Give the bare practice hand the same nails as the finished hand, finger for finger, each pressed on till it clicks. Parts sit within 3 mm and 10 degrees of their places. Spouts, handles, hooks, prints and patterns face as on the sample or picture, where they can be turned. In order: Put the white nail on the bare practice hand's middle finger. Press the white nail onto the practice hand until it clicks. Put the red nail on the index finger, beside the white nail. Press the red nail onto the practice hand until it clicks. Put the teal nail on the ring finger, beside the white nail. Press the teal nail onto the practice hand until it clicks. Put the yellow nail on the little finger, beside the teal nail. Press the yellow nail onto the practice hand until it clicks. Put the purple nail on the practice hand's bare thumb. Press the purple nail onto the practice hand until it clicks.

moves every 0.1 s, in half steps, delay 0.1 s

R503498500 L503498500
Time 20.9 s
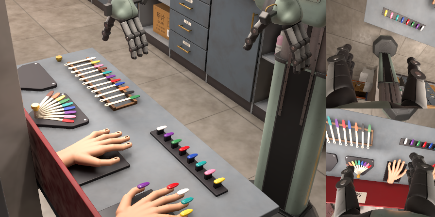C533 R469639557500600500574500433126t500425645i523574647m500574647r477574647e479532624 L565616499500600500426500567126t500576645i523426647m500426647r477426647e632525470

Li500498499r500498499
Li500490495r500490495
L503500503i500486493r500486493
Li500480489r500480489
Li500484491r500484491
Li500487491r500487491
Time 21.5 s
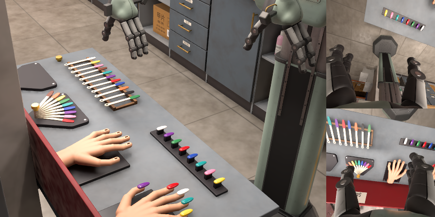C533 R469639557501600500574500433126t500425645i523574647m500574647r477574647e479532624 L566616499500600500426500567126t500576645i523409638m500426647r477409638e632525470

Li500491492r500491492
hold
hold
L492514501t500496500m500504500
L474536499499500499500t500493500m500507500
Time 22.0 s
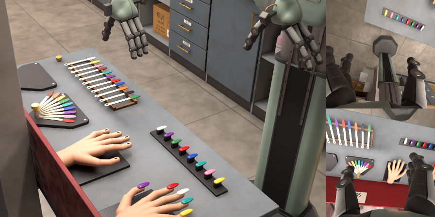C533 R469639557500600500574500433126t500425645i523574647m500574647r477574647e479532624 L565616499500600500426500567126t500576645i523398629m500426647r477398629e632525470

L457558500497500497500t500490500m500510500
L445572499496500496500t500489500m500511500
L442578499496498496500t500490500m500511500
L441580501497498497500t500492500m500511500e411540510
L448574499496500499500t500494500m500511500
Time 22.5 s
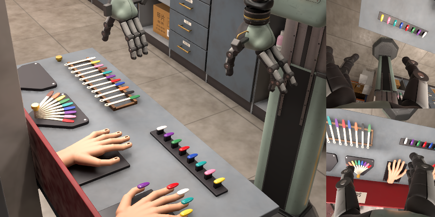C533 R469639557500600500574500433126t500425645i523574647m500574647r477574647e479532624 L553632499503600497426504567106t500563646i523398629m500440647r477398629e613532470

L457560500496500499500t500495500m500511500
L473540500t500494499m500511500
Lt500493499m500511500
L503500500t500492499m500511500
Lt500491500m500512500
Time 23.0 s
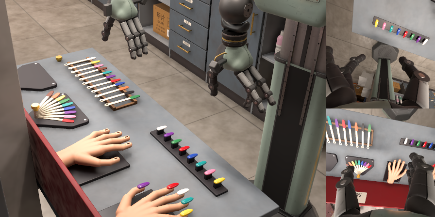C533 R469639557501600500574500433126t500425645i523574647m500574647r477574647e479532624 L543646499505600495426507567078t500553645i523398629m500457647r477398629e598539473

Lt500491500m500512500
Lt500491500m500512500
Lt500491500m500512500
L504498501t500491500m500512500
Lt500490500m500506500
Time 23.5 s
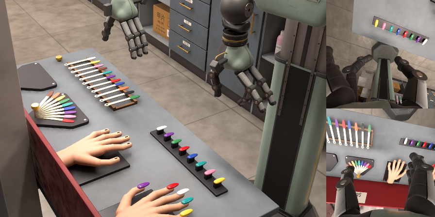C533 R469639557501600500574500433126t500425645i523574647m500574647r477574647e479532624 L543646499505600495426507567050t500542645i523398629m500474647r477398629e598539473

Lt500489500m500505500
Lt500488500
L503498500t500488500
Lt500488500
Lt500493498i500500501m500512496r500500501
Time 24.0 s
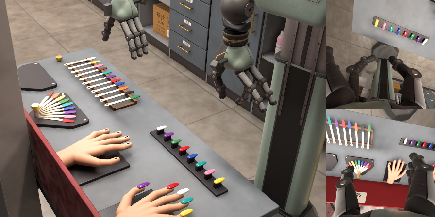C533 R469639557501600500574500433126t500425645i523574647m500574647r477574647e479532624 L543646499505600495426507567029t500527645i523398629m500481647r477398629e599539473

Lt500499500m500501500
Lt500498500m500499500 B502493491
Lt500498500 B506480476
Lt500497500 B509466460
B511455448
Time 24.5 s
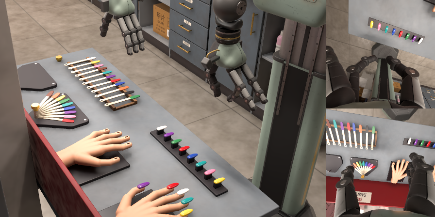C533 R464638565500600501571501429126t500425645i523574647m500574647r477574647e477532630 L535646503504600496429506570022t500522645i523398629m500482646r477398629e591539475

R487506515 B511451443
B511454446
B509463456
B506475470
B502490487
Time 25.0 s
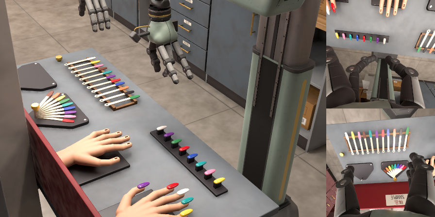C533 R438640610501600499556499417126t500425645i523574647m500574647r477574647e466532668 L496646535504600494444508582021t500520645i523398630m500482646r477398630e548539493

hold
Li500500499
hold
Li500499499
Li500496496
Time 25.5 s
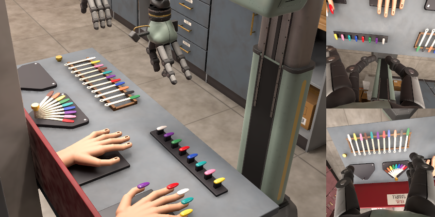C533 R440639609500600500555500417126t500425645i523574647m500574647r477574647e466531672 L497646534503600495445506583021t500520645i523400632m500482646r477398630e544539496

Li500496496
hold
Li500496497
hold
R503498500 L503504500i500497497
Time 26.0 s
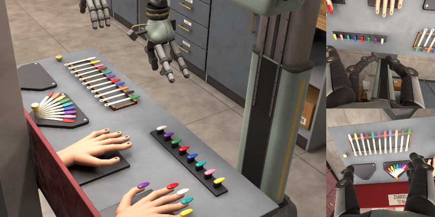C533 R439639610501600500555500417126t500425645i523574647m500574647r477574647e465532672 L496646535504600494445507583021t500520645i523399630m500482646r477398630e543539496

L501524501i500499499
L506550500
L507572498
L510588495
L508596494
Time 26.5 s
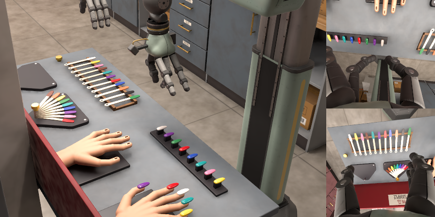C533 R439639611501600500555500417126t500425645i523574647m500574647r477574647e465532672 L496658535504600494445507583021t500520645i523397629m500482646r477398630e540546496

L508596497
L507592498e476560506
L506586500
L504568501
L504550498
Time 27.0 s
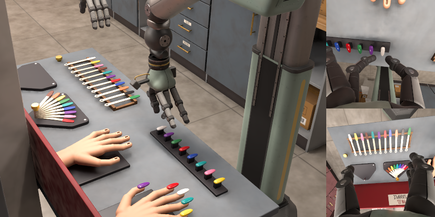C533 R439639610501600500555500417126t500425645i523574647m500574647r477574647e465532672 L497684534504600494445507583021t500520645i523397629m500482646r477398630e534563496

L504534498
L503524500
L503514500
Le502512494
L503500500
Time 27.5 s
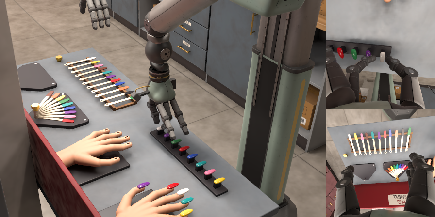C533 R439639610501600500555500417126t500425645i523574647m500574647r477574647e465532672 L497692534504600494445507583021t500520645i523397629m500482646r477398630e532570497

hold
hold
hold
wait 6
L503508503e499516501
L503518503e500532500
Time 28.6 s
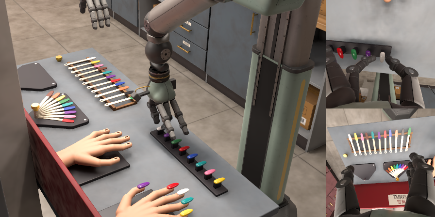C533 R439639610501600500555500417126t500425645i523574647m500574647r477574647e465531672 L497692534504600494445507583021t500520645i523397629m500482646r477398630e532571496

L503520503e501532496
L503514500e501522499
L503510500e501518499
hold
hold
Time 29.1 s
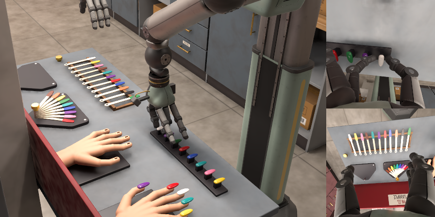C533 R439639610501600500555500417126t500425645i523574647m500574647r477574647e465532672 L497696535504600494445507583021t500520645i523397629m500482646r477398630e533577496

hold
Lt500497500m500503500
Lt500496500m500505500
L503500500t500496500
Lt500496500m500504500
Lt500499500i500501501m500503499
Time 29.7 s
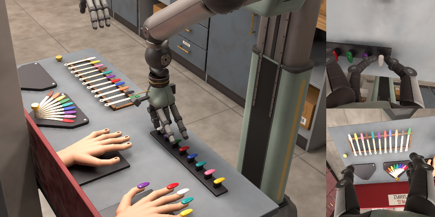C533 R439639610501600500555500417126t500425645i523574647m500574647r477574647e465532672 L497696535504600494445507583014t500517645i523397629m500486646r477398630e533577496

Lt500495498i500505504m500507497r500502502
L503496500i500506505m500508497r500506505
L503490500t500495498i500506505r500508506
L501478499i500506505r500507506
L498466496i500506505r500506505
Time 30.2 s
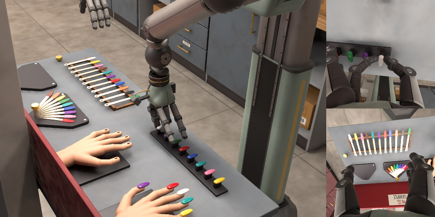C533 R439639610501600500555500417126t500425645i523574647m500574647r477574647e465532672 L497695535504600494445507583010t500515644i523403634m500488646r477404635e533577496

L484460485i500507505r500507504
L463464473i500506504r500504503
L445474460r500501501
L439490454i500504502
L442500457i500504502
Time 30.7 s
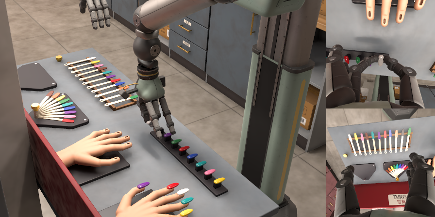C533 R439639610501600500555500417126t500425645i523574647m500574647r477574647e465532672 L488687528504600494445507583010t500515644i523411639m500488646r477411640e533571495

L455506466
L470508476i500504502m500506498
L482506484
L491504489
L497502495
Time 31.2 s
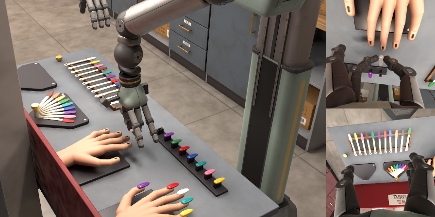C533 R439639610501600500555500417126t500425645i523574647m500574647r477574647e466532673 L478688521504600495445507583010t500515644i523416642m500488646r477410639e530573499

hold
hold
hold
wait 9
L488502492500498500500
L476504484500496503500
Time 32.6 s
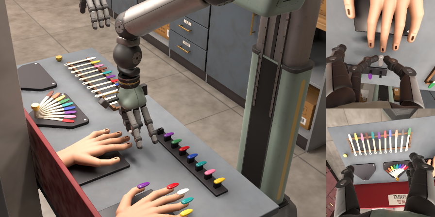C533 R439639610501600500555500417126t500425645i523574647m500574647r477574647e465532673 L477689520504600495444507583010t500515644i523417642m500488646r477410639e530574499

L484504488
L497504495
L504504498
L506504500
L504504501
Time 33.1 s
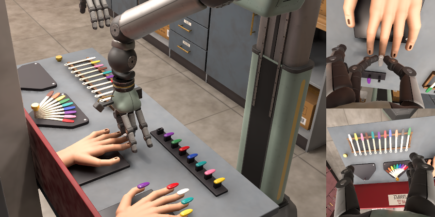C533 R439639610501600500555500417126t500425645i523574647m500574647r477574647e465532673 L473690518503600495443506582010t500515644i523417642m500488646r477410639e529576500

L504504501
hold
hold
L503502500
hold
hold
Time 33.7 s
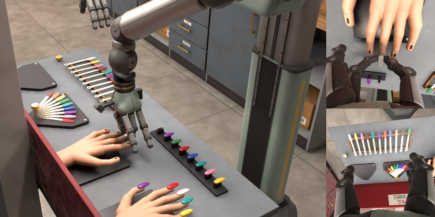C533 R439639610501600500555500417126t500425645i523574647m500574647r477574647e465532673 L474691518503600495443506582010t500515644i523417642m500488646r477410639e529576500

L503498500
L503494500
L501494499
L500494500
L501498501
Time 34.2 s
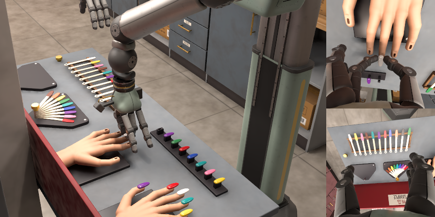C533 R439639610501600500555500417126t500425645i523574647m500574647r477574647e465532672 L473691518503600495443506582010t500515644i523417642m500488646r477410639e529576500

L504502501
L506504500
L506504500
hold
L503500500
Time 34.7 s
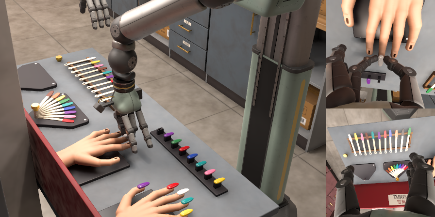C533 R439639610501600500555500417126t500425645i523574647m500574647r477574647e466532673 L473691518503600495443506582010t500515644i523417642m500488646r477410639e529576501

hold
hold
hold
L503500500
L503502500
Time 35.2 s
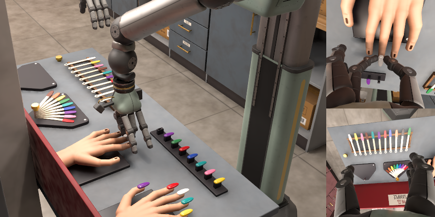C533 R439639610501600500555500417126t500425645i523574647m500574647r477574647e465532673 L473691518503600495443506582010t500515644i523417642m500488646r477410639e529576501

L503502500
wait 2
Lt500498500m500503499r500499500
Lt500501500m500501500
Lm500499500
Lt500501500
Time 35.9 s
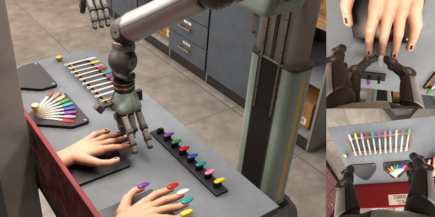C533 R439639610501600500555500417126t500425645i523574647m500574647r477574647e465532673 L473692519503600495443506582010t500515644i523417642m500488646r477410639e529577501

Lt500502500m500499500r500501501
L503500500m500498500r500502502
Lt500503500r500501501
hold
L503496500t500504501r500499499
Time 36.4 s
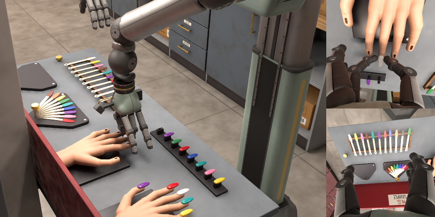C533 R439639610501600500555500417126t500425645i523574647m500574647r477574647e465532673 L473692518503600495443506582012t500516644i523417642m500486646r477411640e529577501

L503490500
L504484498504502501500t500504501
L505480497509502505500
L504484496509502505500t500500501i500493496m500498500r500494496
L504492498i500488492r500489492
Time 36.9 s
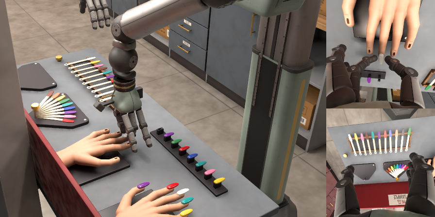C533 R439639610501600500555500417126t500425645i523574647m500574647r477574647e465532673 L474689518501600498444503583017t500519644i523417642m500485646r477414642e531575498

L503496500501500501500i500485490r500490493
Li500489492r500494495
Li500492494r500491492
L503500500t500497500i500494495m500502501r500492493
L504502498t500495500m500504501
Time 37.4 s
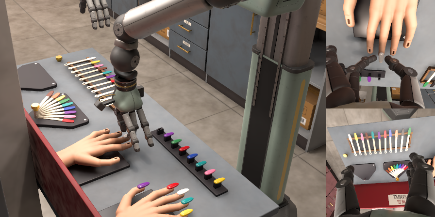C533 R439639610501600500555500417126t500425645i523574647m500574647r477574647e465532673 L474688518500600500444500583018t500519645i523401632m500483646r477404635e532574496

Lt500495500m500504500
L503500500t500495500m500506500
L503502500t500495500m500506500
Lt500495500m500505500
L503502500t500495500m500506500
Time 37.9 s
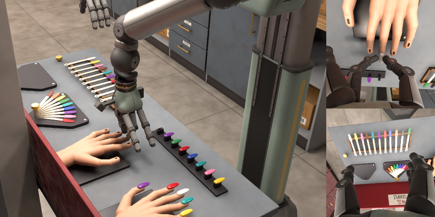C533 R439639610501600500555500417126t500425645i523574647m500574647r477574647e465532673 L474689518500600500444500583006t500513645i523398629m500489647r477398629e532575496

Lt500495500m500505500
L503504500t500496498i500500501m500507497
L503510500t500480489i500504503m500529482r500504503
L503516500t500468478i500506505m500546462r500506505
L503524500t500462471i500509507m500551450r500506505
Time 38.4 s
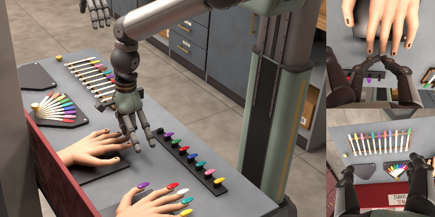C533 R439639610500600500555500417126t500425645i523574647m500574647r477574647e465532673 L474690518500600500444500583000t500508644i523397629m500494646r477398630e532575497

L506530500i500506505r500506505
L506534500i500503502r500506505
L506536500i500501501r500507505
Li500501501r500507504
Lr500507504
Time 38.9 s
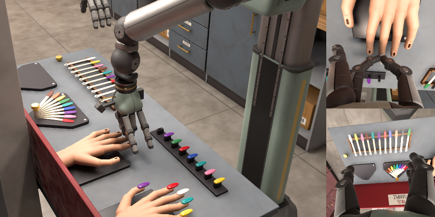C533 R439639611500600500555500417126t500425645i523574647m500574647r477574647e465532672 L474690518499600500444500583000t500508644i523411640m500494646r477407637e532576497

Lr500507504
Lr500507504
L504526501t500466475i500499499m500548457r500503502
L504510501t500482489i500494495m500529480r500493496
L504502501t500504498i500490492m500500497r500484489
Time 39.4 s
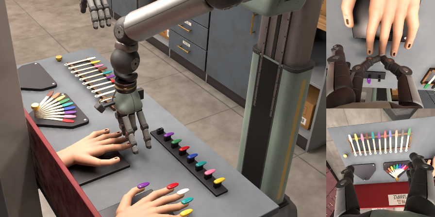C533 R439639611500600500555500417126t500425645i523574647m500574647r477574647e465532672 L474690518500600500444500583000t500508644i523411640m500494646r477417643e532576497

L504500501t500512501i500488490m500488501r500484488
L504498501t500514501i500491492m500485501r500488491
L506494502t500515502m500487502r500492494
L508486499t500508501i500497498m500494501r500496497
L514476496t500502500i500499500m500499500
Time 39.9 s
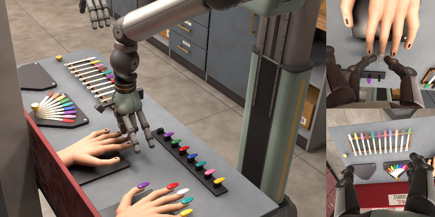C533 R439639610501600500555500417126t500425645i523574647m500574647r477574647e466532673 L474690518500600500444500583020t500519645i523399630m500482646r477399630e532575497

L529474494t500498500m500501500
L553478488i500501501
L576486484499500499500
L591490482497500497500e546474457
L598496483497500497500e544482462
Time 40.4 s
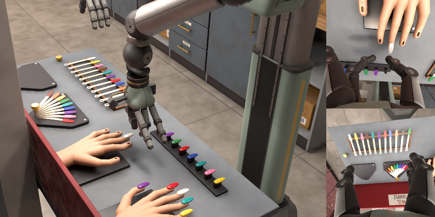C533 R439639610501600500555500417126t500425645i523574647m500574647r477574647e466532673 L484684516500600499444501583022t500521645i523398629m500481646r477398629e539570489

L599500481497500497500e550494459
L594512481496500496500e557520454
L585526485e554546460
Re498504496 L564534487498502496500e539550473
L536540492497502497500e512540489
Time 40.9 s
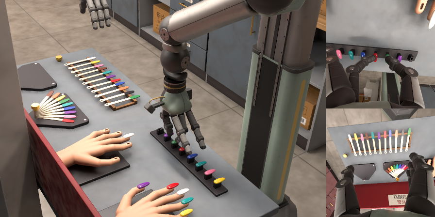C533 R439639610501600500555500417126t500425645i523574647m500574647r477574647e465532672 L509687511502600496444505583021t500520645i523398630m500482646r477398629e555572476

L513538498e493530505
L504528501
L503516503
L504510501
hold
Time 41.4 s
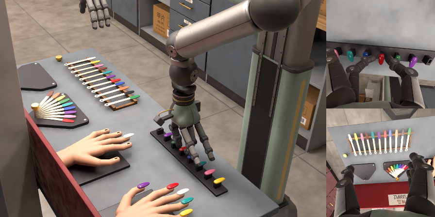C533 R439639610501600500555500417126t500425645i523574647m500574647r477574647e465532673 L514695510503600494445507583021t500520645i523398630m500482646r477398629e556579475

L501500499
hold
hold
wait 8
L501498501
L500496500
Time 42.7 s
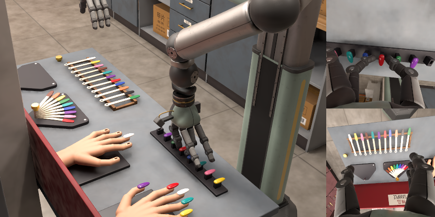C533 R439639610501600500555500417126t500425645i523574647m500574647r477574647e465532673 L514696510503600494445507583021t500520645i523398630m500482646r477398629e556579475

L500498500
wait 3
Lt500497500m500503500
Lt500495500m500505500
hold
Lt500498500m500502500
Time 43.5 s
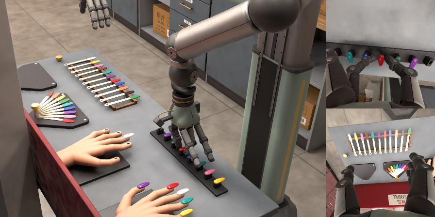C533 R439639610501600500555500417126t500425645i523574647m500574647r477574647e465532673 L514696510503600494445507583017t500518645i523398630m500484646r477398629e556579476

Lt500497499i500501500m500505498r500502501
Lt500495498i500504503m500508497r500506505
Li500506505r500506505
Li500505504r500506505
L503496500i500503502r500506505
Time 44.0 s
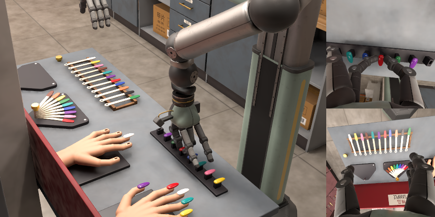C533 R439639610501600500555500417126t500425645i523574647m500574647r477574647e465532673 L514696510503600494445507583010t500515644i523404635m500488646r477402633e556579476

L503490500i500502501r500507505
L500480500r500507504
L496466502r500506504
L478462504i500497498r500506503
L452466503r500506503
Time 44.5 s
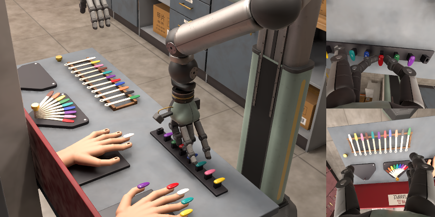C533 R439639610501600500555500417126t500425645i523574647m500574647r477574647e465532673 L513692510503600494445507583010t500515644i523413641m500488645r477411639e556577475

L429476504
L414486507
L411494507
L417500507
L429504504
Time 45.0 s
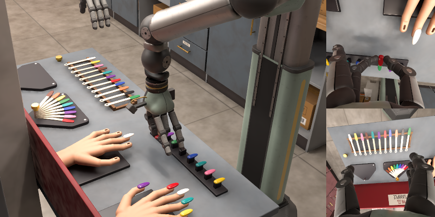C533 R439639610501600500555500417126t500425645i523574647m500574647r477574647e465532672 L494686511504600494445507583010t500515644i523411640m500488645r477417642e545575483

L446506503499498501500
L463506502
L477506501
L487504499
L493502499
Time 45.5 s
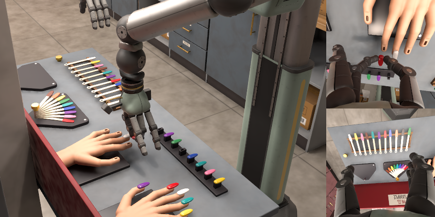C533 R439639610501600500555500417126t500425645i523574647m500574647r477574647e465532673 L480688512504600494444507583010t500515644i523411640m500488645r477417642e536578492

hold
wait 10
L503498500
hold
hold
L493500493503500500500
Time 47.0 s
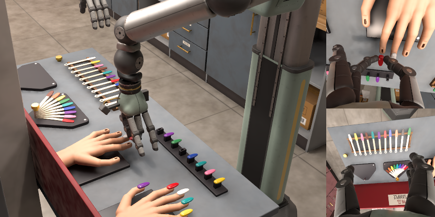C533 R439639610501600500555500417126t500425645i523574647m500574647r477574647e465532673 L478688512504600494444507583010t500515644i523411640m500488645r477417642e535578493

L482502487504500501500
L487504488
L497504495
L503504500
L504504501
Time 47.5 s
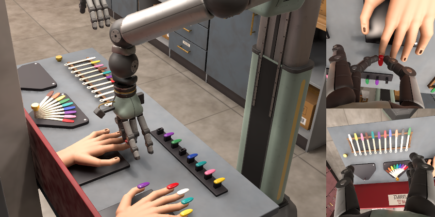C533 R439639610501600500555500417126t500425645i523574647m500574647r477574647e465532673 L475690510503600496444505583010t500515644i523411640m500488645r477417642e534579494

L507506501
L506504500
L503502500
hold
hold
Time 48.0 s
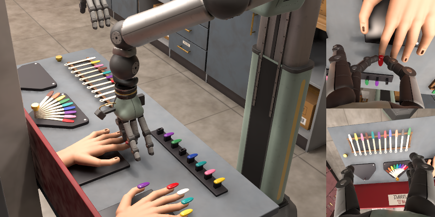C533 R439639610501600500555500417126t500425645i523574647m500574647r477574647e465532673 L476691510503600496444505583010t500515644i523411640m500488645r477417642e534580494

hold
L504502498
hold
L503502500
hold
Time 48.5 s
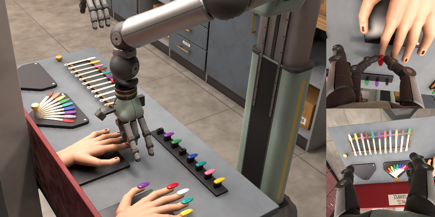C533 R439639610501600500555500417126t500425645i523574647m500574647r477574647e465532673 L476691510503600496444505583010t500515644i523411640m500488645r477417642e534580494

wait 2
Lt500498499i500499499m500502499
Lt500499500i500499500m500501500
Lt500501500m500499500
Lt500501500i500499499
Lt500502500m500499500
Lt500502500m500499500
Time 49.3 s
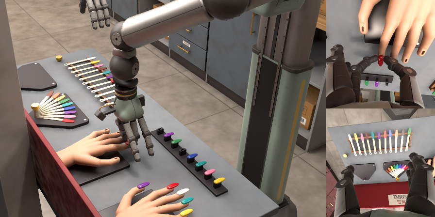C533 R439639610501600500555500417126t500425645i523574647m500574647r477574647e465532673 L476692510503600496444505583012t500516644i523411640m500487646r477417642e534581494

Lt500502500m500498500
Lt500502500m500499500
L503496500t500502500
L503490500
L503484500503500503500t500502501
L504482498506500505500i500496497m500499500r500494497
L505486497507500507500i500491494m500498500r500489493
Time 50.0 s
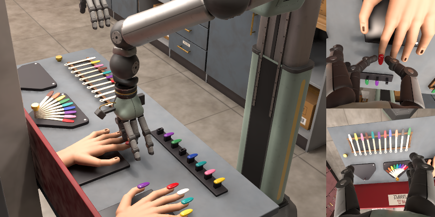C533 R439639610501600500555500417126t500425645i523574647m500574647r477574647e465532673 L476690511503600497444504583015t500518644i523411640m500486646r477417642e535579493

Li500490492r500487492
Li500491493m500498501r500488492
L501498501i500494495r500492494
Lr500493495
Li500498498
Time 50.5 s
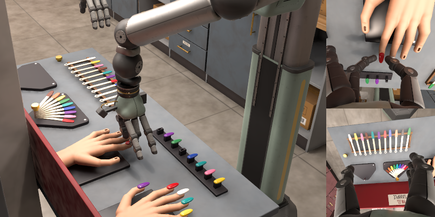C533 R439639610501600500555500417126t500425645i523574647m500574647r477574647e465532673 L476688510500600500444500583019t500519645i523400631m500483646r477402633e537579490

Lt500498500m500502500
Lt500495500i500499499m500505500r500499499
L503500500i500499499m500505500
L503502500t500495500m500505500
L503502500t500495500m500505500
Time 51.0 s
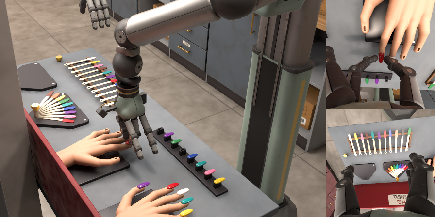C533 R439639610501600500555500417126t500425645i523574647m500574647r477574647e465532673 L476689510500600500444500583011t500516645i523398629m500487647r477398630e537579491

L503502500t500495500m500505500
Lt500495500m500505500
L503502500t500495500m500506500
L503502500t500495500
L503506500t500493497i500501501m500512495
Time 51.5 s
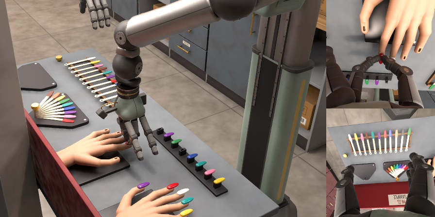C533 R439639610501600500555500417126t500425645i523574647m500574647r477574647e465532673 L476689510500600500444500583000t500510645i523398629m500493647r477398629e537579491

L503514500t500477487i500504504m500534477r500505504
L503520500t500465475i500506505m500549456r500506505
L503526500t500462471i500506505m500551449r500506505
L503530500i500506505r500506505
L503534500i500506505r500506505
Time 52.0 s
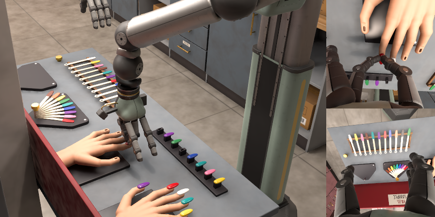C533 R439639611500600500555500417126t500425645i523574647m500574647r477574647e465532672 L476690510499600500444500583000t500508645i523403634m500494646r477403634e537580491

L503536500i500507505r500507505
Lr500507504
hold
Li500504503r500506504
L503532500t500463472i500504503m500551451r500506503
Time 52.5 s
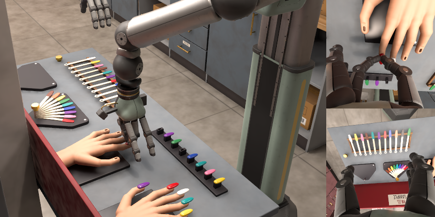C533 R439639611500600500555500417126t500425645i523574647m500574647r477574647e465532672 L476690510499600500444500583000t500508645i523411640m500494646r477413640e536580491

L503518500t500472481i500500499m500541467r500500501
L503504500t500493494i500495496m500514490r500489493
L501500501t500510500i500487490m500490500r500486491
Lt500512500i500485489m500486500
L503496503t500515502m500484502r500495496
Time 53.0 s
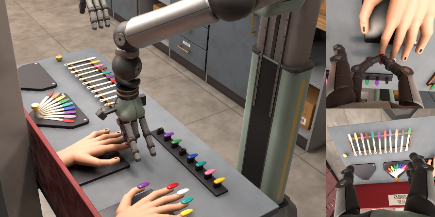C533 R438640610501600500555500417126t500425645i523574647m500574647r477574647e465532672 L475690510500600500444500583000t500510643i523409638m500492645r477405636e537580491

L507492501t500510501i500493494m500491501r500496496
L511482496t500504501i500496496m500497501r500496496
L519474493t500500501m500501500
L542476486t500499500r500492493
L564482479m500501500
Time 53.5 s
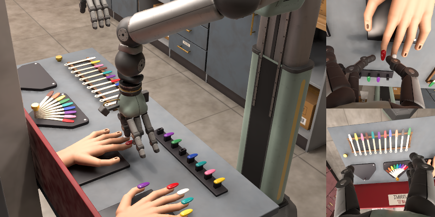C533 R439639610501600500555500417126t500425645i523574647m500574647r477574647e465532673 L478686509499600500444500583023t500521645i523398630m500481647r477403634e539577489

L583488472499500499500r500494494
L592490469497500497500r500498498e557478457
L594496469498500496500
L593498470497500497500
L593504470497500497500
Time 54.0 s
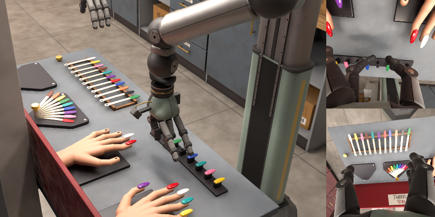C533 R439639610501600500555500417126t500425645i523574647m500574647r477574647e465532673 L501684501501600498444502583022t500520645i523398629m500481646r477397628e555572476

L594508469496500496500
L587518470e565522472
L575528475497500497500e558534477
L549538484
L522538493499502499500
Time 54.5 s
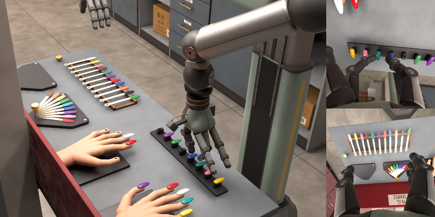C533 R439639610501600500555500417126t500425645i523574647m500574647r477574647e465532673 L524689494503600495444506583022t500520645i523398629m500481646r477397629e573575468

L508532499
L503522500
L501512501
L501504501
hold
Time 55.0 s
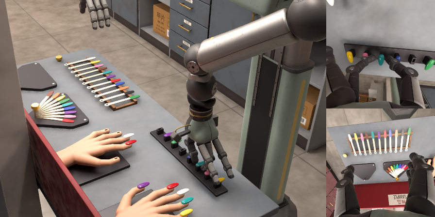C533 R439639610501600500555500417126t500425645i523574647m500574647r477574647e465532672 L525696493504600494445507583022t500520645i523398629m500481646r477397629e574580467

L501500501
L501500501
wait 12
Lt500496500m500503500
Lt500495500m500505500
Lt500495500
Lt500498500m500502500
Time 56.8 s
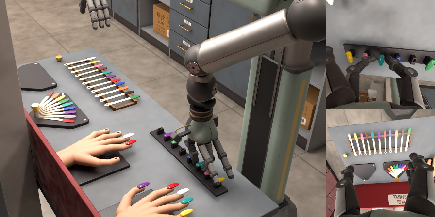C533 R439639610501600500555500417126t500425645i523574647m500574647r477574647e465532672 L525696493504600494445507583017t500518645i523398629m500483647r477397629e574580468

Lt500496499i500502502m500505498r500502502
Lt500495498i500505504m500508497r500506505
L501500501i500506505r500506505
Lt500495498i500506505r500506505
L501496501i500506505r500506505
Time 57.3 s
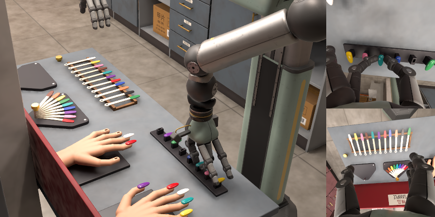C533 R439639610501600500555500417126t500425645i523574647m500574647r477574647e465532672 L525696493504600494445507583010t500515645i523401632m500488646r477401632e574580468

L501490501i500507505r500506505
L497478503i500507505r500507505
L491466508i500507504r500504503
L474464517i500507504r500501501
L448470532i500506503r500501501
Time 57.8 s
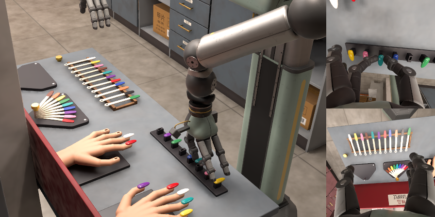C533 R439639610501600500555500417126t500425645i523574647m500574647r477574647e465532672 L524692494503600494445507583010t500515644i523410639m500488646r477409639e574578467

L429478541i500505503r500500499
L417484549
L413490554
L413494554r500505503e413504554
L414498552r500507504e416506559
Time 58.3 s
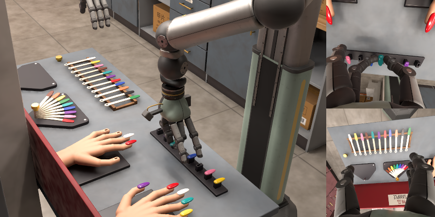C533 R439639610501600500555500417126t500425645i523574647m500574647r477574647e465532672 L504686505504600494445507583010t500515644i523417643m500488646r477410638e555577476

L414498552e422508564
L415502551
L419504546
L432506541
L447504533
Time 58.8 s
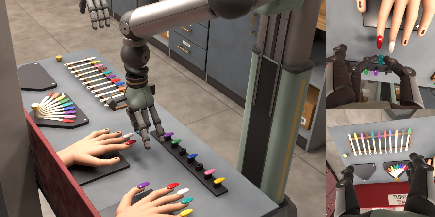C533 R439639610500600500555500417126t500425645i523574647m500574647r477574647e465531672 L481687519504600494445507583010t500515644i523418643m500488646r477416642e535579493

L466504521
L478504513
L485502508
L493500505
hold
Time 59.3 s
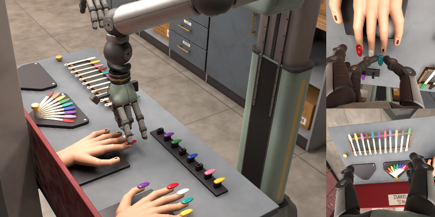C533 R439639610501600500555500417126t500425645i523574647m500574647r477574647e465531672 L470689525504600495445507583010t500515644i523418643m500488646r477416642e527582504

L501498501
hold
L503498500
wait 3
L504498498
hold
hold
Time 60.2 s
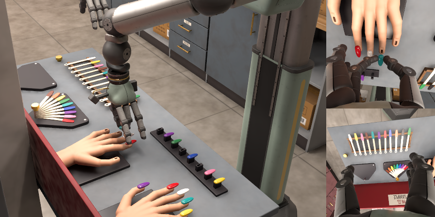C533 R439639610501600500555500417126t500425645i523574647m500574647r477574647e465531672 L470689525504600494445507583010t500515644i523418643m500488646r477416642e527582504

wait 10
L494500495500500503500
L485504490
L490504491
L497504495
L503504497
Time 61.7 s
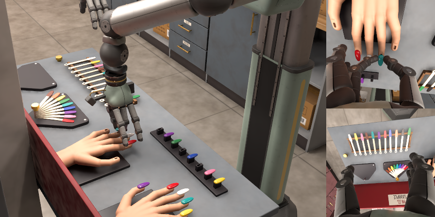C533 R439639610501600500555500417126t500425645i523574647m500574647r477574647e465531672 L467689524503600495445506583010t500515644i523418643m500488646r477416642e526583505

L506504500
L506504500
L504504501
hold
hold
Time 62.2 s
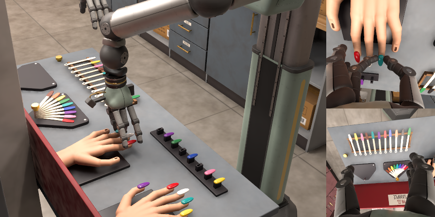C533 R439639610501600500555500417126t500425645i523574647m500574647r477574647e465531672 L467691524503600495445506583010t500515644i523418643m500488646r477416642e526584505

L503500500
hold
hold
hold
L503500500
L503502500
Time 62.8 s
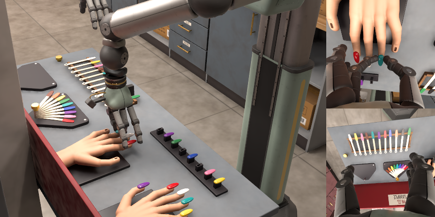C533 R439639610501600500555500417126t500425645i523574647m500574647r477574647e465531672 L467691524503600495445506583010t500515644i523418643m500488646r477416642e526584505

hold
L504500498
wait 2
Lt500497499m500505499r500501501
Lt500499500m500502500r500501500
Lt500501500m500499500r500500499
Lr500499500
Lt500501500m500499500
L503500500t500501500m500499500
Lt500502500m500498500r500501500
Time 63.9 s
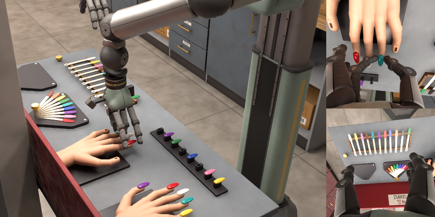C533 R439639610501600500555500417126t500425645i523574647m500574647r477574647e465531672 L467692524503600495445506583012t500516645i523418643m500486646r477416642e526584505

hold
hold
L503492500
L503486500501498501500
L504482498507498504500i500492496m500499500r500493496
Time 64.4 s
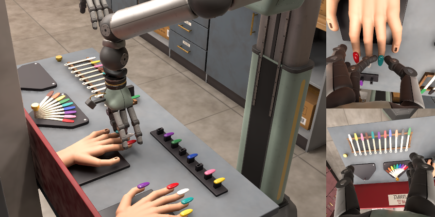C533 R439639610501600500555500417126t500425645i523574647m500574647r477574647e465531672 L467692524503600495445506583015t500518645i523418643m500485646r477417642e526584505

L505482497510500506500i500487492m500498500r500487492
L504488496507500504500t500501500i500487491r500485490
Li500488491m500499501r500488491
Li500491493m500499501r500492494
L501498501i500494495r500495496
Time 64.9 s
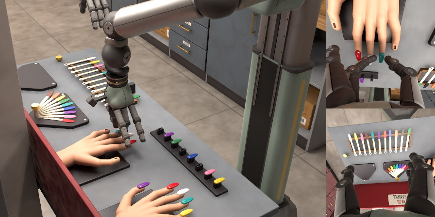C533 R439639610501600500555500417126t500425645i523574647m500574647r477574647e465531672 L468689523500600500444500583018t500518645i523404635m500483646r477403633e529582501

hold
Li500499499
Lt500497500m500504500
L504500498t500496500m500505500
Lm500505500
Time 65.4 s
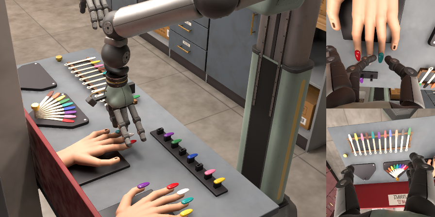C533 R439639610501600500555500417126t500425645i523574647m500574647r477574647e465531672 L467689523500600500444500583018t500519645i523400632m500483647r477398629e529582501

L503502500t500496500m500505500
Lt500496500m500505500
L503502500t500496500i500498498m500505500
Lt500496501m500506500
Lt500496501m500506500
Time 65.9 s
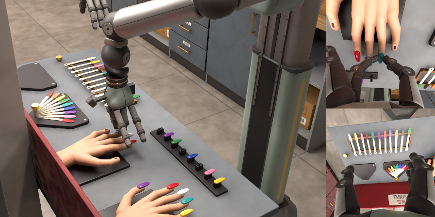C533 R439639610501600500555500417126t500425645i523574647m500574647r477574647e465531672 L467689523500600500444500583005t500513645i523400631m500490647r477398629e529583501

L503504500t500495500
L503510500t500494499
L504516501t500484492i500499499m500525486r500502502
L504524501t500471481i500502501m500543467r500506505
L504530501t500462470i500505504m500552447
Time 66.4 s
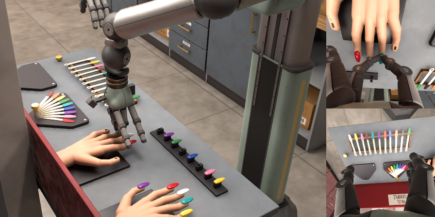C533 R439639610500600500555500417126t500425645i523574647m500574647r477574647e465531672 L467690523500600500444500583000t500509645i523400632m500493647r477398630e529583501

L503534503t500464472i500506505m500552449r500506505
L503534503i500505503r500506505
Li500503502r500507505
Li500502502r500507505
Li500506503
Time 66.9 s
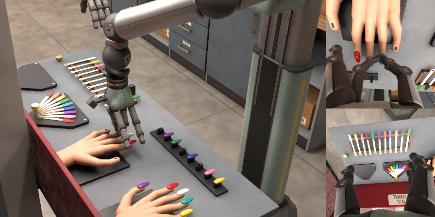C533 R439639611500600500555500417126t500425645i523574647m500574647r477574647e465531672 L467690523500600499444501583000t500508644i523410639m500494646r477407637e529584502

Li500504503r500505503
L503526503t500467476i500499499m500548456r500503501
L503510503t500483489i500492495m500529480r500495496
L503502503t500504499i500486490m500500497r500488492
L503500503t500512501m500487501r500486490
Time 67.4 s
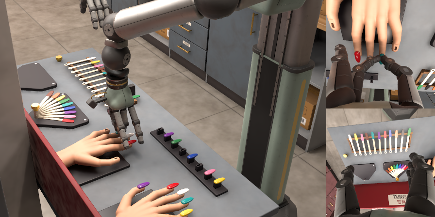C533 R439639610501600500555500417126t500425645i523574647m500574647r477574647e465532672 L468690523501600499444501583000t500508644i523413641m500494646r477413640e529584502

L503498503t500514501m500485501r500489492
L504496501t500515502
L510488498t500508501i500496496m500494501
L515478492t500502500i500496496m500499500r500499499
L531474480t500498500m500501500
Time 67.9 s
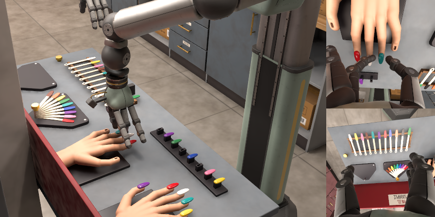C533 R439639611501600500555500417126t500425645i523574647m500574647r477574647e465531673 L468689523500600500444500583024t500522645i523401632m500480647r477399630e529583500

L553480464i500497498r500498498
L572486452
L584490444i500496496
L590492443499500499500
L590496443i500498498
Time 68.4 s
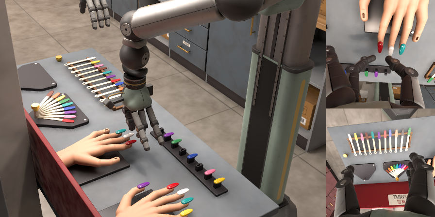C533 R439639610501600500555500417126t500425645i523574647m500574647r477574647e465531672 L482684513500600500444500583022t500520645i523399631m500481647r477399631e542578486

L588496442497500497500
L590498441
L590500441497500497500
L591502439497500497500
Re499500492 L588502442497502497500e573490471
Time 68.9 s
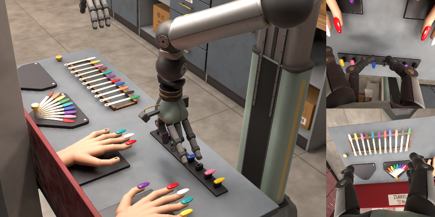C533 R439639610501600500555500417126t500425645i523574647m500574647r477574647e465531672 L507684497501600497444503583021t500520645i523397629m500481647r477399631e564575471

L590506441
L584512444497500497500
L582520447e577518482
L565528459e563526492
L542534473e532526497
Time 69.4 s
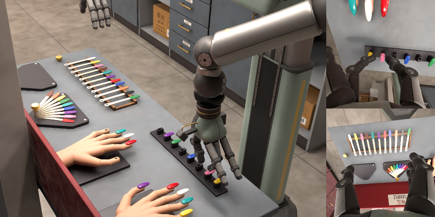C533 R439639610501600500555500417126t500425645i523574647m500574647r477574647e465531672 L530687481503600495445506583021t500520645i523397629m500481647r477399631e587575464

Re498502496 L522534487499500499500e506522500
L510528495
L503520500
L501512501
hold
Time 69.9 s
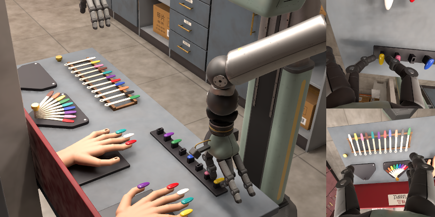C533 R439639610501600500555500417126t500425645i523574647m500574647r477574647e465532672 L536695476504600494445507583021t500520645i523397629m500481647r477399631e591580464

hold
hold
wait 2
L499498504
hold
hold
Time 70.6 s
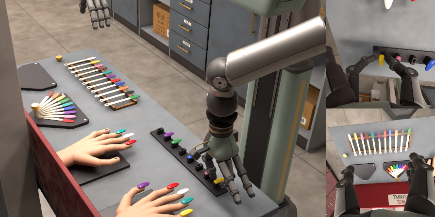C533 R439639610501600500555500417126t500425645i523574647m500574647r477574647e465532672 L536696477504600494445507583021t500520645i523397629m500481647r477399631e591581464

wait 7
Lt500497500m500503500r500498498
Lt500495500m500505500
Lm500505500
Lt500495500m500505500
Lt500497499i500501501m500505498r500498498
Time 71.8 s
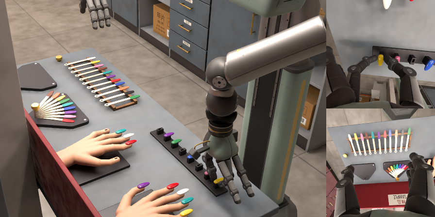C533 R439639610501600500555500417126t500425645i523574647m500574647r477574647e465532672 L536696477504600494445507583013t500516645i523397629m500485647r477400631e591581464

Lt500495498i500505505m500509497r500501501
L501496501i500506505r500504504
L501490501t500495498i500506505r500506505
L497480503i500506505r500506504
L491470508i500506505r500505504
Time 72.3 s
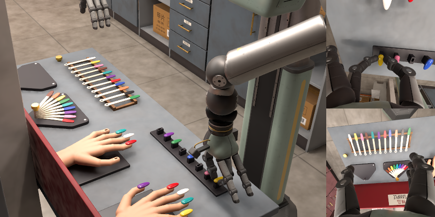C533 R439639610501600500555500417126t500425645i523574647m500574647r477574647e465532672 L536695477504600494445507583009t500515644i523403634m500488646r477404635e591580464

L476466519i500507505
L455472533i500504503r500505503
L436480545r500502501
L424486553499500499500i500502501
L421490556i500501500r500503501
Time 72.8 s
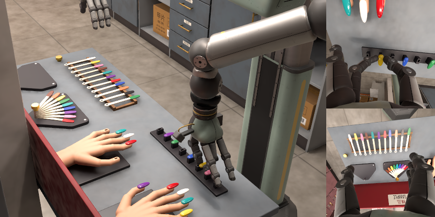C533 R439639610500600500555500417126t500425645i523574647m500574647r477574647e465532672 L524688485504600494445507583009t500515644i523409638m500488646r477411639e582578465

L423492557497500497500e402500536
L423494557497500497500i500503501r500505503e401502543
L420496557496500499500i500505503r500505503e403506550
L420496557494500498500i500506504e406506558
L421496556494500498500
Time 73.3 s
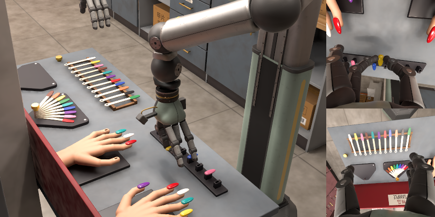C533 R439639610500600500555500417126t500425645i523574647m500574647r477574647e465532672 L502686500506599491445511583009t500515644i523414641m500488646r477416642e556579475

L423500554496500499500
L423502557496500499500e414502579
L423500554496500499500i500499499e418494587
L420500555496500499500e424502595
L424502553496500499500
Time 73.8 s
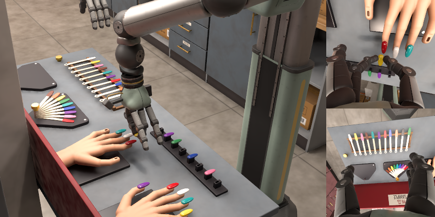C533 R439639610501600500555500417126t500425645i523574647m500574647r477574647e465531672 L479687515509599487445516582009t500515644i523416643m500488646r477417643e533579495

L429504550496500499500i500501500
L440504543
L457502531
L472502520499500501500
L481502513
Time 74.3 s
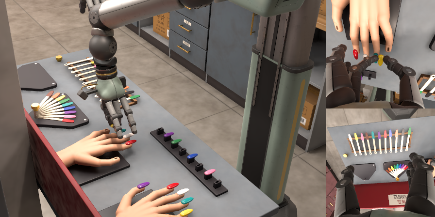C533 R439639610501600500555500417126t500425645i523574647m500574647r477574647e466532672 L463688527511598485445519581009t500515644i523417643m500488646r477417643e519584519

L486500509
L495500506
L500500503
hold
hold
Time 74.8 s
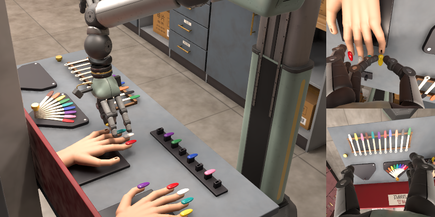C533 R439639610501600500555500417126t500425645i523574647m500574647r477574647e466532672 L460689529510598484445519581009t500515644i523417643m500488646r477417643e517586526

hold
hold
L507498498
hold
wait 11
L497500492501502499500
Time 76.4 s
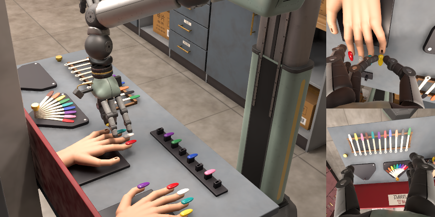C533 R439639610501600500555500417126t500425645i523574647m500574647r477574647e466532672 L460689529510598484445519581009t500515644i523417643m500488646r477417643e517585525

L488502487503504497500
L490502491
L497502497
L503502500
L508504499
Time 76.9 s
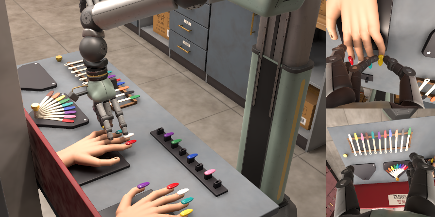C533 R439639610501600500555500417126t500425645i523574647m500574647r477574647e466532672 L457690527511598485446519582009t500515644i523417643m500488646r477417643e516588530

L508504499
L507504501
hold
L506500500
hold
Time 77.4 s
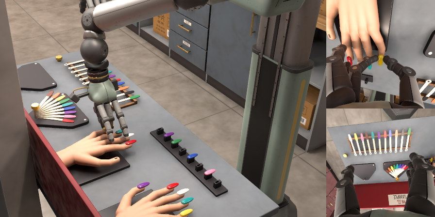C533 R439639610501600500555500417126t500425645i523574647m500574647r477574647e466532672 L458691527511598485446519582009t500515644i523417643m500488646r477417643e517589530

hold
Li500501500
hold
hold
L504500501
L504502498
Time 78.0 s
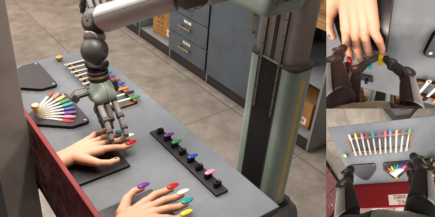C533 R439639610501600500555500417126t500425645i523574647m500574647r477574647e466532672 L458691527511598485446519582009t500514644i523418643m500487646r477417643e517589530

hold
hold
hold
Lt500498500m500504499
Lt500499500m500501500
Lt500501500m500499500
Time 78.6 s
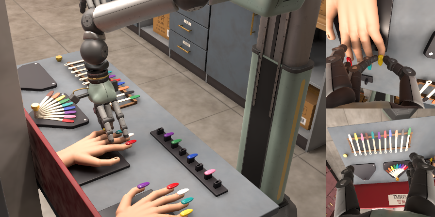C533 R439639610501600500555500417126t500425645i523574647m500574647r477574647e466532672 L458692527511598485446518582010t500514644i523418643m500487647r477417643e517589531

hold
Lt500502500m500499500
Lm500499500
Lt500503500m500498500
hold
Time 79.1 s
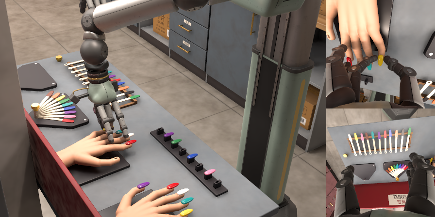C533 R439639610501600500555500417126t500425645i523574647m500574647r477574647e466532672 L458692527511598485446519582014t500516644i523418643m500485647r477417643e517589531

L504498501
Li500491495m500498500r500490494
L506494500i500485491r500487491
L506488500i500487492r500487491
L507486498503498503500t500501501i500490494r500488491
L508486497509498508500i500493495r500493495
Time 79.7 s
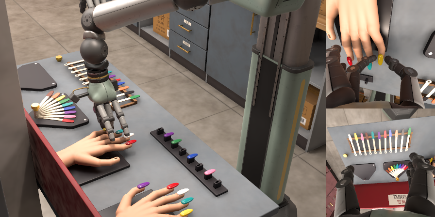C533 R439639610501600500555500417126t500425645i523574647m500574647r477574647e466532672 L458691527511598485446519582018t500518644i523407636m500483647r477407636e517589530

L507484495508498509500i500494495r500495496
Lr500497497
L504496501501500501500i500496496
Li500496496
Li500494494r500499499
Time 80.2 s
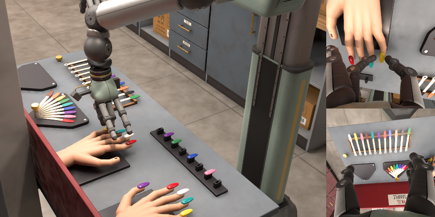C533 R439639610501600500555500417126t500425645i523574647m500574647r477574647e466532672 L458688527507599489445512582019t500519645i523402633m500482647r477399630e519585521

Li500496496r500499500
Lt500498500m500502500
L504500498t500494500i500496496m500506500
hold
L504502501t500494500m500506500
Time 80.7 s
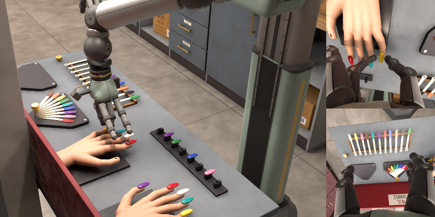C533 R439639610501600500555500417126t500425645i523574647m500574647r477574647e466532672 L458688527506599490445512582016t500518645i523402633m500484647r477397629e519585521

Lt500494500m500506500
Lt500494500m500506500
L504500498t500494500m500506500
L504502498t500498499m500502499
L504502501t500489495i500497497m500517492r500501501
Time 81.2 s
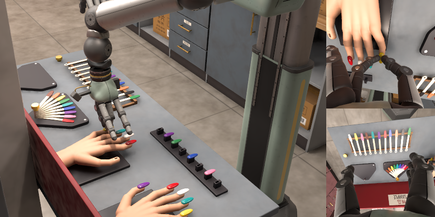C533 R439639610501600500555500417126t500425645i523574647m500574647r477574647e466532672 L458689527507599490445512582000t500509645i523402633m500493647r477397629e519585521

L506508500t500476486i500499499m500536476r500504503
L504512498t500472482i500502501m500541469r500506505
L504520498t500476486i500502502m500536475r500506505
L504526498t500475485m500537473r500506505
L504530498t500474485i500499500m500538473r500506505
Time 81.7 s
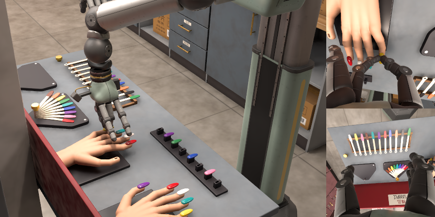C533 R439639611500600500555500417126t500425645i523574647m500574647r477574647e465532672 L458690527506599489444512582000t500508644i523406637m500494646r477402633e519586522

L505534497t500474484m500539471
L505536497t500473484i500501500m500540471r500501501
Lt500473483i500502502m500541470
Lt500472482i500505503m500542468
Li500506504r500501500
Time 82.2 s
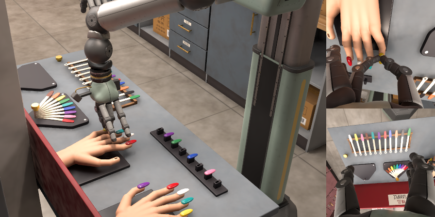C533 R439639611500600500555500417126t500425645i523574647m500574647r477574647e465532672 L458690527506599489444512582000t500507644i523407637m500493646r477407638e518587523

L505532497i500503502
L505518497t500480488i500497498m500532478r500497498
L505504497t500498497i500490493m500509494r500492494
L505500497t500511501i500489492m500490500
Lt500513501i500490492m500487501
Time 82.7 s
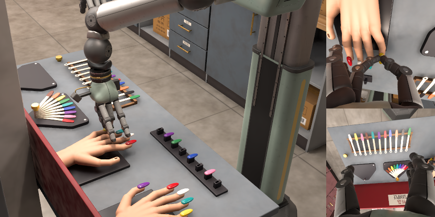C533 R439640610501600500555500417126t500425645i523574647m500574647r477574647e465532672 L458690527507599490445512582000t500508644i523408638m500494646r477408638e519586522

L506496500t500515502i500493494m500486502r500496497
L509492502t500513501m500493501r500496497
L513480501t500506501r500496497
L523474499t500501500r500496496
L548476497t500498500r500496496
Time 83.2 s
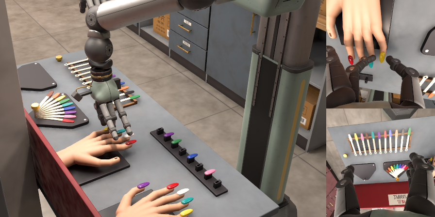C533 R439639610501600500555500417126t500425645i523574647m500574647r477574647e466532672 L459688527506599490445512582024t500523645i523399630m500481647r477401633e519584519

L574482498503500500500t500497500r500497497
L594486500504500501500e544476416
Re496502496 L603492501e549472423
L608498502504500501500e549482429
L606504503
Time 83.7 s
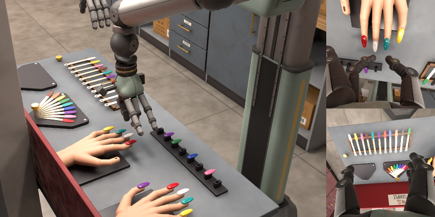C533 R439639610501600500555500417126t500425645i523574647m500574647r477574647e466532673 L478684526505599491445511583021t500520645i523398630m500481646r477398629e530577499

L602518499504500501500
L586528499
L558536501503500500500e527536476
L530540500
L513534501
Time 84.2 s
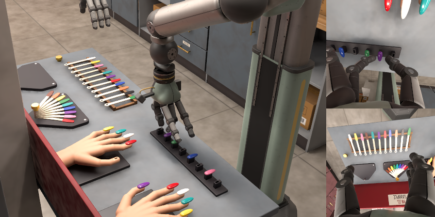C533 R439639610501600500555500417126t500425645i523574647m500574647r477574647e465532673 L502689527503600494445507583021t500520645i523398630m500481646r477398629e542580486

L506524500
L504516501
L501506501
hold
L503500500
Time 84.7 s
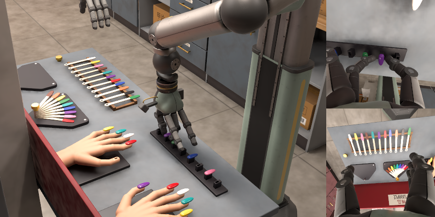C533 R439639610501600500555500417126t500425645i523574647m500574647r477574647e465532673 L503696527504600494445507583021t500520645i523398630m500481646r477398629e543585486

hold
hold
hold
hold
hold
L500500500
hold
hold
L503498500
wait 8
Lt500496500m500503500
Lt500495500m500505500
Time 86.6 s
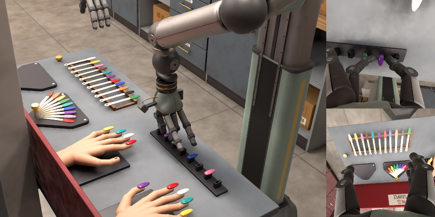C533 R439639610501600500555500417126t500425645i523574647m500574647r477574647e465532673 L503696527504600494445507583021t500520645i523398630m500481646r477398629e542585486

Lt500495500
Lt500496500m500505500
Lt500497499i500501500m500505499r500501501
Lt500494498i500503503m500508497r500505504
L503496500i500506505r500506505
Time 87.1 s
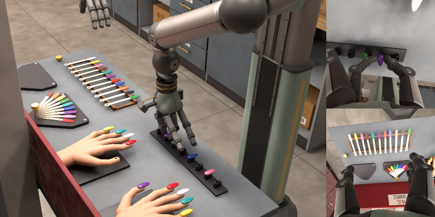C533 R439639610501600500555500417126t500425645i523574647m500574647r477574647e465532673 L503696527504600494445507583011t500515645i523400631m500487647r477398629e542585486

L503490500t500494498i500506504m500508497r500506505
L501480499i500505504r500506505
L497468495i500506504r500506505
L485464484i500507504r500507505
L468468467i500504503r500507504
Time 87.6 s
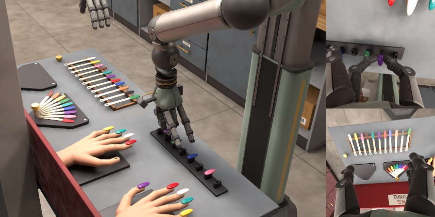C533 R439639610501600500555500417126t500425645i523574647m500574647r477574647e465532673 L502691526504600494445507583009t500514645i523408638m500487646r477407637e543582485

L453476451i500504503r500504503
L442484441i500504502r500504503
L438490437i500500499r500504502
L435494432i500499499r500500499
L439500436i500502501r500498499
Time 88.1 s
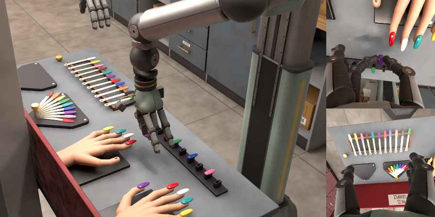C533 R439639610501600500555500417126t500425645i523574647m500574647r477574647e465532672 L487686511504600494445507583009t500514645i523414641m500487646r477415642e542578486

L447504442i500505503r500502501
L454506452
L467506465r500501500
L477504475r500501500
L485504481
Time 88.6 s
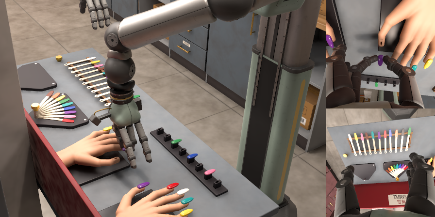C533 R439639610501600500555500417126t500425645i523574647m500574647r477574647e465532673 L474688498504600495445507583009t500514645i523417643m500487646r477415642e536580492

L491502489r500503501
L497500495
hold
hold
hold
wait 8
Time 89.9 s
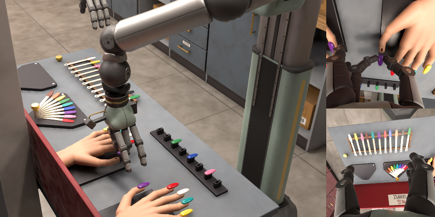C533 R439639610501600500555500417126t500425645i523574647m500574647r477574647e465532673 L471688496504600494444507583009t500514645i523417643m500487646r477418643e534581494

L491502492501498501500
L481504486
L487504488
L497504495
L503504500
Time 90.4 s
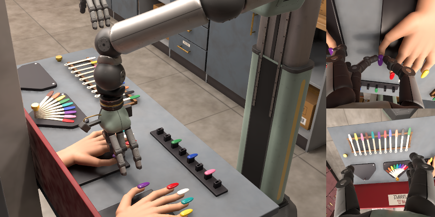C533 R439639610501600500555500417126t500425645i523574647m500574647r477574647e465532673 L468690493504600495444506582009t500514645i523417643m500487646r477418643e532583497

L506504502
L506504502
L504504501
hold
hold
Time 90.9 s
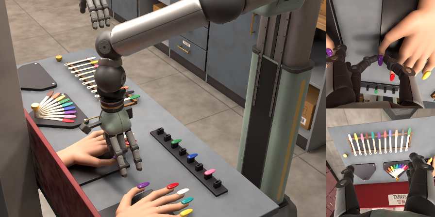C533 R439639610501600500555500417126t500425645i523574647m500574647r477574647e465532673 L468691494504600495444506582009t500514645i523417643m500487646r477418643e532584497

hold
L503502500
L503504500
hold
hold
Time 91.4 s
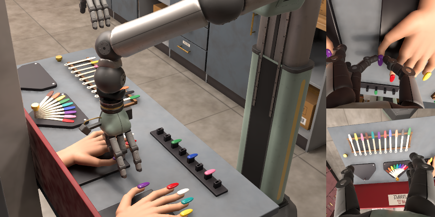C533 R439639610501600500555500417126t500425645i523574647m500574647r477574647e465532673 L468692494504600495444506582010t500514645i523417643m500487646r477418643e532584498

hold
Lt500497499m500504499
Lt500499500m500501500
Lt500501500m500499500
hold
Lt500502500m500499500
Lm500499500
Lt500503500m500497500
Lt500503500
Lt500502500m500498500
Li500491495r500491495
L503496500t500501500i500487492r500485491
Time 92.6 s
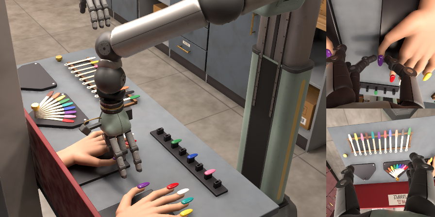C533 R439639610501600500555500417126t500425645i523574647m500574647r477574647e465532673 L468692494504600495444506582017t500518645i523417643m500483647r477418643e532584498

L503490500i500487491r500484490
L504484498503500503500i500491493r500488491
L505482497507502507500i500492493r500493494
L505484497510502506500i500493495r500496496
Lr500497498
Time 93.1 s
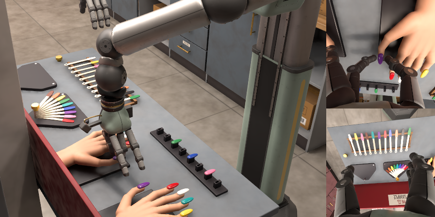C533 R439639610501600500555500417126t500425645i523574647m500574647r477574647e465532673 L468689494501600497444503583018t500519645i523402633m500483647r477401632e534583495

hold
Li500499499
hold
hold
L506500500t500498500m500502500
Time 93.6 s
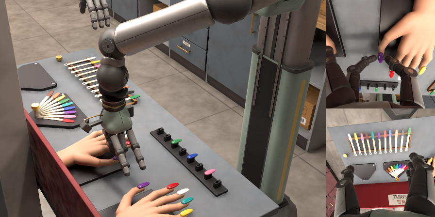C533 R439639610501600500555500417126t500425645i523574647m500574647r477574647e465532673 L468688493500600500444500583018t500519645i523398629m500483647r477397629e535582493

Lt500495500m500505500
L503502500
Lt500495500m500505500
L503500500t500495500m500505500
L503500500t500495500m500505500
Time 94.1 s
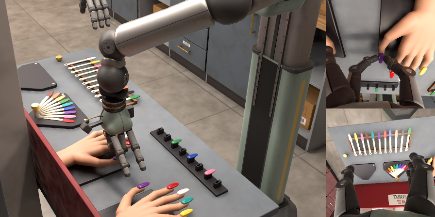C533 R439639610501600500555500417126t500425645i523574647m500574647r477574647e465532673 L468689493500600500444500583011t500515645i523398629m500487647r477398630e535583493

L504502498t500495500m500505500
L504502501t500495500m500505500
L503506500t500495500m500504500
L503512500t500485493i500502502m500522488r500501501
L504520501t500471482i500505504m500541469r500504503
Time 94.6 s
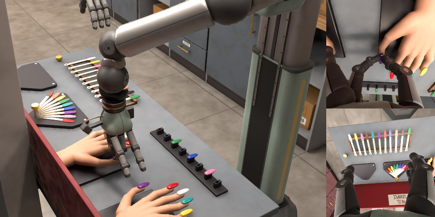C533 R439639610501600500555500417126t500425645i523574647m500574647r477574647e465532673 L468689493500600500444500583000t500509645i523398629m500493647r477398630e535583493

L504526501t500462470i500506505m500552449r500507506
L504530501500500500500i500506505m500551450r500507505
L504534501i500506505r500506505
Lt500464472i500507505r500506505
Li500507505r500507504
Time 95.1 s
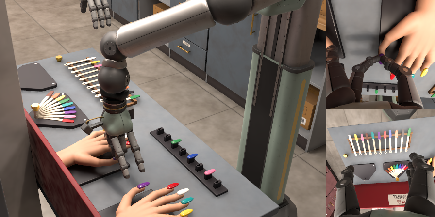C533 R439639611500600500555500417126t500425645i523574647m500574647r477574647e465532672 L469690493499600499444500583000t500507644i523404635m500493646r477405636e534584494

Li500507504r500505504
Li500507504r500505503
L504532501m500550452r500505503
L504518501t500478484i500499499m500538471r500500499
L504504501t500507498i500489493m500502495r500490493
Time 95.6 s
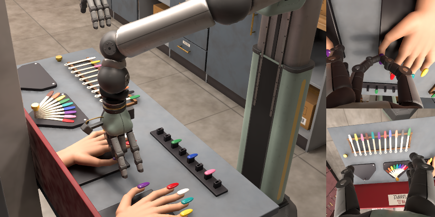C533 R439639611500600500555500417126t500425645i523574647m500574647r477574647e465532672 L469690493500600499444500583000t500507644i523414641m500493646r477413641e534584494

L503500503t500529501i500484489m500472501r500487491
L503498503t500534501i500485489m500465501r500487491
L504494501t500536501m500466502r500491493
L504488501t500518500m500484500
L504474504t500508500i500499499m500496500
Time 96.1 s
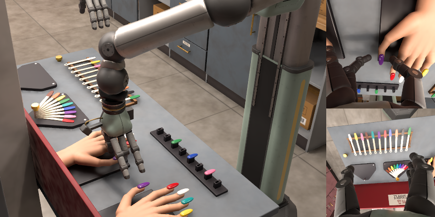C533 R438639610501600500555500417126t500425645i523574647m500574647r477574647e465532673 L468690493500600500444500583050t500533645i523399630m500466647r477400632e535583493

L505456507t500505500
L507430507
L516412509t500500501
L529410518t500499500
L541418526
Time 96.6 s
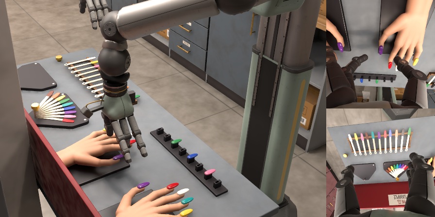C533 R439639610501600500555500417126t500425645i523574647m500574647r477574647e465532673 L470676495499600500444500583062t500542645i523398629m500462646r477398630e539574489

L541440526
L537462522t500499500
L523484513
L509494505
hold
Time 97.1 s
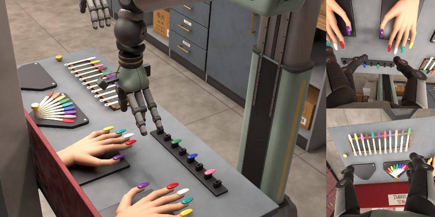C533 R439639610501600500555500417126t500425645i523574647m500574647r477574647e465532673 L479661500499600499444500583061t500540645i523398629m500462646r477398630e547565483

hold
hold
hold
hold
hold
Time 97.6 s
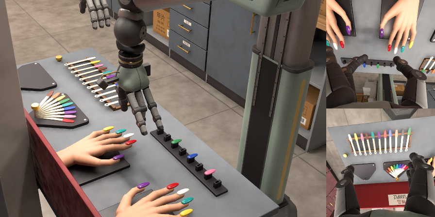C533 R439639610501600500555500417126t500425645i523574647m500574647r477574647e465532673 L479661500500600500444500583061t500540645i523398629m500462646r477398630e546565483

hold
hold
hold
hold
hold
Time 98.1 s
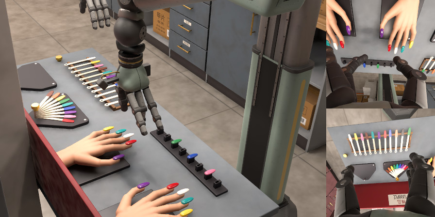C533 R439639610501600500555500417126t500425645i523574647m500574647r477574647e465532673 L479661500500600500444500583061t500540645i523398629m500462646r477398630e546565483

done
